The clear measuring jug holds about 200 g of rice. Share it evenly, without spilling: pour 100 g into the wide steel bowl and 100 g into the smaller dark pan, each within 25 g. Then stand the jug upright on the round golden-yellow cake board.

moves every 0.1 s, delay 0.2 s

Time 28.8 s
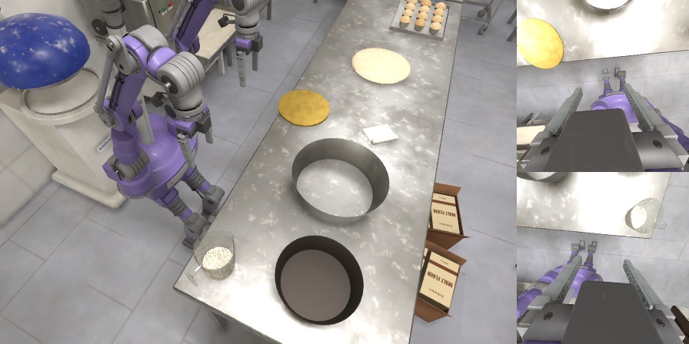C554 R461655378500600500458500409080e398652417 L492654456500600500457500410080e432650498

hold
R499503495499500499500 L503500505500498500500
R496508487498501497494 L509500513500495500500
R492514478497502495500 L514500524500491500500
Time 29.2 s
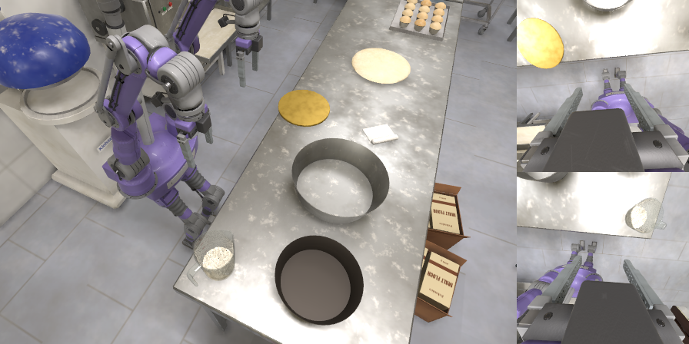C554 R461655378500600500458500409080e398652417 L491654456500600500457500410080e432650498

R490520469496502493490 L518500533500487500500
R488525463495502492500 L520500541500484500500
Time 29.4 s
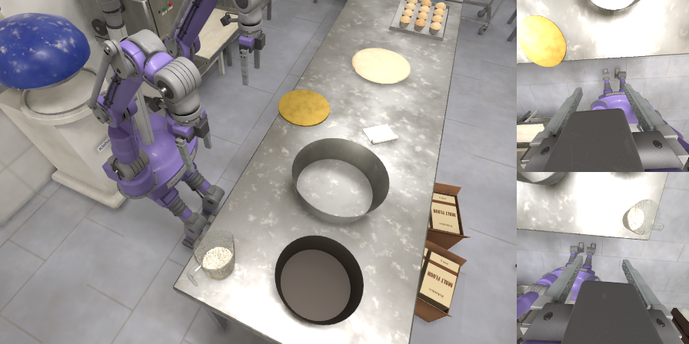C554 R460658375503600498457500410074e394650419 L494654460500600500462500407080e432650498

R487528458493503490490 L521500547500483500500
R486529457492503489500 L518500551501482500500
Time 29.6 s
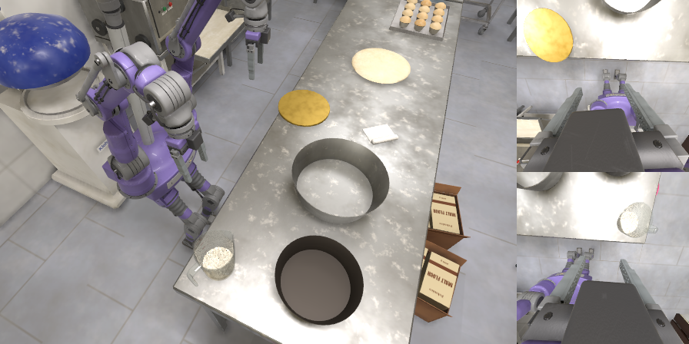C554 R458661369507600496456500410066e387648423 L497654465500600500469500405080e433650500

R486530458492503489489 L515500553501482499500
R487531458492503488500 L511500553501481499500
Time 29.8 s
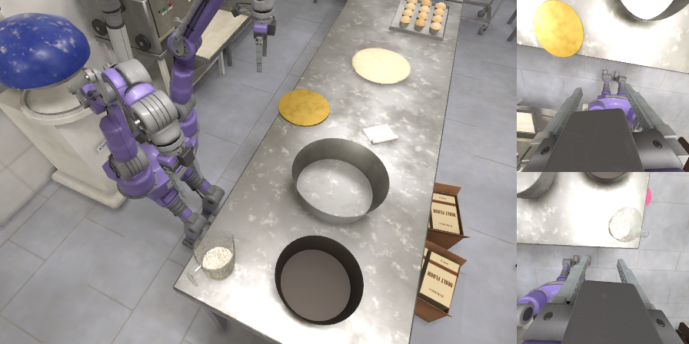C554 R454669358516598490453499412056e382647429 L503654478499600499485499401080e434651501

R487532458492504487491 L507500554501481500500
R488533459491504487500 L504500555501482500500
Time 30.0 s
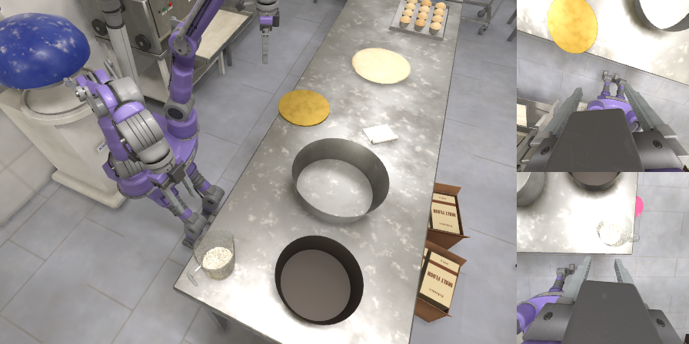C554 R451676349524596484451498413045e378647434 L506654489500600499499499400080e434650503

R489534462490505486494 L500500555501482500500
R489534466490505485500 L496500554501482500500
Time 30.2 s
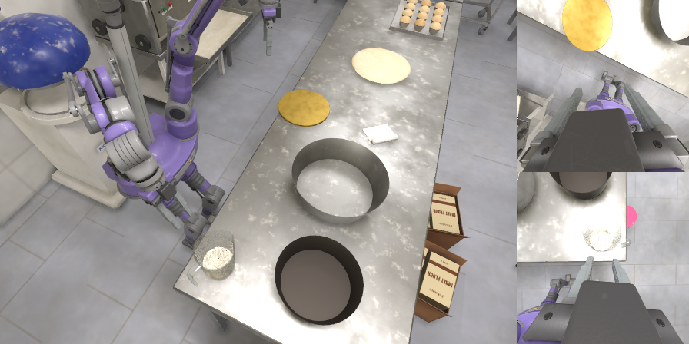C554 R449681342531593479449498414036e376647439 L507654498500600499510499400080e434650505

R490533470490504485500 L492500554501482500500
R493532474490504485500 L488500553501481500500
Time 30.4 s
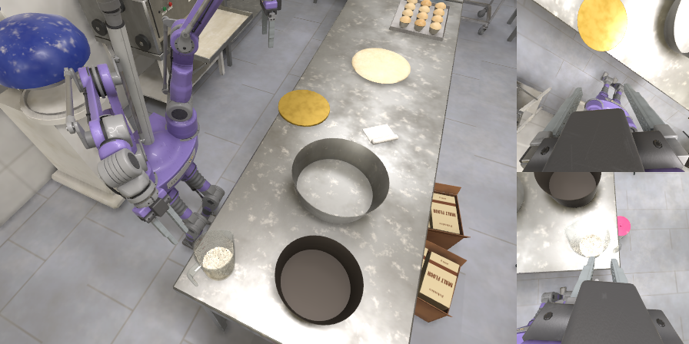C554 R446691332542586470445497416030e376647443 L507654513500600499526499403080e433650507

R495531479490505485500 L485500553501481500500
R496530485490505485500 L481500551501482500500
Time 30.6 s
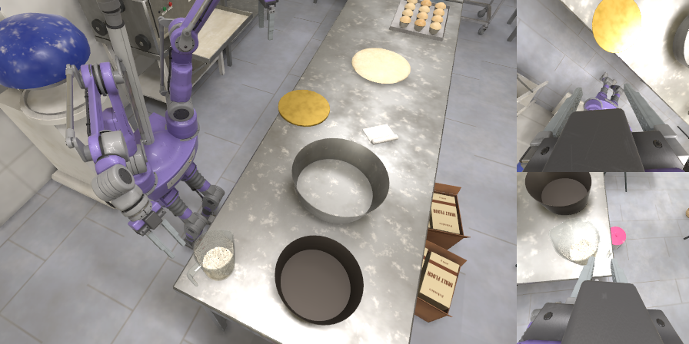C554 R444698326551578462443498418030e376648446 L505654524500600499539499408080e432649509

R497529490490505485500 L478500550501482501500
R498526495491504486500 L476500546501482501500
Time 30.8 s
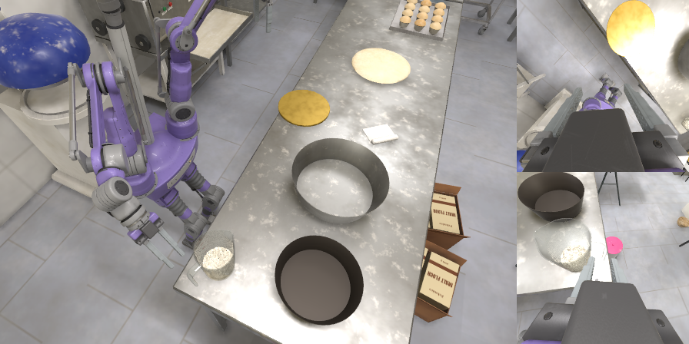C554 R443703322556571457440498420030e377648448 L503654533500600499549499413080e430649510

R500522500492504487500 L476500540501484501500
R501517502493503489500 L479501531501487501500
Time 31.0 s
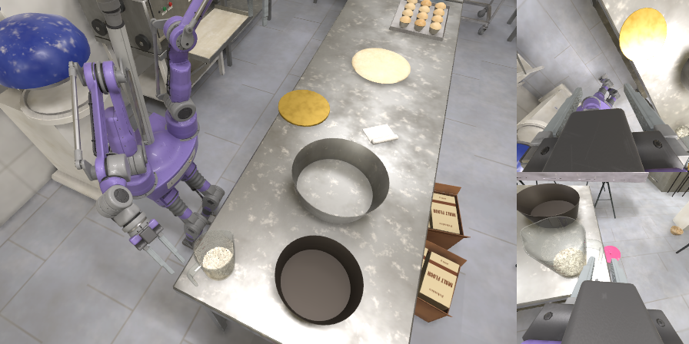C554 R443711320563558448437500423030e377649449 L497654546500600499563499422080e429649510

R501512503495502492500 L484500523501491500500
R501507502497502496500 L490500514501495500500
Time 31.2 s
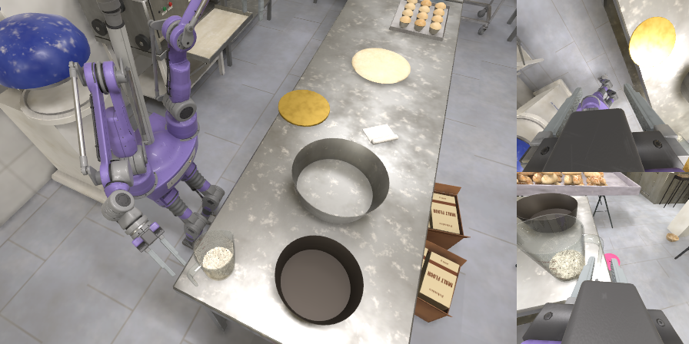C554 R443714320566550444435501424030e377648449 L493654552500600499569499428080e428648511

L496500505501498501500
hold
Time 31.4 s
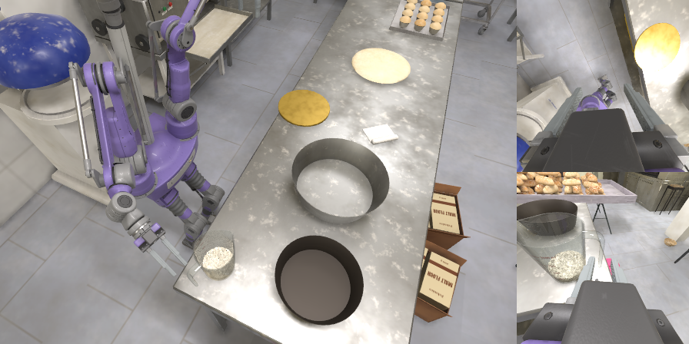C554 R443717321568543441434502425030e377648448 L489654559501600499575499434080e427648511

L500500500
hold
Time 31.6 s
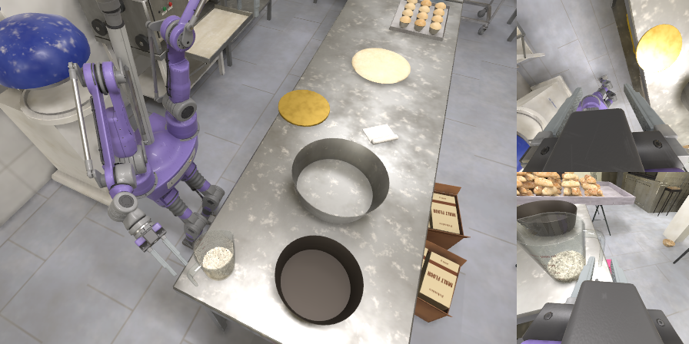C554 R443718321568542440433502426030e377648448 L489654559500600500576500434080e427648511

R503502498
R509504495500501500500
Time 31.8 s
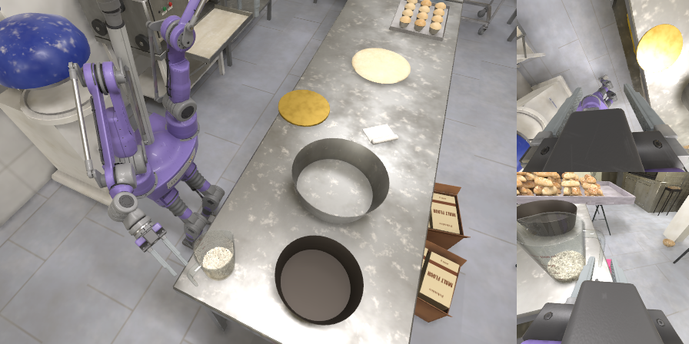C554 R443718321568542440433502426030e377648448 L489654559500600500576500434080e427648511

R516507490
R519509486500501500500
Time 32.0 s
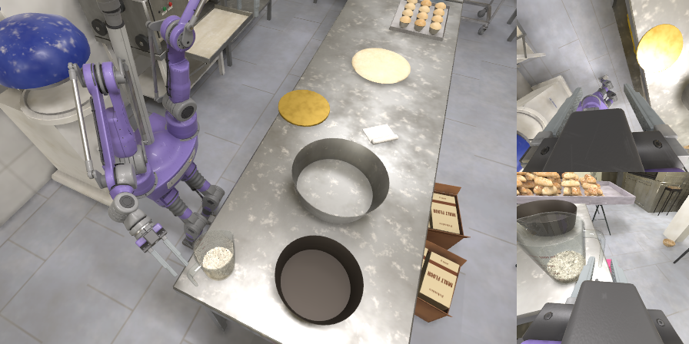C554 R444718320568542440433502426030e377648447 L489654559500600500576500434080e427648511

R519510484500501500500
R516510486
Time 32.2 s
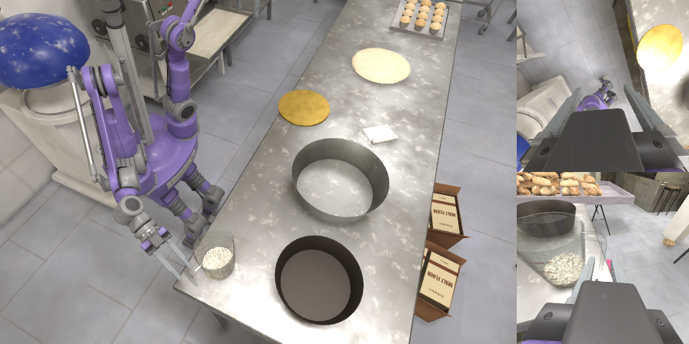C554 R448720318567542439432502426030e378648444 L489654559500600500575500434080e427648511

R513508488
R511507490
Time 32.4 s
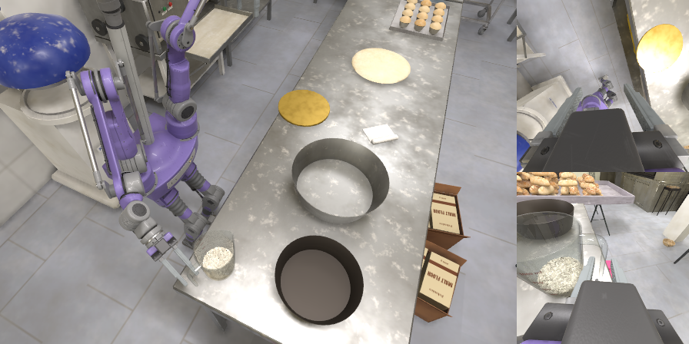C554 R452722314567542439432502427030e379647438 L489654559500600500575500434080e427648511

R507505494
R503502497
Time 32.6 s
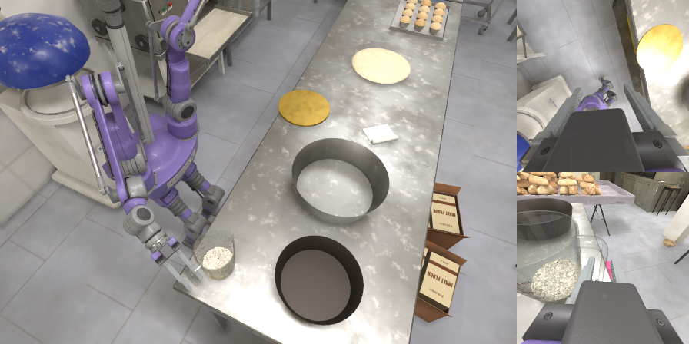C554 R454724311567542439432502427030e381647433 L489654559500600500575500434080e427648511

hold
R500499500500500500470
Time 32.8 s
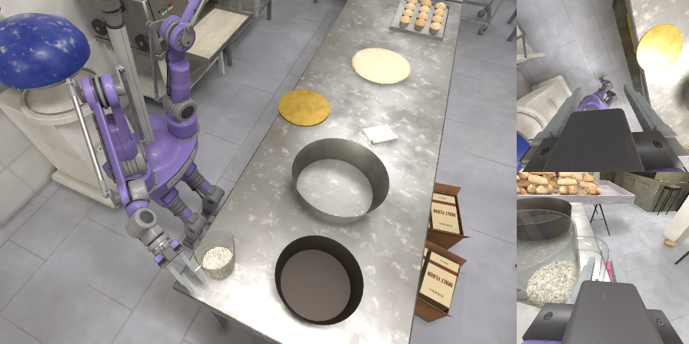C554 R456725310567542439432502427030e382647430 L489654559500600500575500434080e427648511

hold
hold
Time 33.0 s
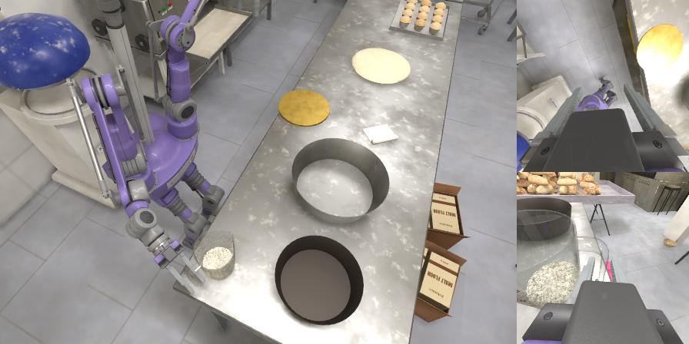C554 R456725310567542439432502427030e382647430 L489654559500600500576500434080e427648511

hold
hold
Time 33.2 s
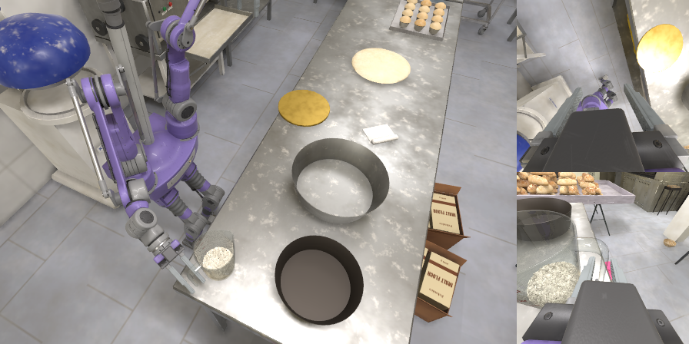C554 R456725310567542439432502427021e382647430 L489654559500600500575500434080e427648511

hold
hold
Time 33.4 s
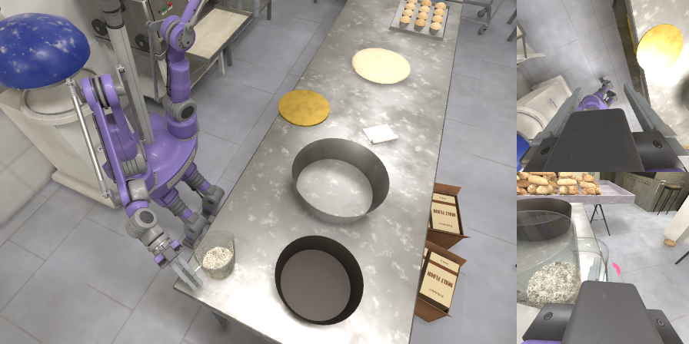C554 R456725310567542439432502427010e382647430 L489654559500600500575500434080e427648511

hold
R501491501500500500500
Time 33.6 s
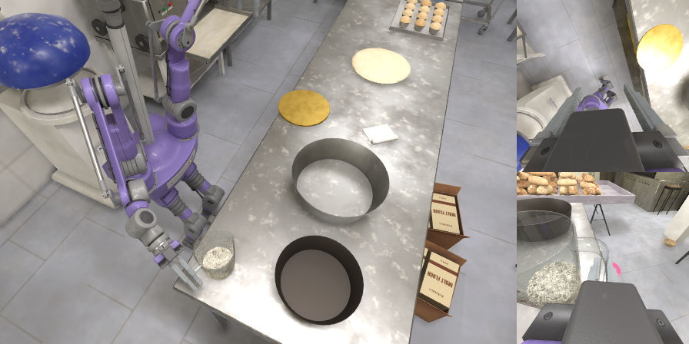C554 R456725310567542439432503427009e382647430 L489654559500600500575500434080e427648511

R505482504501500499500
R517478512
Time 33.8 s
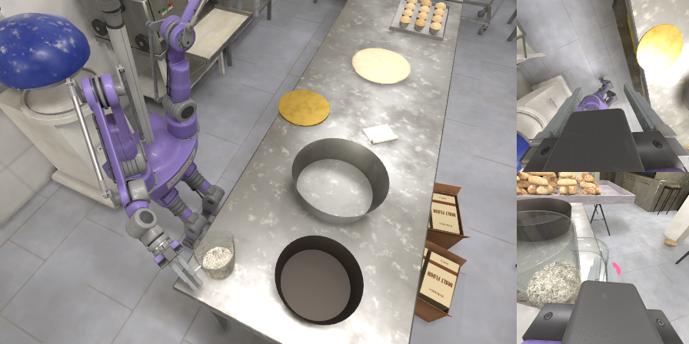C554 R456724310567542439432502427009e382647430 L489654559500600500575500434080e427648511

R529478519500500500500
R536479522497500503500
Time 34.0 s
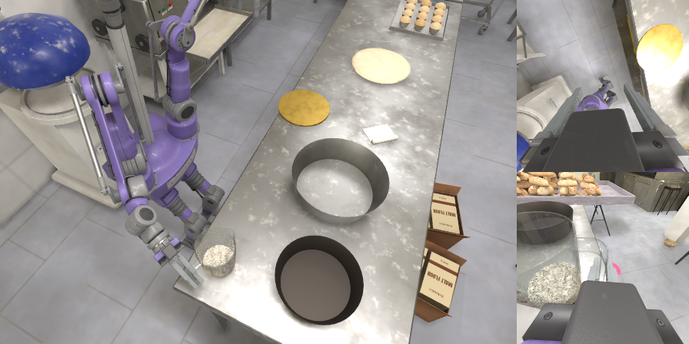C554 R457720311567542439432503427009e381647433 L489654559500600500576500434080e427648511

R536480521494500506500
R531482518493500506500
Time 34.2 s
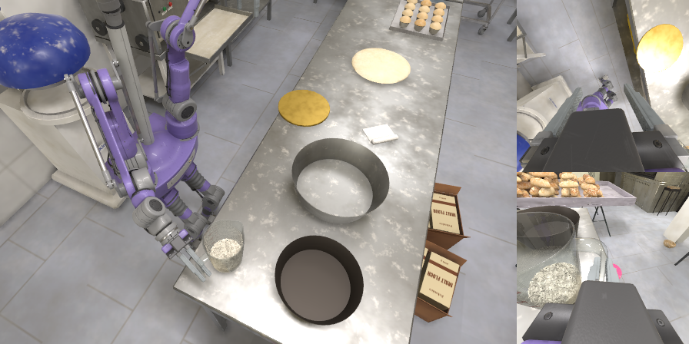C554 R463716315566543438431502427010e379647436 L489654559500600500576500434080e427648511

R526483516492499506500
R524484515492499507500
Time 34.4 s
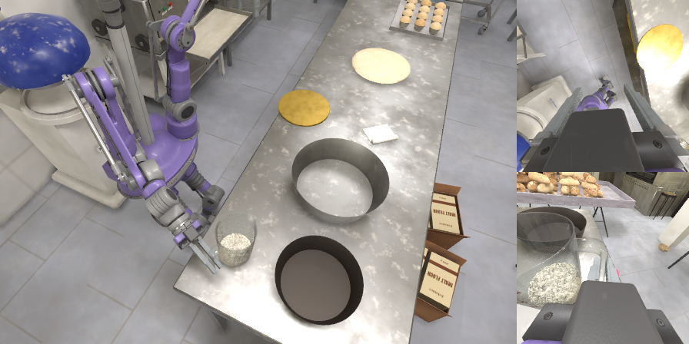C554 R470712319564543436431494428010e376647437 L489654559500600500575500434080e427648511

R524484515493500507500
R525484516492500507500
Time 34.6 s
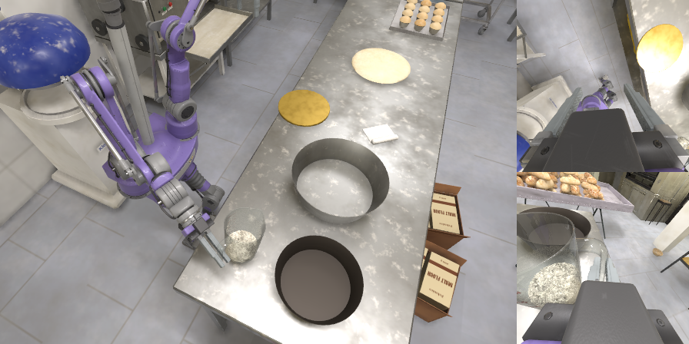C554 R477708323561542433432483428010e374647437 L489654559500600500575500434080e427648511

R528482518491499508500
R533479521490499509500
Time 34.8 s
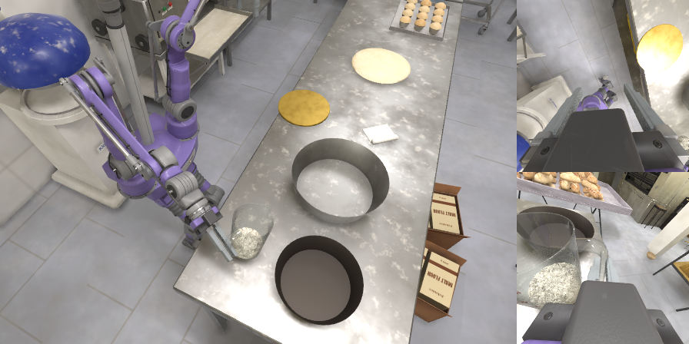C554 R483705326558542430433475430010e373647436 L489654559500600500576500434080e427648511

R537477524489500510500
R540476526488500510500
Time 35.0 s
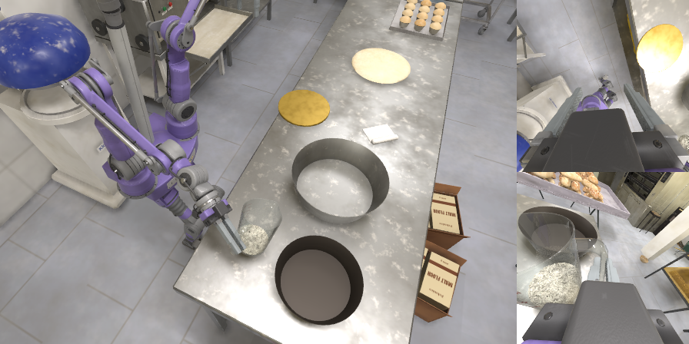C554 R489701330556540427436465432010e373647434 L489654559500600500576500434080e427648511

R541476527487499510500
R541477528488499511500
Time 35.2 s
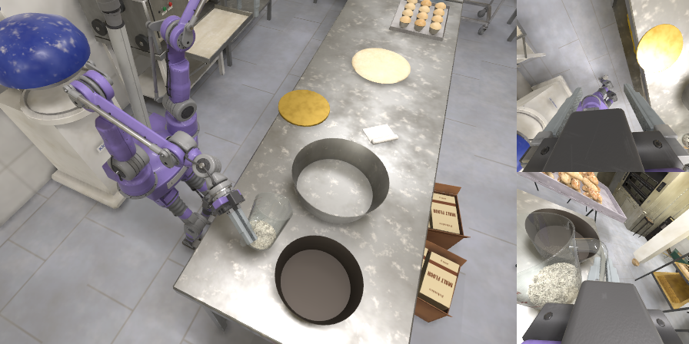C554 R497696335552538423439453436010e375647431 L489654559500600500575500434080e427648511

R541478528489500511500
R541480528489500510500
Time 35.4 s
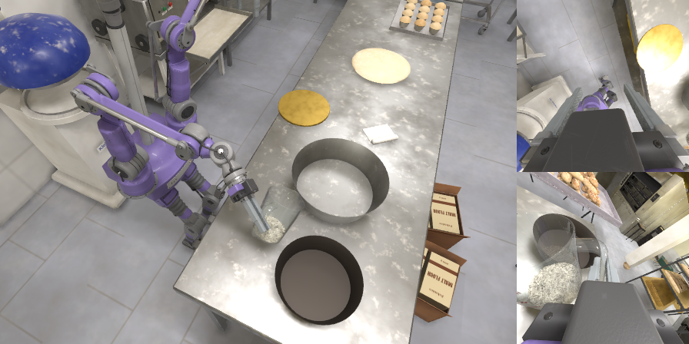C554 R506691341549535420444442441010e379647428 L489654559500600500575500434080e427648511

R542481529488499510500
R542482530488499510500
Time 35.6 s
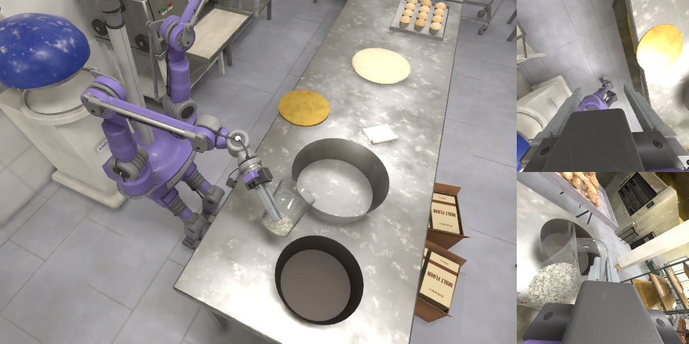C554 R515686347545532417449433446010e386648425 L489654559500600500575500434080e427648511

R541483531488500510500
R540484531487500511500
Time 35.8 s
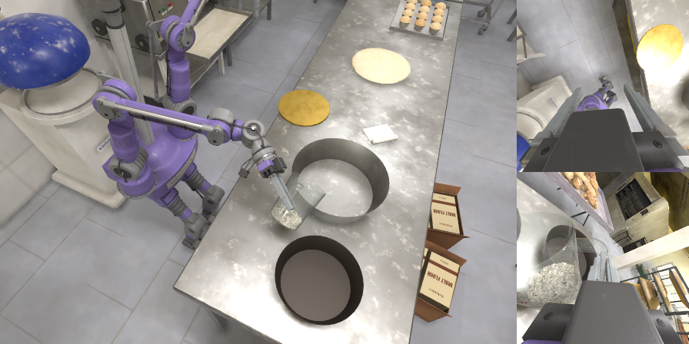C554 R524682353543528414455424453009e393649424 L489654559500600500575500434080e427648511

R539485530487499512500
R536487528487499512500
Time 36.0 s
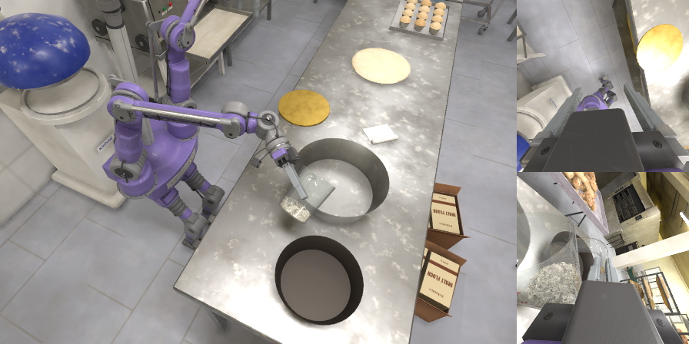C554 R533679360541523412462416460009e402652424 L489654559500600500575500434080e427648511

R532489526486500512500
R527491524486500512500
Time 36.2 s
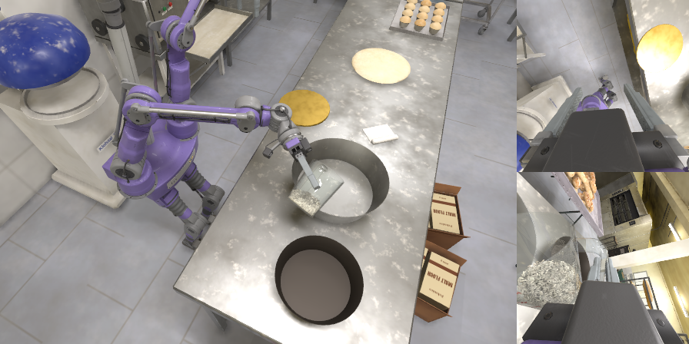C554 R540676364540520410468411467009e411656425 L489654559500600500575500434080e427648511

R522493521488499512500
R515498515490499509500
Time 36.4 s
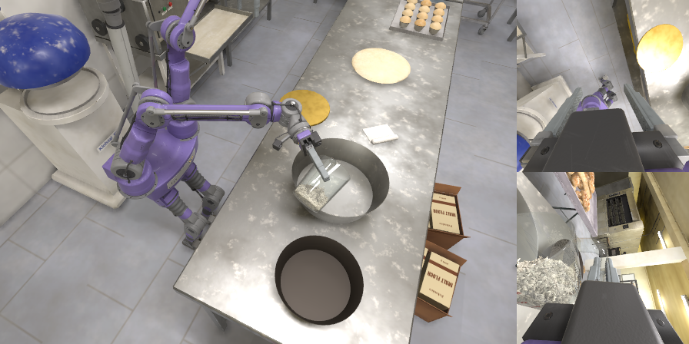C554 R548674371537512408480404479009e419661427 L489654559500600500575500434080e427648511

R510502510492500506500
R505503505496500504500
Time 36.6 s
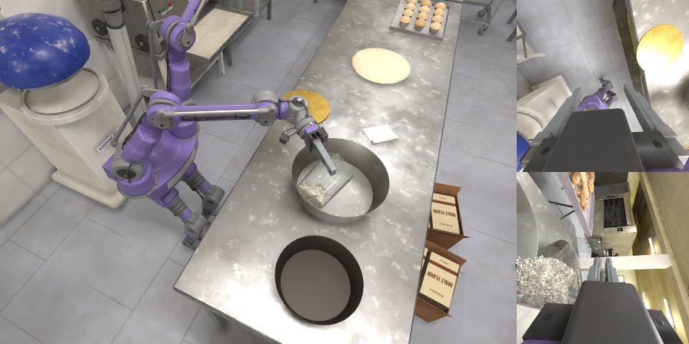C554 R552673375537509408486402485009e425664428 L489654559500600500575500434080e427648511

hold
hold
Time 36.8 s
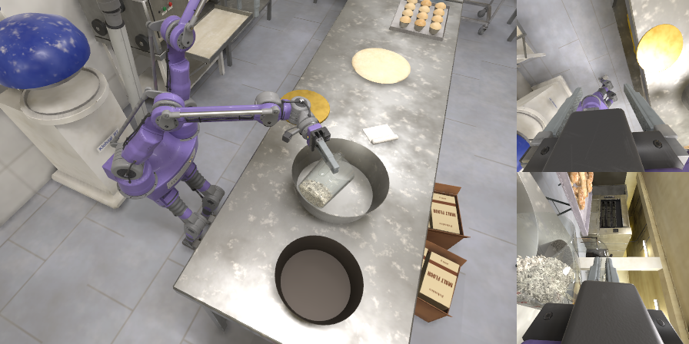C554 R555673377537504407492401492009e427667429 L489654559500600500576500434080e427648511

hold
hold
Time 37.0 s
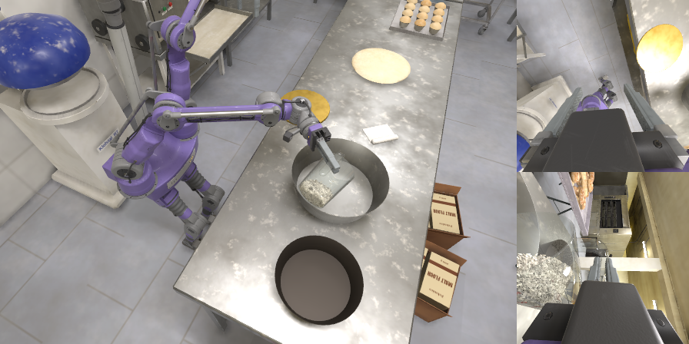C554 R555674377537505407493401492009e428667430 L489654559500600500576500434080e427648511

R500499500
hold
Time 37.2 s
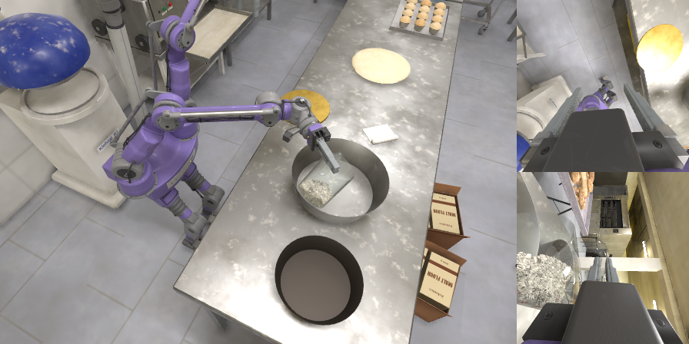C554 R555674377537505407493401492009e428667430 L489654559500600500576500434080e427648511

hold
hold
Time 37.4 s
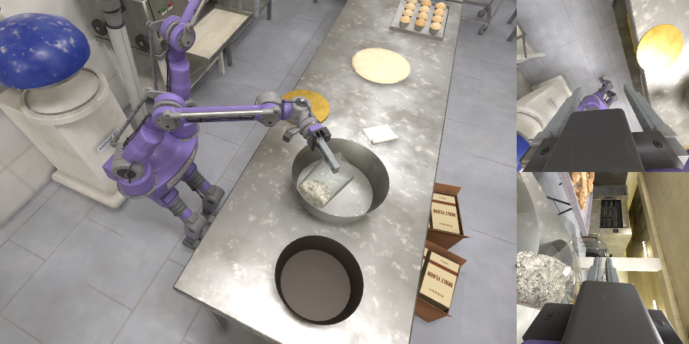C554 R555674377537505407493401492009e428667430 L489654559500600500576500434080e427648511

hold
hold
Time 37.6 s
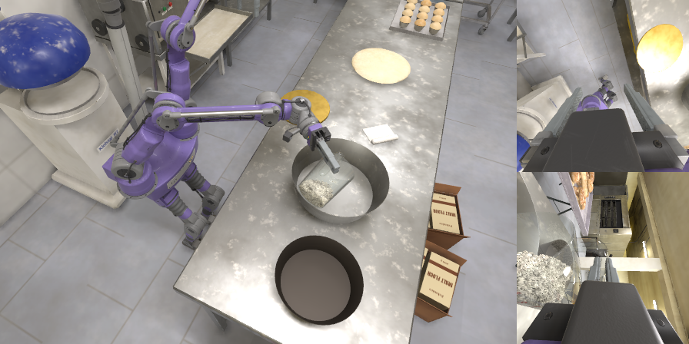C554 R555673377537505407493401492009e428667430 L489654559500600500575500434080e427648511

hold
hold
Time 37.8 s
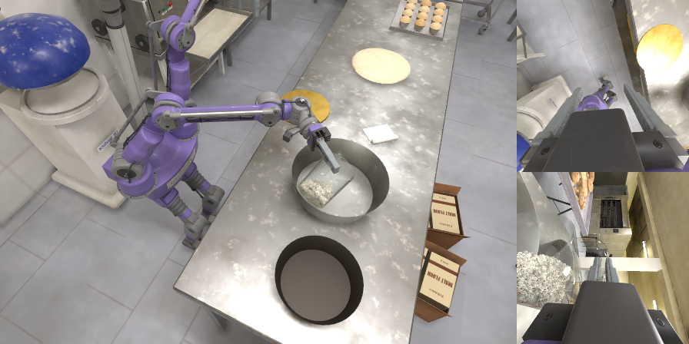C554 R555674377537505407493401492009e428667430 L489654559500600500575500434080e427648511

hold
hold
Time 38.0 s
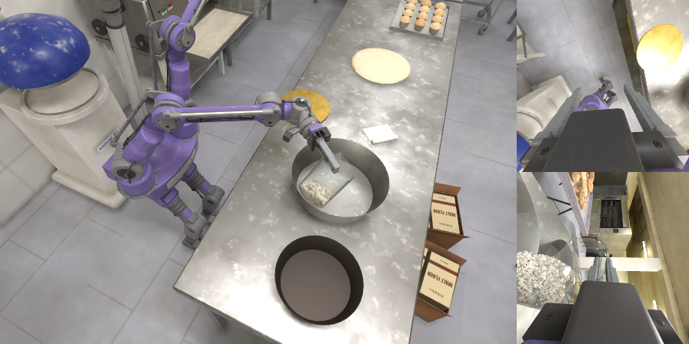C554 R555673377537505407493401492009e428667430 L489654559500600500575500434080e427648511

hold
hold
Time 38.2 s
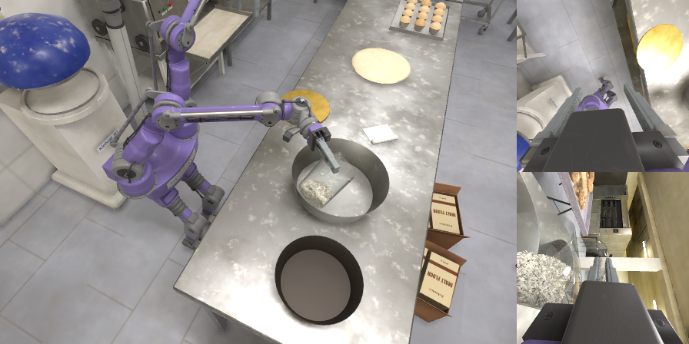C554 R555673377537505407493401492009e428667430 L489654559500600500575500434080e427648511

hold
hold
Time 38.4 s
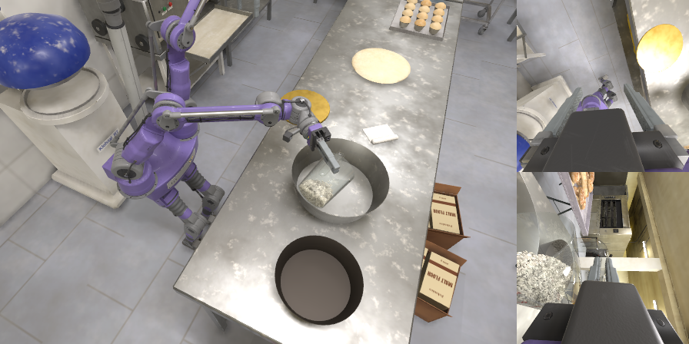C554 R555673377537505407493401492009e428667430 L489654559500600500575500434080e427648511

hold
hold
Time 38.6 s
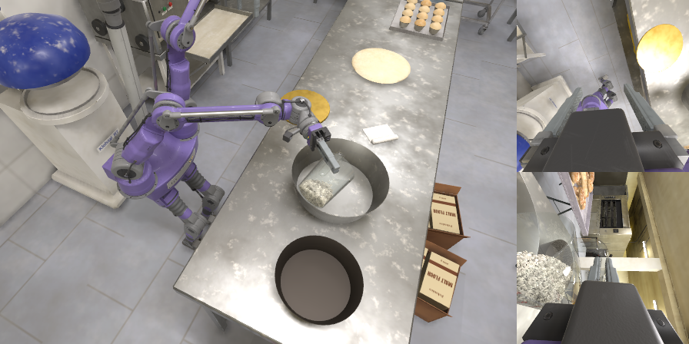C554 R555673377537505407493401492009e428667430 L489654559500600500575500434080e427648511

hold
hold
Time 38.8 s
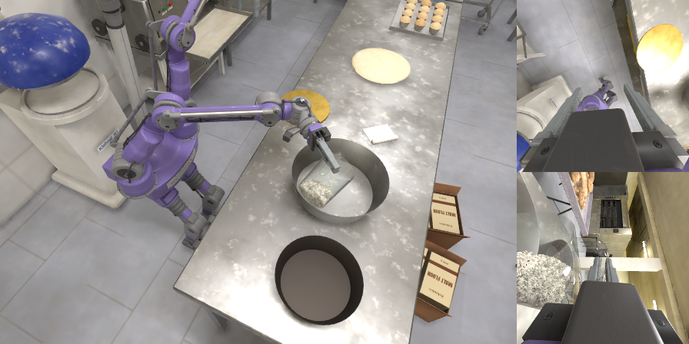C554 R555673377537505407493401492009e428667430 L489654559500600500575500434080e427648511

hold
R503497504497500503500
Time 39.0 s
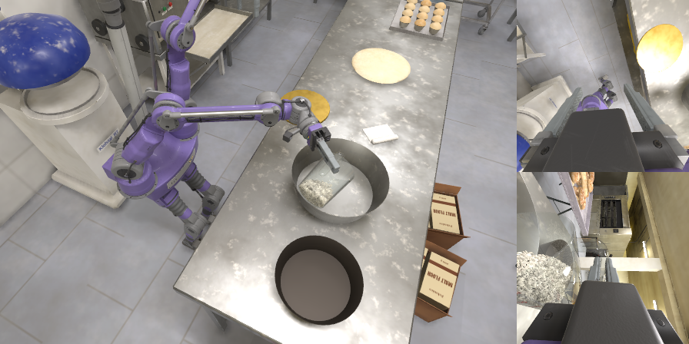C554 R555673377537505407493401492009e428667430 L489654559500600500575500434080e427648511

R506495508494500505500
R509494510493500506500
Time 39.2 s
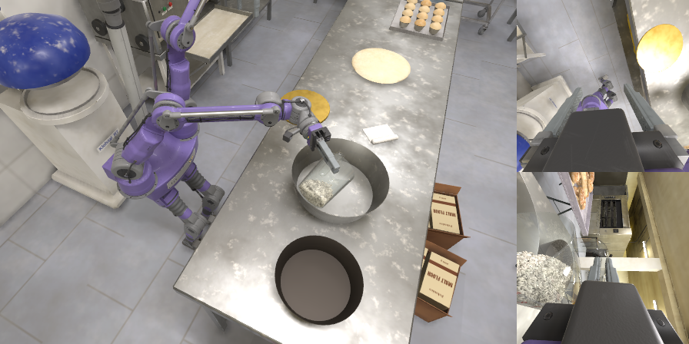C554 R555673377537505407493401492009e428667430 L489654559500600500576500434080e427648511

R510493510493500506500
R510493510493500506500
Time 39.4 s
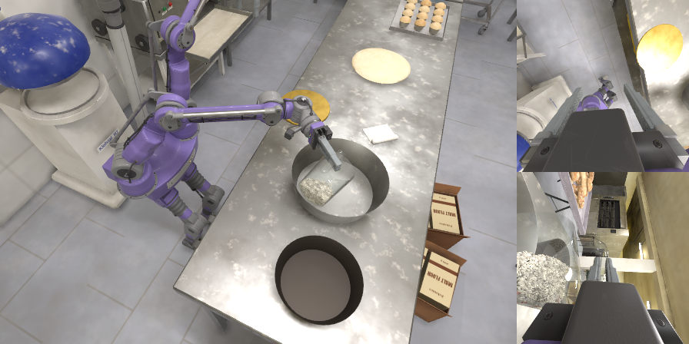C554 R556673379537503407496400496009e429668430 L489654559500600500575500434080e427648511

R509494511492500506500
R509495511492499507500
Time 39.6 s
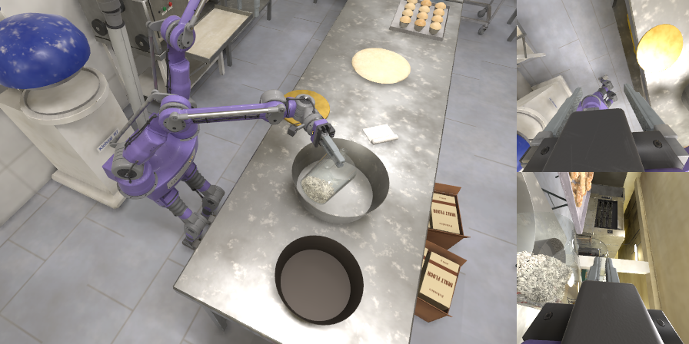C554 R559671382536499407502400502009e432670431 L489654559500600500575500434080e427648511

R510496511493499507500
R509497509494500506500
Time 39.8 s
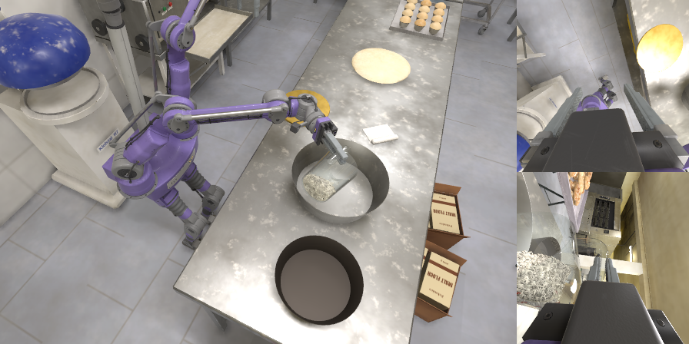C554 R560670383536496407506400506009e434673432 L489654559500600500575500434080e427648511

R506497507495500504500
R503498504497500502500
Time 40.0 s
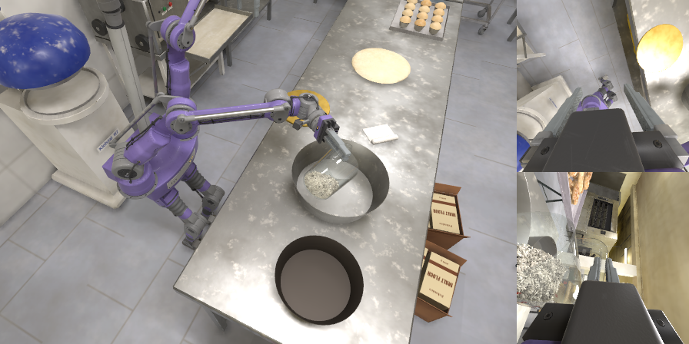C554 R563669386537493407511401511009e436674433 L489654559500600500576500434080e427648511

hold
hold
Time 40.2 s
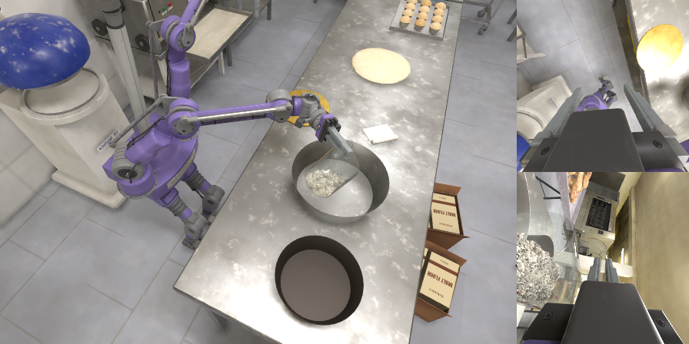C554 R564669387537491408514402515009e437676434 L489654559500600500575500434080e427648511

hold
hold
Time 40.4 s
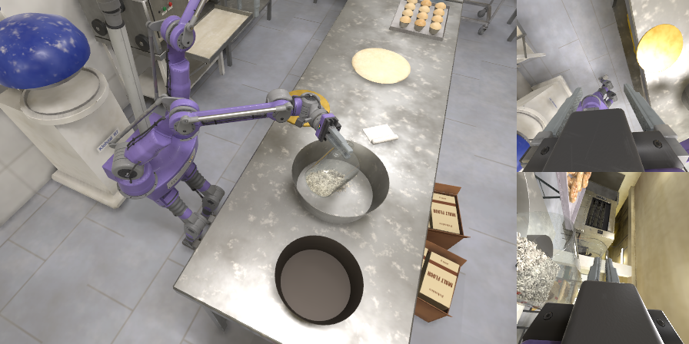C554 R564669388537491408514402516009e438677434 L489654559500600500576500434080e427648511

hold
hold
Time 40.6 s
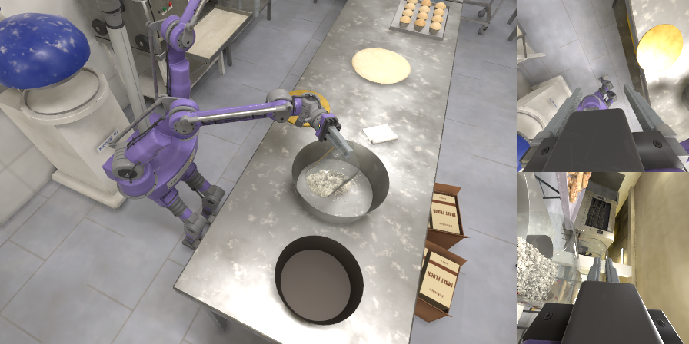C554 R564669388537491408514402516009e438677434 L489654559500600500576500434080e427648511

hold
hold
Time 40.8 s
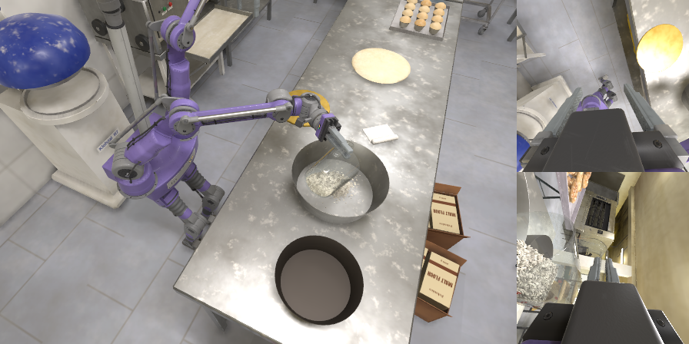C554 R564669388537491408514402516009e438677434 L489654559500600500576500434080e427648511

hold
hold
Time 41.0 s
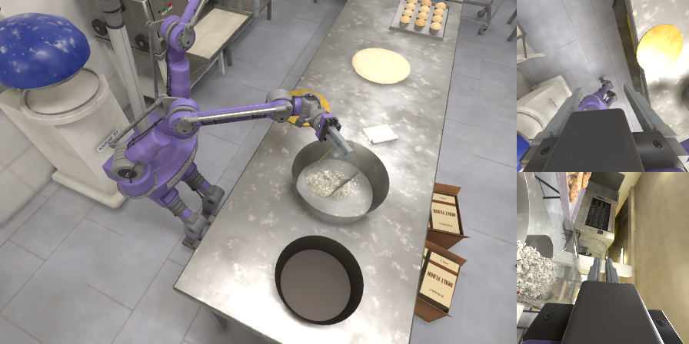C554 R564669388537491408514402516009e438677434 L489654559500600500576500434080e427648511

R492498492505500496500
R484497483511500490500
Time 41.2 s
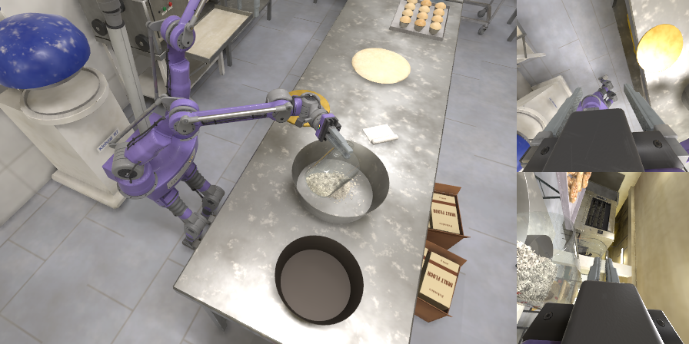C554 R564669388537491408514402516009e438677434 L489654559500600500575500434080e427648511

R480499478514500488500
R480503478514500488500
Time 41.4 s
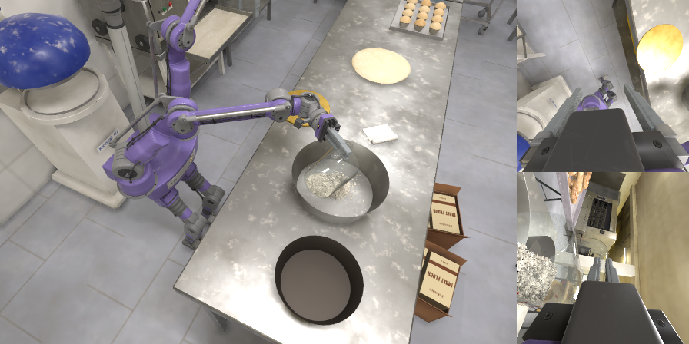C554 R562668385537494407510401510009e436675433 L489654559500600500575500434080e427648511

R480506479513500487500
R481508479513501487500
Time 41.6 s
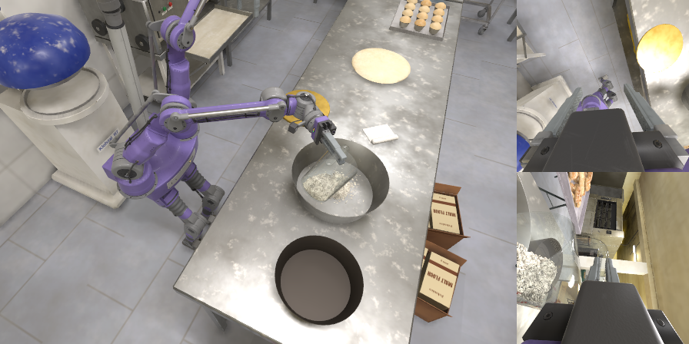C554 R559668382537499407502400502009e432671431 L489654559500600500576500434080e427648511

R480510475514501488500
R479511470514500488500
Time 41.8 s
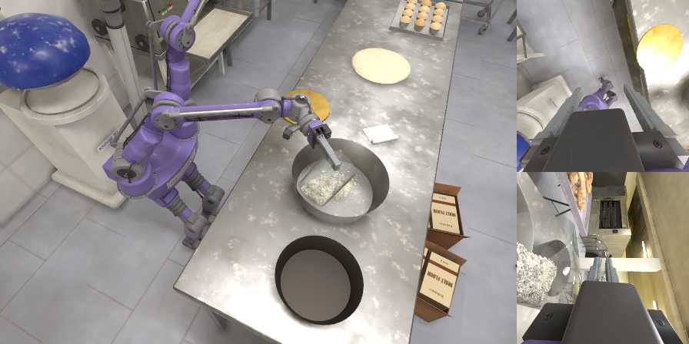C554 R554670376537506407489401490009e427666429 L489654559500600500576500434080e427648511

R478513463514500487500
R478513457513500488500
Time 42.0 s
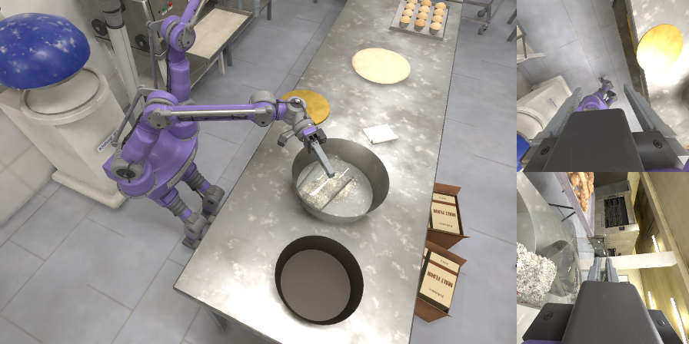C554 R549673370538512408480404479009e423663428 L489654559500600500575500434080e427648511

R479511453510500491500
R480507450507500494500
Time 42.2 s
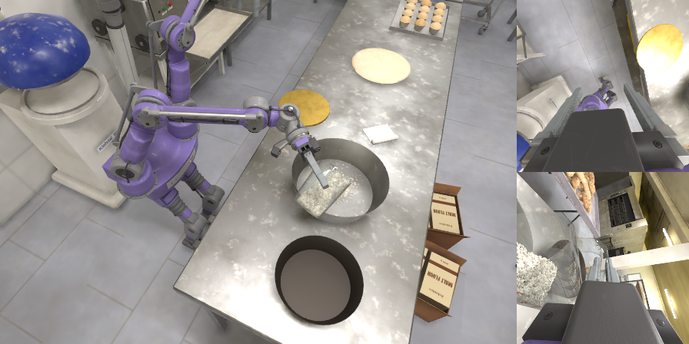C554 R544676362540518410470410469009e417659425 L489654559500600500576500434080e427648511

R482503448
R483499447501499500500
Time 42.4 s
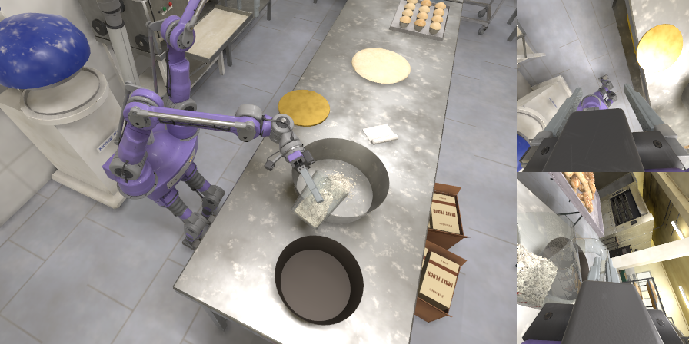C554 R540678351541521411465414463009e413657423 L489654559500600500576500434080e427648511

R484498447501499500500
R484498447
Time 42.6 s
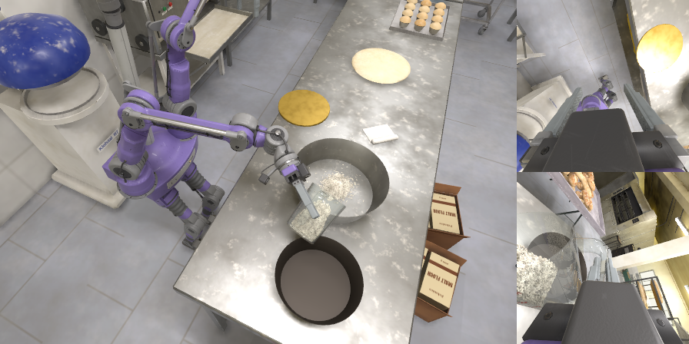C554 R536678340541522412464415462009e410656420 L489654559500600500575500434080e427648511

R484499447
R484500447
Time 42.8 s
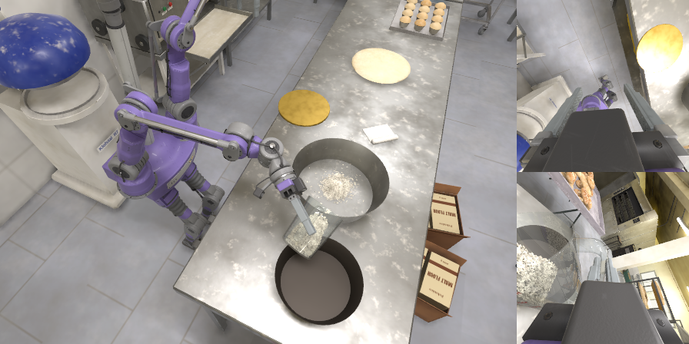C554 R534678331542523412464415461009e408656418 L489654559500600500575500434080e427648511

R483500447500499500500
R484500447499499501500
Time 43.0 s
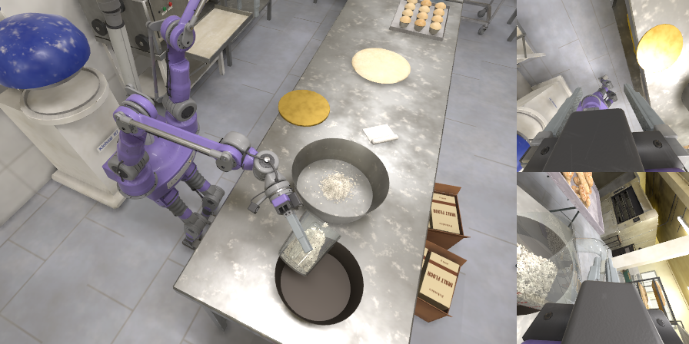C554 R529678317542523412464415461009e408656415 L489654559500600500575500434080e427648511

R487499449496500504500
R491498454492500507500
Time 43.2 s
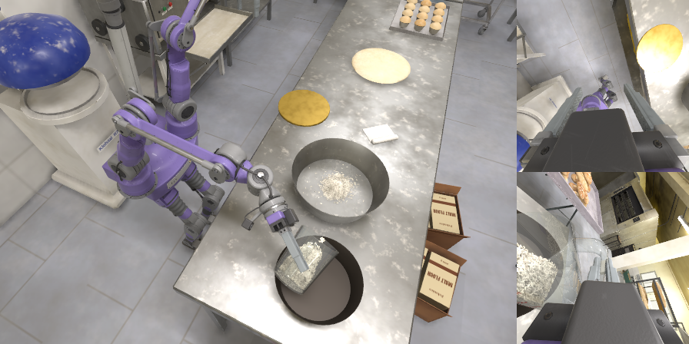C554 R525678305543522412464415461009e409657412 L489654559500600500575500434080e427648511

R497498466488499510500
R502499480486499512500
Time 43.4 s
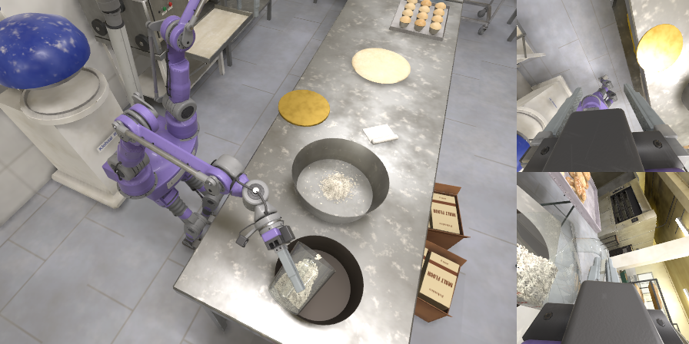C554 R523678294542521412468412464009e410659408 L489654559500600500576500434080e427648511

R508501495486500512500
R512503506487500512500
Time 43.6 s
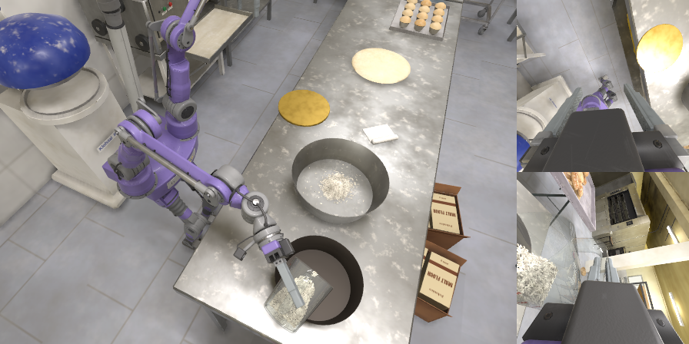C554 R522678287541515410476407473009e412661405 L489654559500600500575500434080e427648511

R512506511490500510500
R509508510493500506500
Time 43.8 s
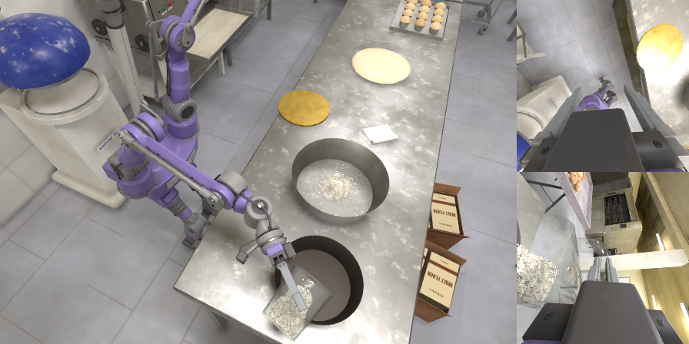C554 R524678287540509409485403483009e414663404 L489654559500600500575500434080e427648511

R504506506
R501502502499500501500
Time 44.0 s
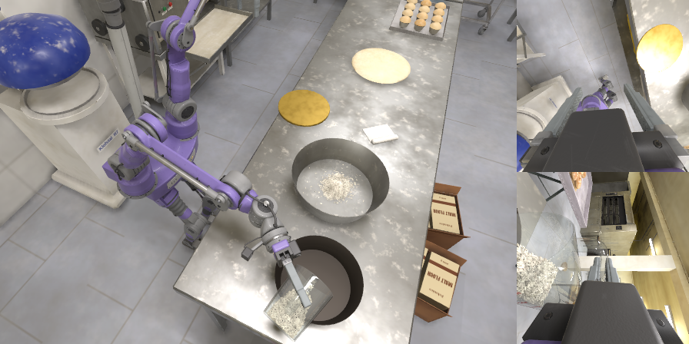C554 R527680289539506408492401490009e416664404 L489654559500600500575500434080e427648511

hold
hold
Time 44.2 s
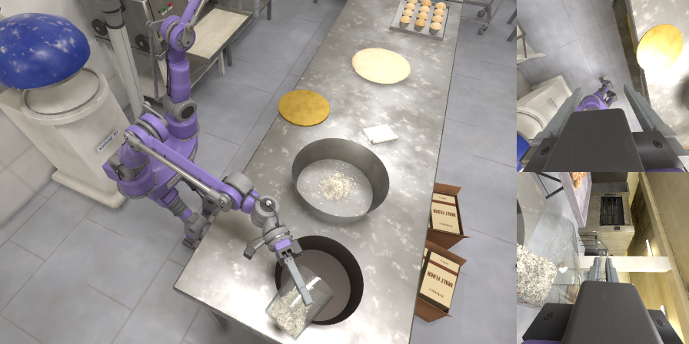C554 R528681290539505408493401492009e417664404 L489654559500600500575500434080e427648511

hold
hold
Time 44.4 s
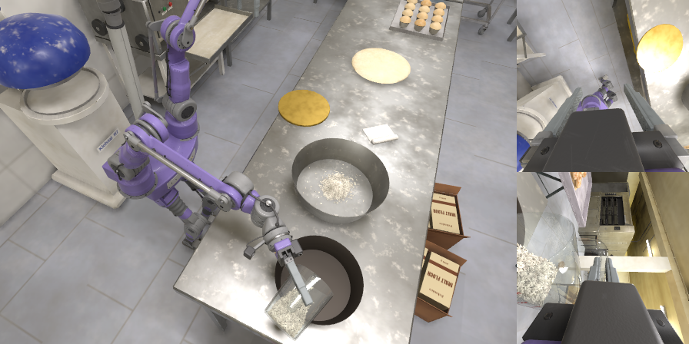C554 R528681290539505408493401492009e417664404 L489654559500600500576500434080e427648511

hold
hold
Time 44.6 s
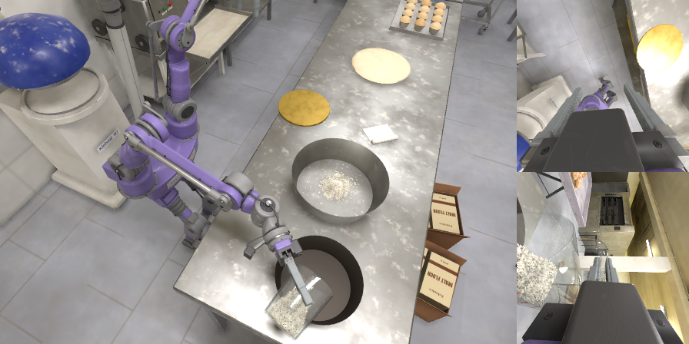C554 R528681290539505408493401492009e417664404 L489654559500600500576500434080e427648511

hold
R504496504497500503500
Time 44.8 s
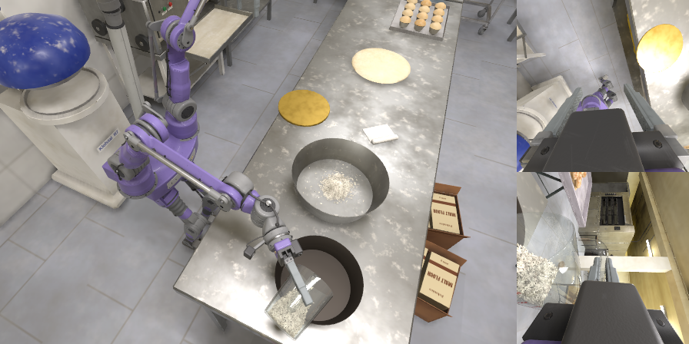C554 R528681290539505408493401492009e417664404 L489654559500600500576500434080e427648511

R508493509493500506500
R511492514491500507500
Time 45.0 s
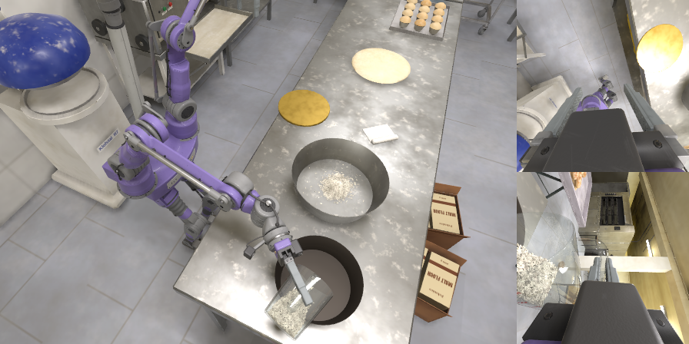C554 R528681290539505408494401492009e417664404 L489654559500600500576500434080e427648511

R513493516490500508500
R513493515490500508500
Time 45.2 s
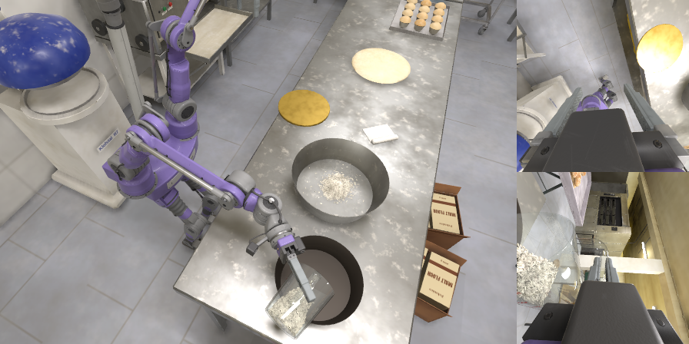C554 R529680291539502408498400497009e418665404 L489654559500600500576500434080e427648511

R513494513491499508500
R511496512492499507500
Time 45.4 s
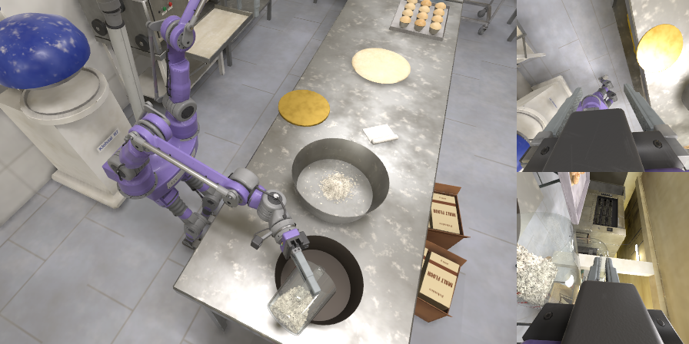C554 R533678296539497408505400506009e419665405 L489654559500600500575500434080e427648511

R509497511493500506500
R508497510494500505500
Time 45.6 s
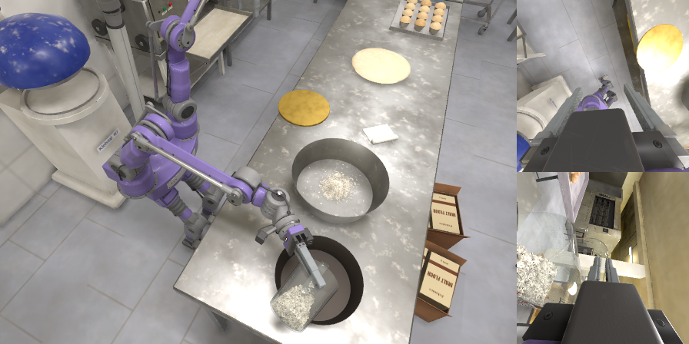C554 R535677298540493409511401512009e420666405 L489654559500600500575500434080e427648511

R508498509494500505500
R508498509494500506500
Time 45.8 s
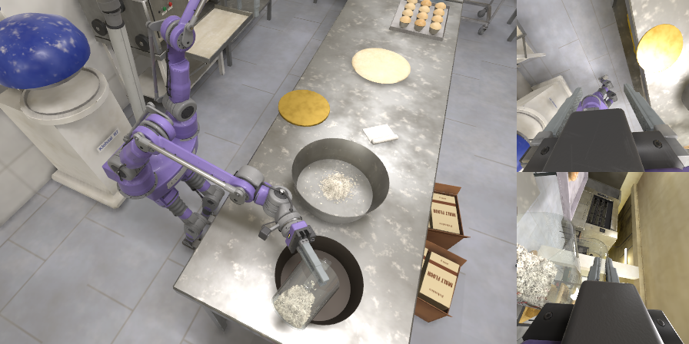C554 R537676300540491409514402516009e421666406 L489654559500600500576500434080e427648511

R508499509494500506500
R508499509494500505500
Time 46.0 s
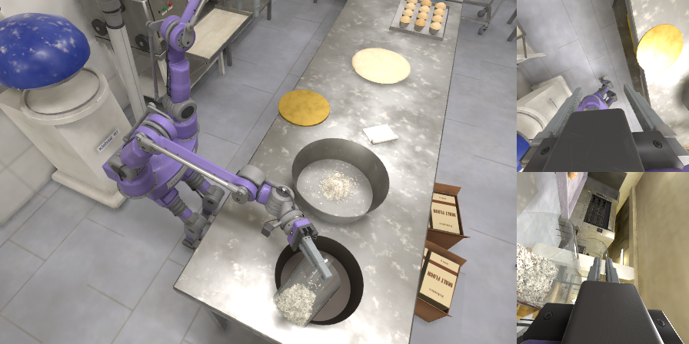C554 R539676302540488409519404521009e422667406 L489654559500600500576500434080e427648511

R507499509494500505500
R507499509494500505500
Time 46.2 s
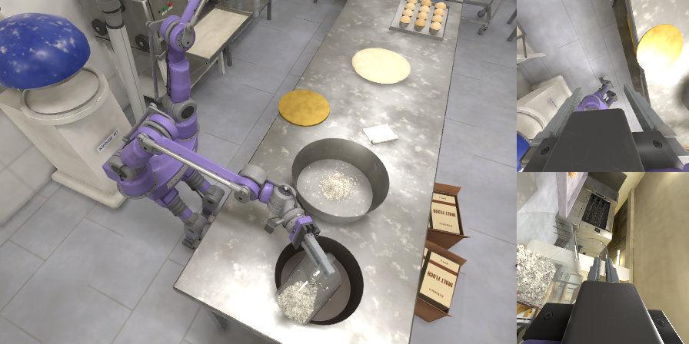C554 R540676304541487410522405524009e423668406 L489654559500600500575500434080e427648511

R508500509494500505500
R508501509494500505500
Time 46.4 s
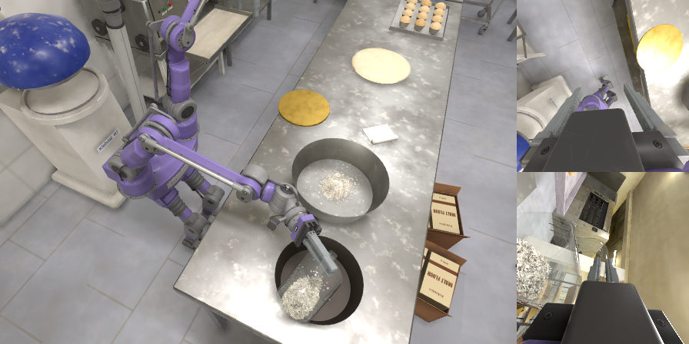C554 R542676306541484410526408529009e424668407 L489654559500600500575500434080e427648511

R507501508495500504500
hold
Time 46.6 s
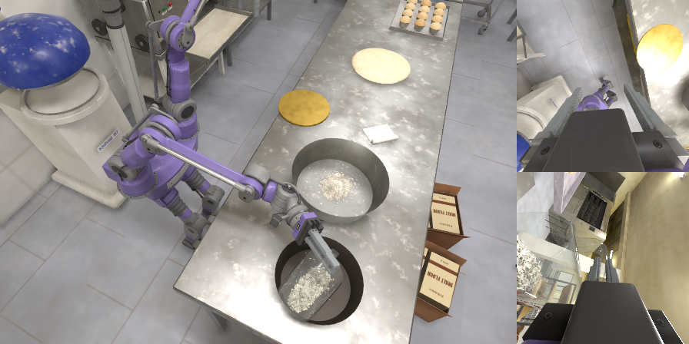C554 R544676308542481411530410533009e425669407 L489654559500600500575500434080e427648511

hold
hold
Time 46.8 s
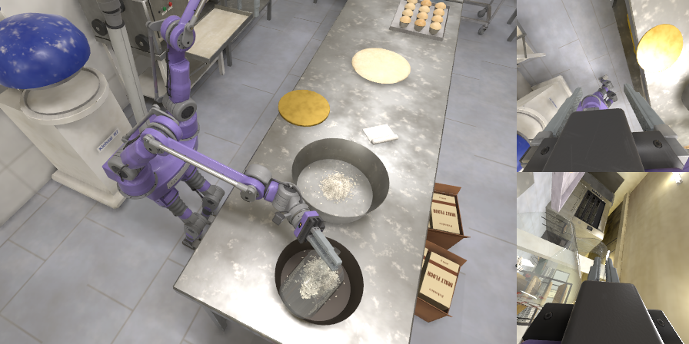C554 R546676310542480412532412536009e426670407 L489654559500600500575500434080e427648511

hold
hold
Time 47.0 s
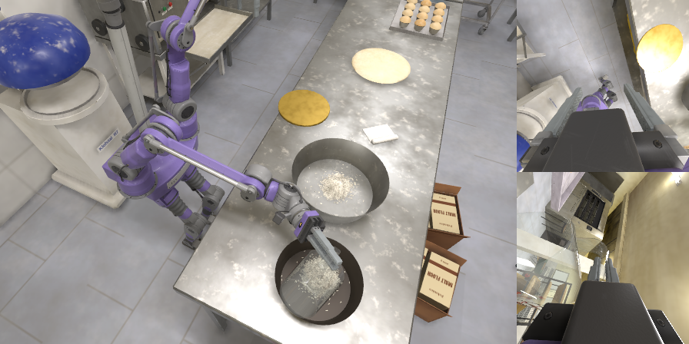C554 R545676310542479412532412536009e426670407 L489654559500600500575500434080e427648511

hold
hold
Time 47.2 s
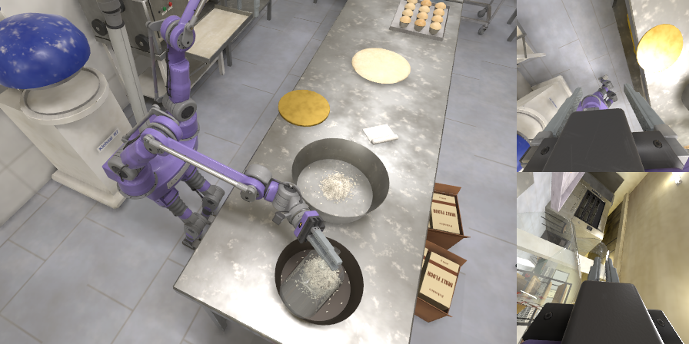C554 R545676310542480412532412536009e426670407 L489654559500600500575500434080e427648511

hold
hold
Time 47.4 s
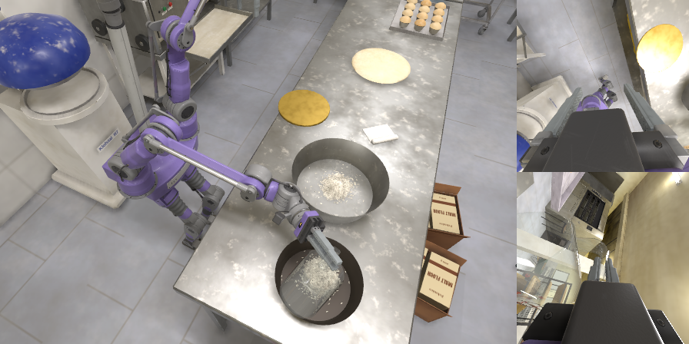C554 R545676310542480412532412536009e426670407 L489654559500600500575500434080e427648511

R496489496503500498500
R491479490506500495500
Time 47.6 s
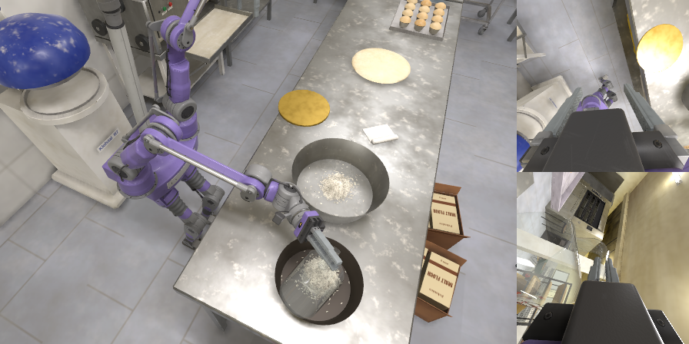C554 R545676310542480412532412536009e426670407 L489654559500600500575500434080e427648511

R486478485509499492500
R483482483512499489500
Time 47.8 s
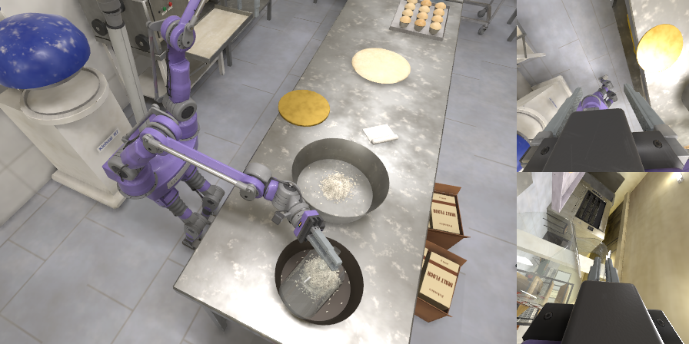C554 R544673308542481411530410533009e425669407 L489654559500600500575500434080e427648511

R482485485513500488500
R482488490513500488500
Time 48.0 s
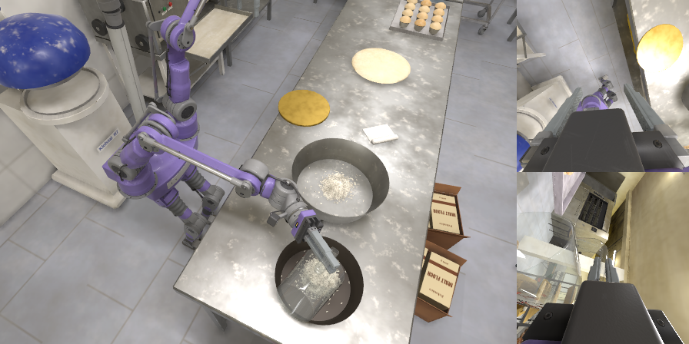C554 R541669305541485410523406526009e423667407 L489654559500600500576500434080e427648511

R483491498514499489500
R484493504514498489500
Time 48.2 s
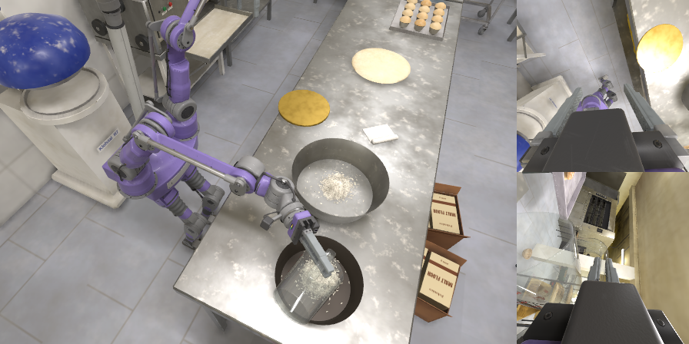C554 R537666302540491409514402516009e421666407 L489654559500600500576500434080e427648511

R486495511514497488500
R488498517514496488500
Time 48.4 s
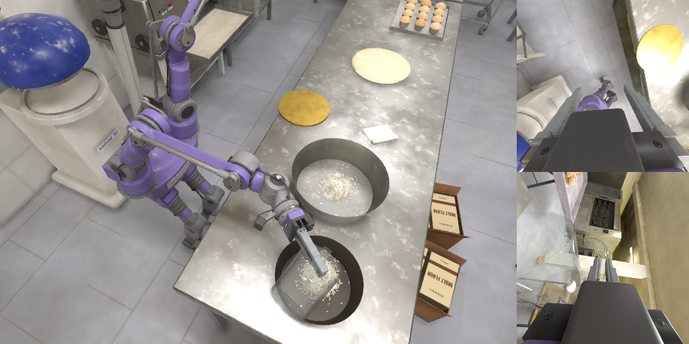C554 R534664302541497409505400505009e417663408 L489654559500600500575500434080e427648511

R490499525514496489500
R492500532514496490500
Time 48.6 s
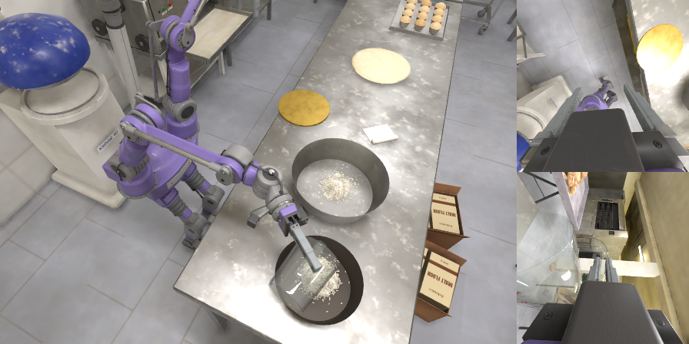C554 R531663304542501409498400498009e413660410 L489654559500600500575500434080e427648511

R495502539514495490500
R498504544514494490500
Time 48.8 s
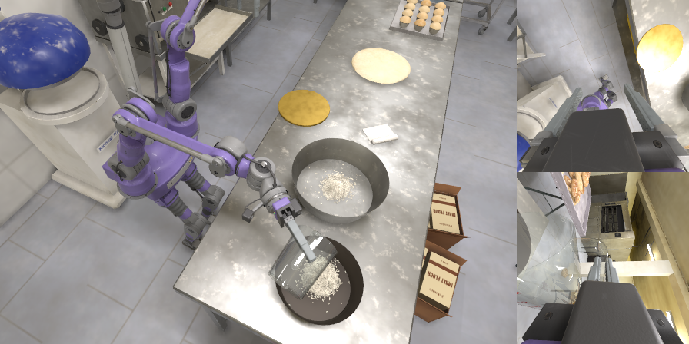C554 R529663311546509412488402484009e409657413 L489654559500600500576500434080e427648511

R500505549515494490500
R502506553515494491500
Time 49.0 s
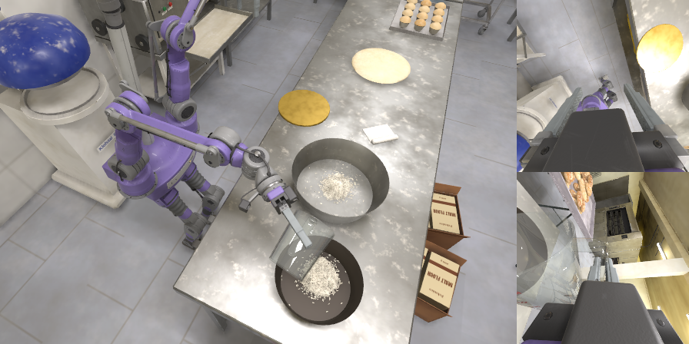C554 R528664319551514415481406473009e403654416 L489654559500600500575500434080e427648511

R503507555515493492500
R505508556515493492500
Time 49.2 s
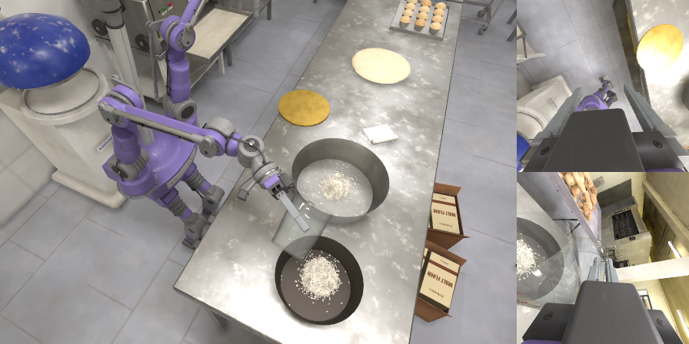C554 R528665331556519419475411462009e398651420 L489654559500600500575500434080e427648511

R506509555515494492500
R507510555514494493500
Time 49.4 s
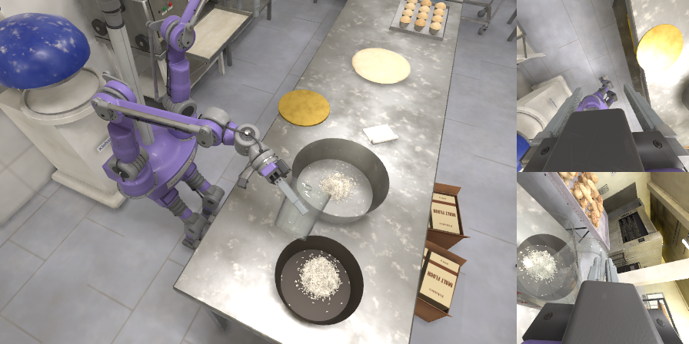C554 R529667343561524425472417451009e393650423 L489654559500600500575500434080e427648511

R509511555514494493500
R509511555514494494500
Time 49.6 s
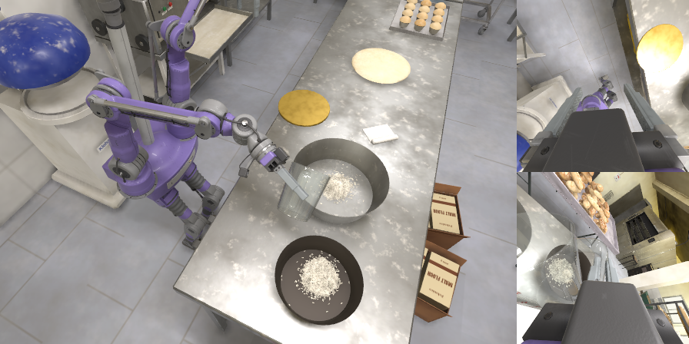C554 R530669355566528430470425441009e389649424 L489654559500600500575500434080e427648511

R510511555514494494500
R510511555514494494500
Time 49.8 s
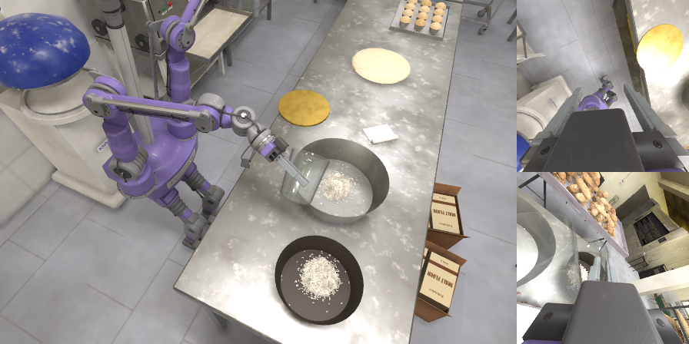C554 R532671367570531436469433433009e387648425 L489654559500600500575500434080e427648511

R511512554514494495500
R511513554514494496500
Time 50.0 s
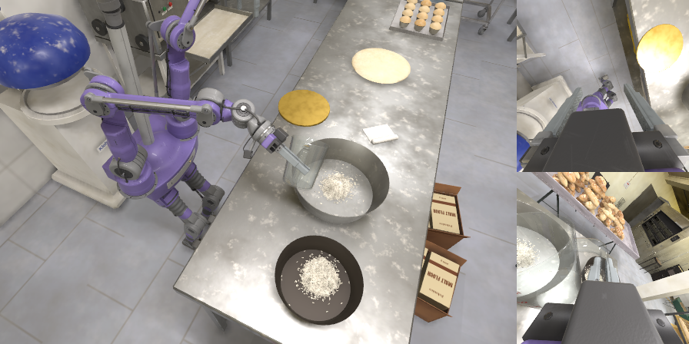C554 R534673376573534441469440427009e385648426 L489654559500600500576500434080e427648511

R511514554513495496500
R511515554513495496500
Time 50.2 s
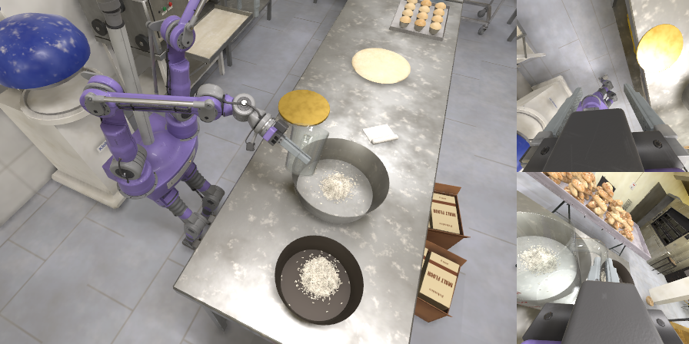C554 R537677390578537450470451418009e384648426 L489654559500600500576500434080e427648511

R512516553513495496500
R512517553512495497500
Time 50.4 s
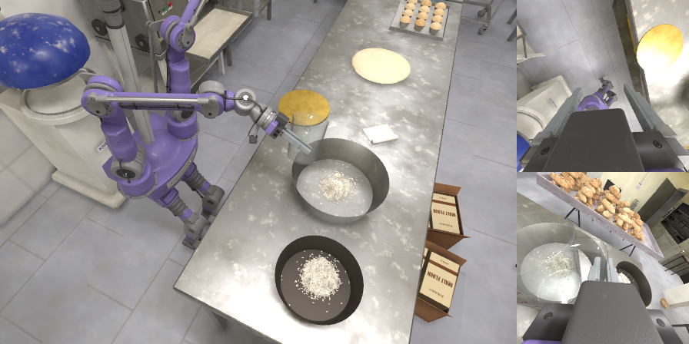C554 R539680402581539456472460413009e385648426 L489654559500600500575500434080e427648511

R511519552512495497500
R510520552512495497500
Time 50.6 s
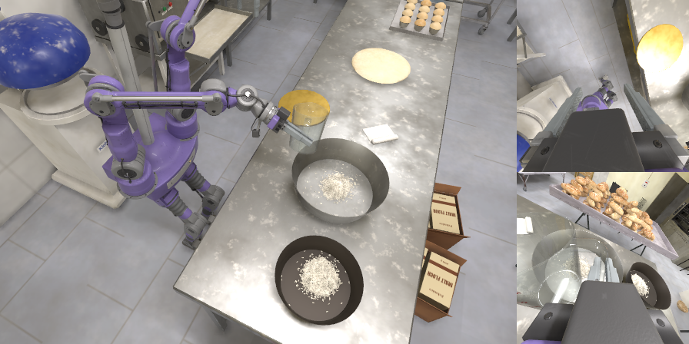C554 R542683413583540462474469409009e386648426 L489654559500600500575500434080e427648511

R510520552512495498500
R510520552511495498500
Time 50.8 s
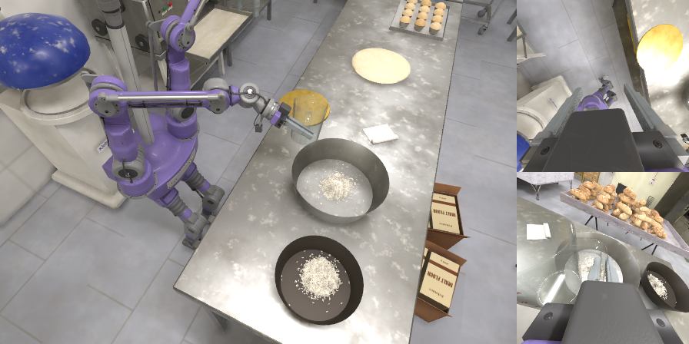C554 R544688425586541469476478405009e388648427 L489654559500600500575500434080e427648511

R511520552510495498500
R510519552509495499500
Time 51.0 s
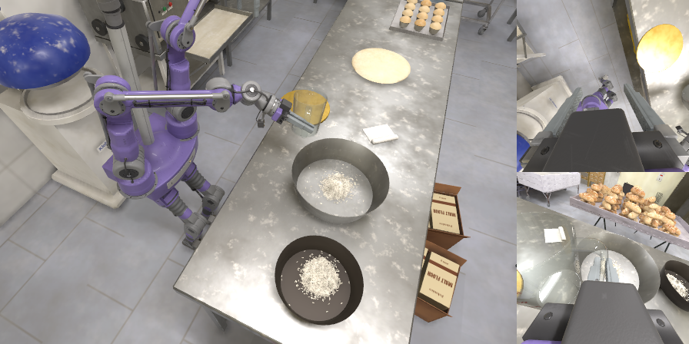C554 R546691433587542474479484404009e391649427 L489654559500600500575500434080e427648511

R510518552509495499500
R510516552508495499500
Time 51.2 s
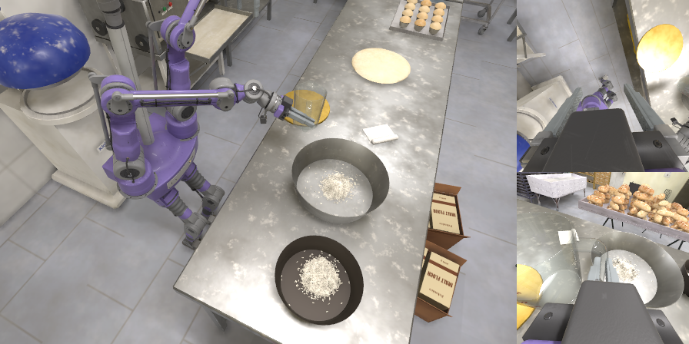C554 R549696447589542481482493402009e395650429 L489654559500600500575500434080e427648511

R510515552505495500500
R509514553503495500500
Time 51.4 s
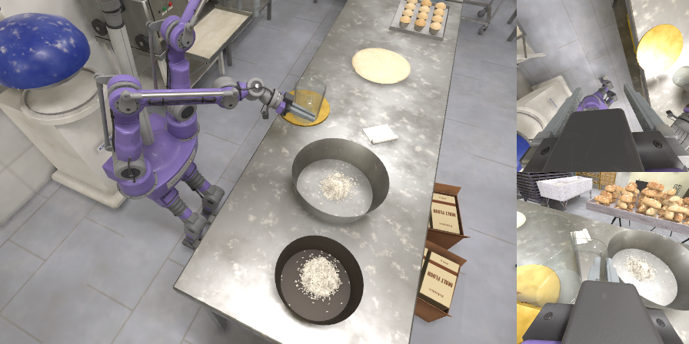C554 R551700459590542487486499401009e399651431 L489654559500600500575500434080e427648511

R509514553503495500500
R509514550502496500500
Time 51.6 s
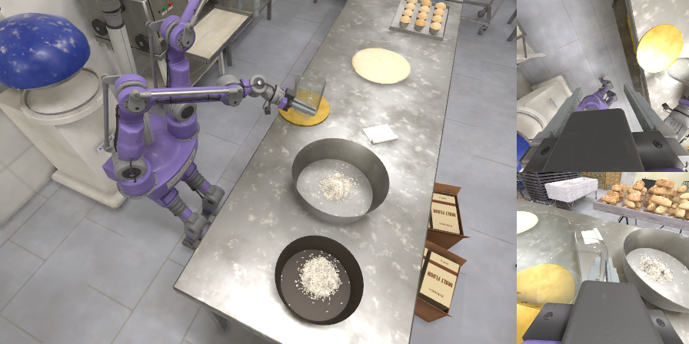C554 R554703470590542491489502401009e404652434 L489654559500600500575500434080e427648511

R508518540501496500500
R505523529500497500500
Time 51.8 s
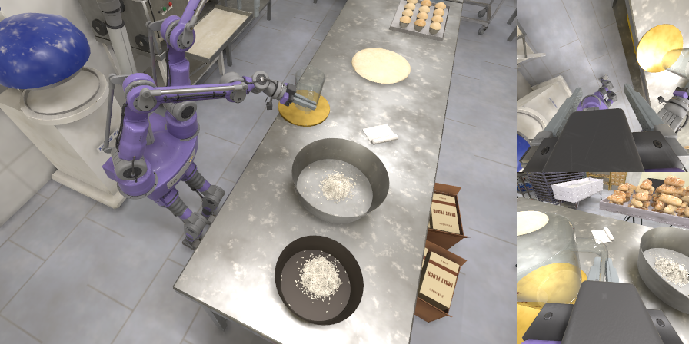C554 R556707481590542495493503400009e408655438 L489654559500600500575500434080e427648511

R502524515
R501522504
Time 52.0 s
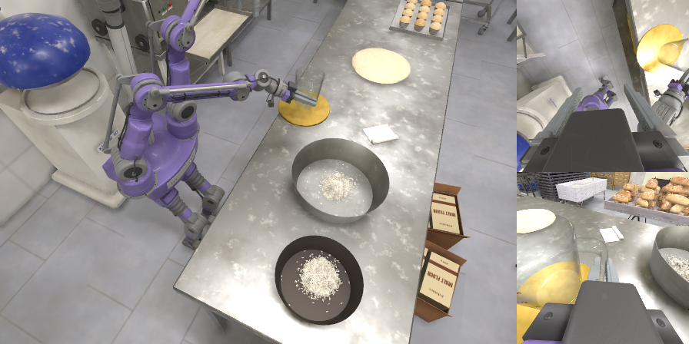C554 R558711489591542497495503400009e413657442 L489654559500600500575500434080e427648511

R500517499
R500512499
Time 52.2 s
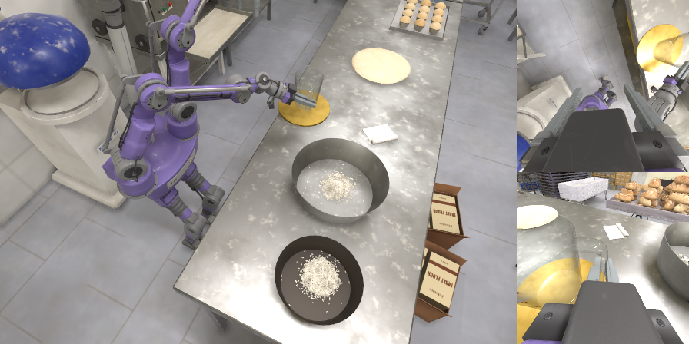C554 R558716492591542497496503400009e415659444 L489654559500600500575500434080e427648511

R500508500
R499506500500500500500
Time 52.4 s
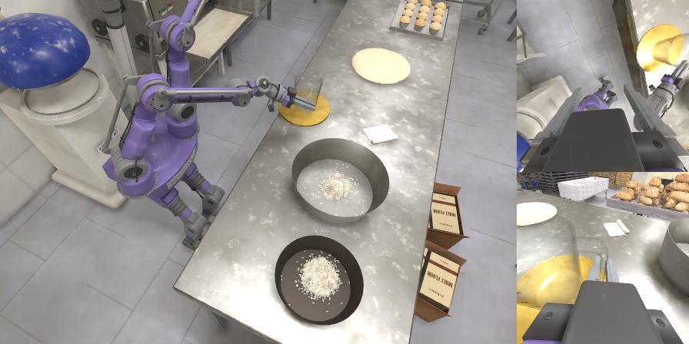C554 R558720492591542497496503400009e416660444 L489654559500600500576500434080e427648511

R499503500
hold
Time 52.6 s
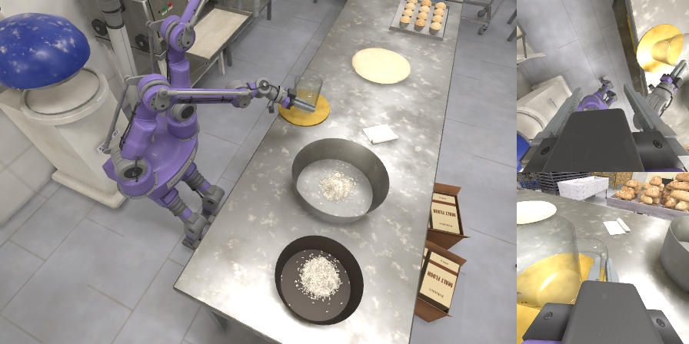C554 R558721492591542497496503400009e417660445 L489654559500600500576500434080e427648511

R500501500
hold
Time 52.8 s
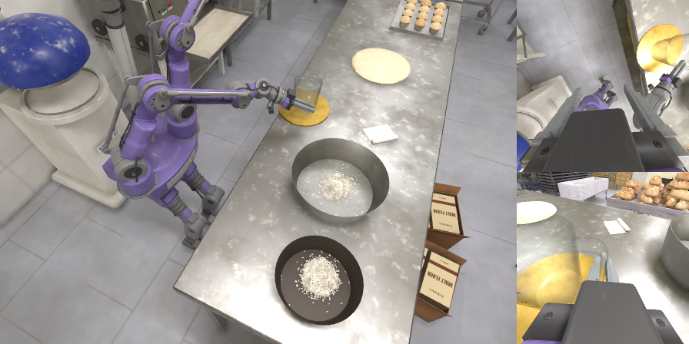C554 R558722492591542498496504400009e417660445 L489654559500600500575500434080e427648511

R500500500500500500500
hold
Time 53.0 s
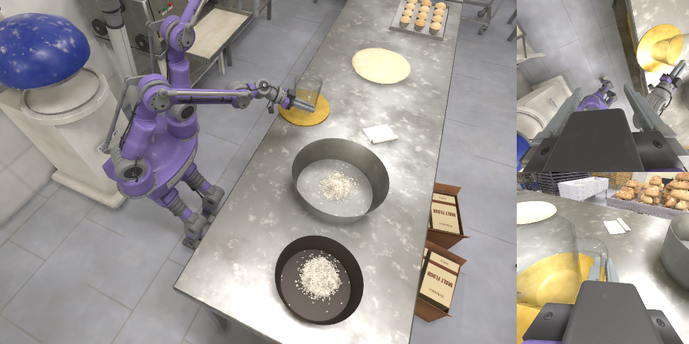C554 R558722492591542498496504400009e417660445 L489654559500600500575500434080e427648511

hold
hold
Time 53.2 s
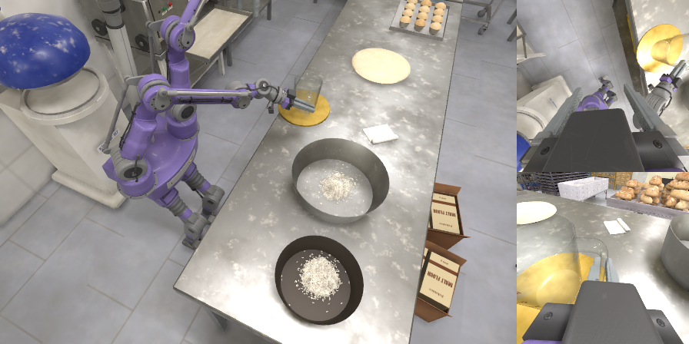C554 R558722492591542498496504400009e417660445 L489654559500600500575500434080e427648511

hold
hold
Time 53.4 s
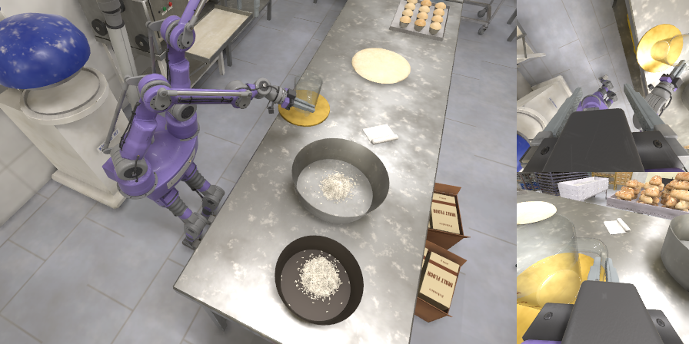C554 R558722492591542498496504400009e417660445 L489654559500600500575500434080e427648511

hold
hold
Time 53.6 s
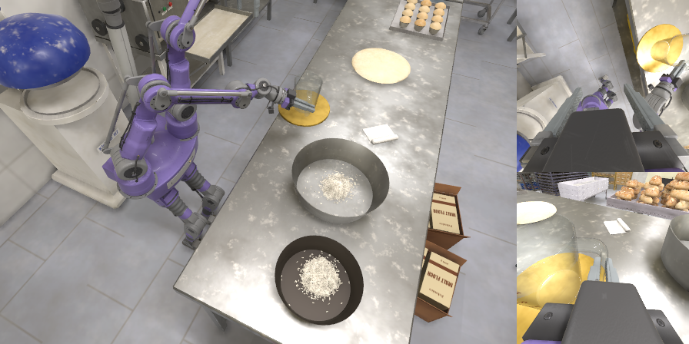C554 R558722492591542498496504400009e417660445 L489654559500600500575500434080e427648511

R500500500500500500519
hold
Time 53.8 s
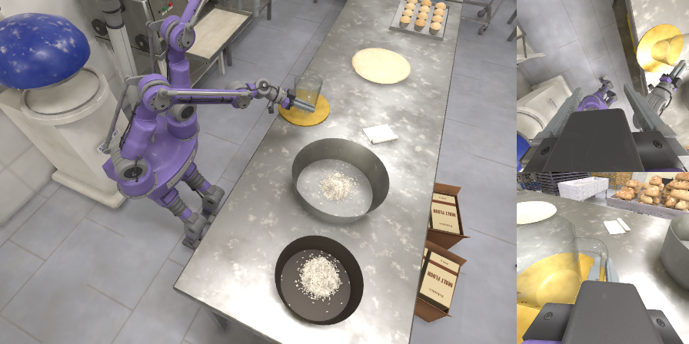C554 R558722492591542497496504400009e417660445 L489654559500600500575500434080e427648511

hold
hold
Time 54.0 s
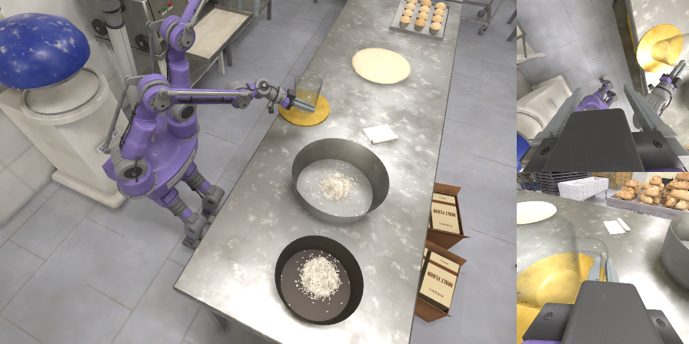C554 R558722492591542497496504400012e417660445 L489654559500600500575500434080e427648511

hold
R495498500
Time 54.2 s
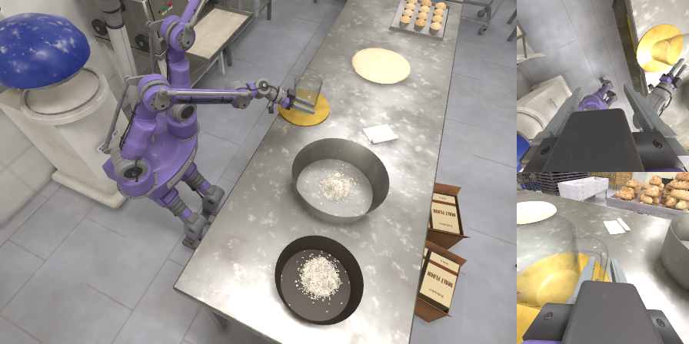C554 R558722492591542497496504400028e417660445 L489654559500600500575500434080e427648511

R488495500499499500500
R480491500
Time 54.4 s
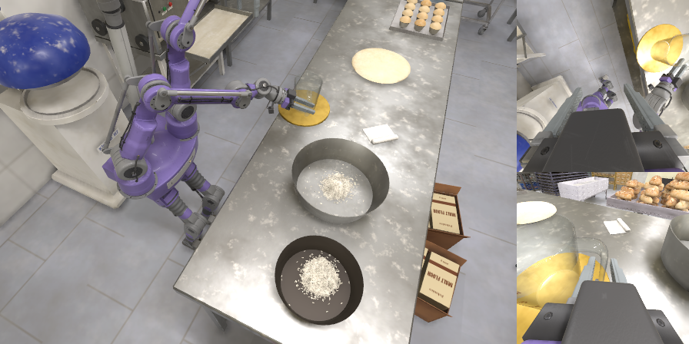C554 R558722492591542497496504400028e417660445 L489654559500600500575500434080e427648511

R474488501500500500540
R470485501500500500540
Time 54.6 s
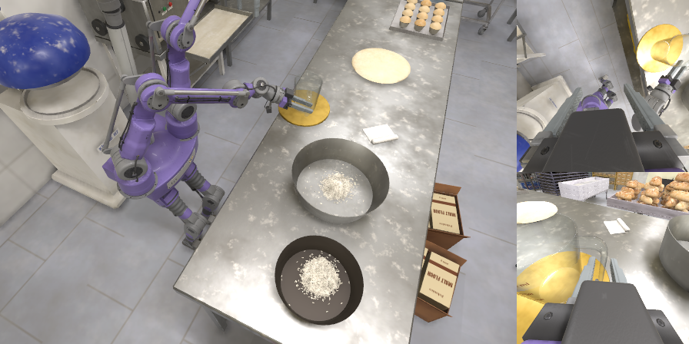C554 R554720492591542498496503400028e415659444 L489654559500600500576500434080e427648511

R468482500500500500540
R467477501500500500540
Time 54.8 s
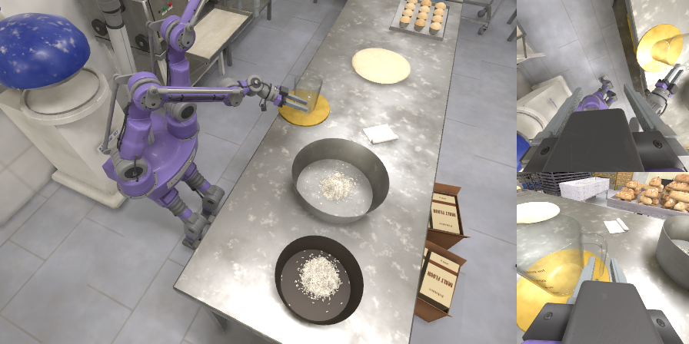C554 R548717492591542498496503400028e411656442 L489654559500600500576500434080e427648511

R468473501500501500535
R469472501
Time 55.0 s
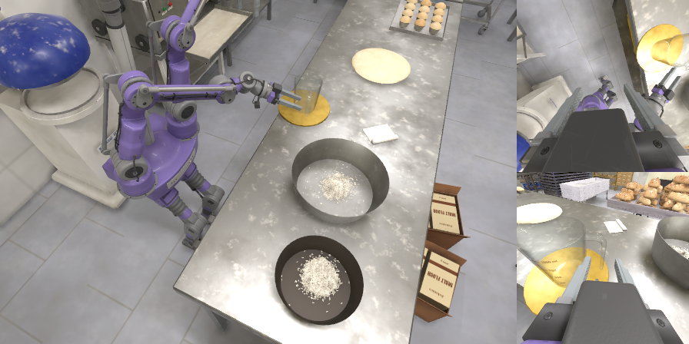C554 R541713492591542498496503400052e405653439 L489654559500600500576500434080e427648511

R471472500
R475476500
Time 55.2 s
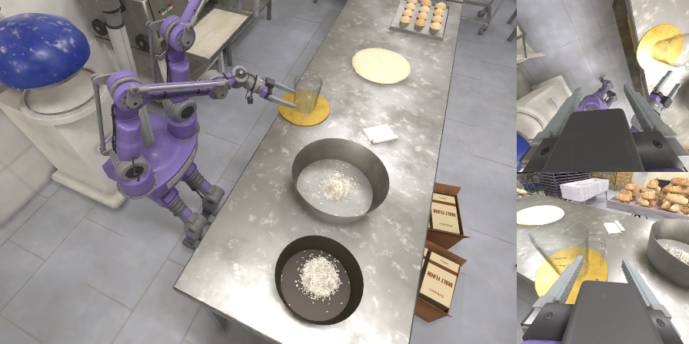C554 R536708492591542498496503400074e399651436 L489654559500600500576500434080e427648511

R482483500
R490490500
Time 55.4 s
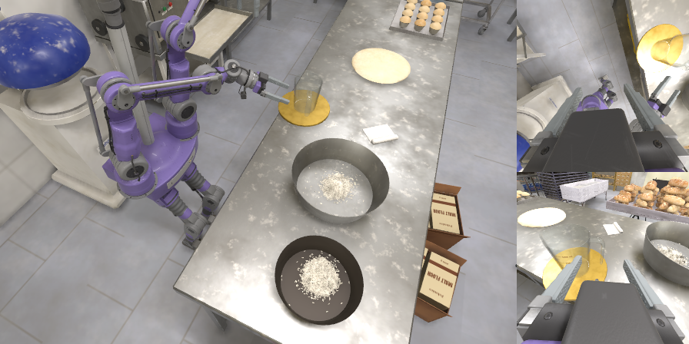C554 R528701492591542497496503400080e393649433 L489654559500600500575500434080e427648511

R496496500
hold
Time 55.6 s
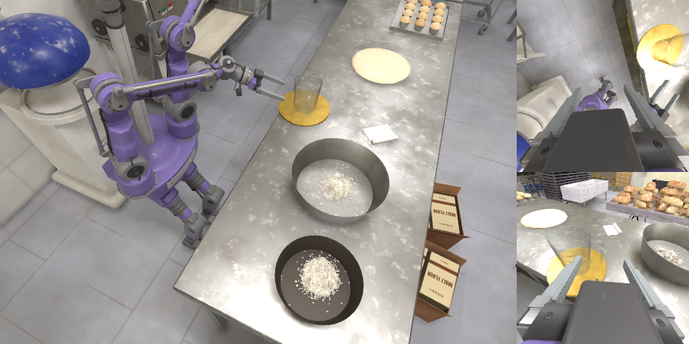C554 R524698492591542497496503400080e390648430 L489654559500600500575500434080e427648511

hold
hold
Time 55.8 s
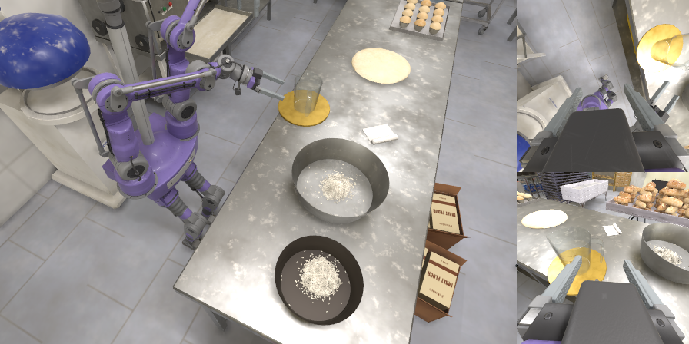C554 R524697492591542497496503400080e389648430 L489654559500600500575500434080e427648511

hold
hold
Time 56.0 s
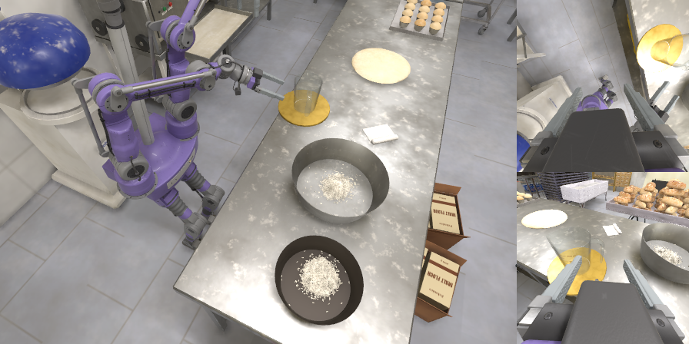C554 R524697492591542497496503400080e389648430 L489654559500600500575500434080e427648511

hold
hold
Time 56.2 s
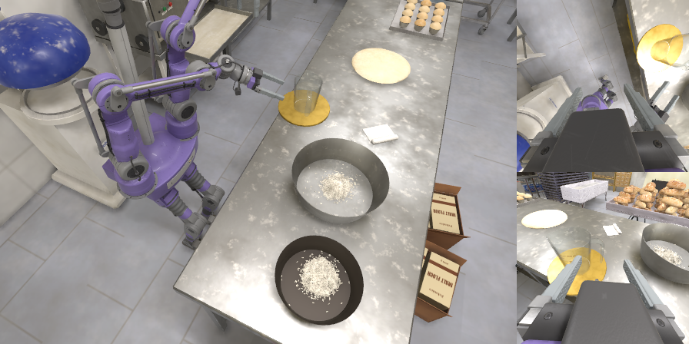C554 R524697492591542497496503400080e389648430 L489654559500600500575500434080e427648511

hold
hold
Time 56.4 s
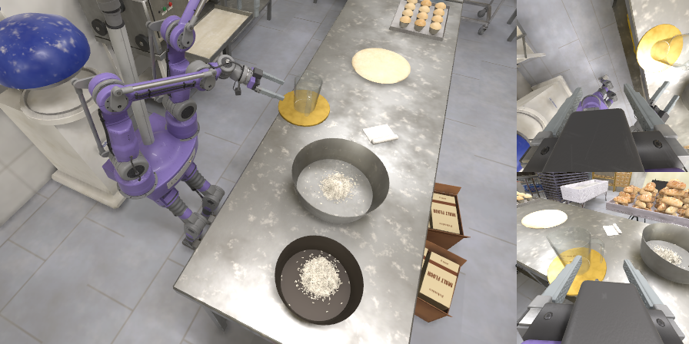C554 R524697492591542497496503400080e389648430 L489654559500600500575500434080e427648511

hold
hold
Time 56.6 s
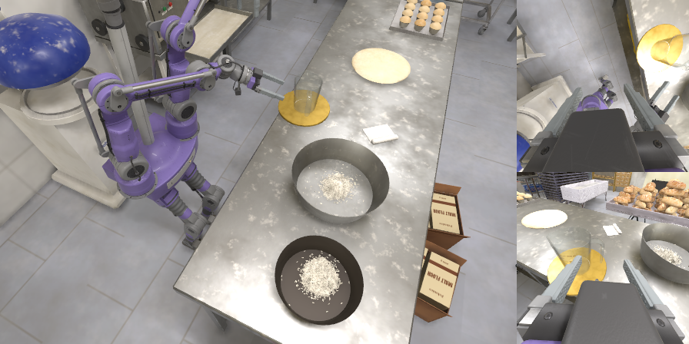C554 R524697492591542497496503400080e389648430 L489654559500600500575500434080e427648511

hold
hold
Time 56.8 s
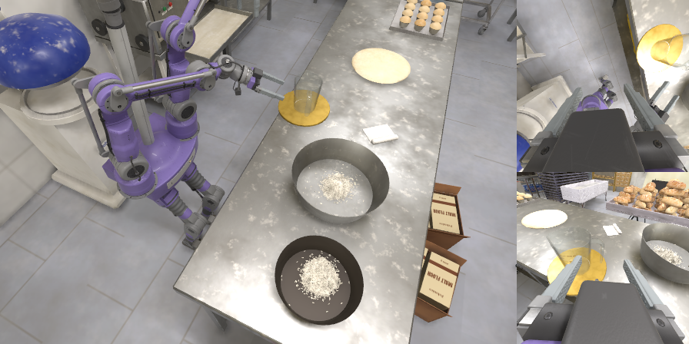C554 R524697492591542497496503400080e389648430 L489654559500600500576500434080e427648511

hold
hold
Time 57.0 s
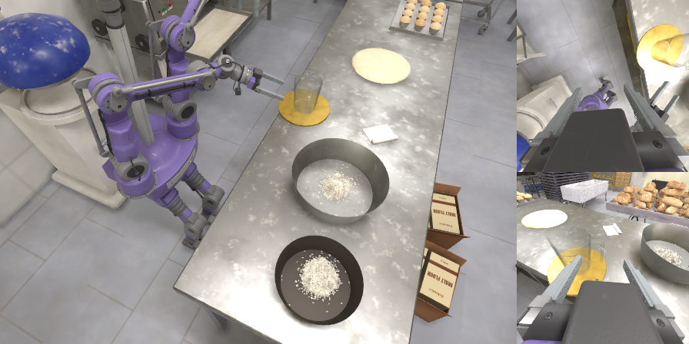C554 R524697492591542497496503400080e389648430 L489654559500600500575500434080e427648511

done
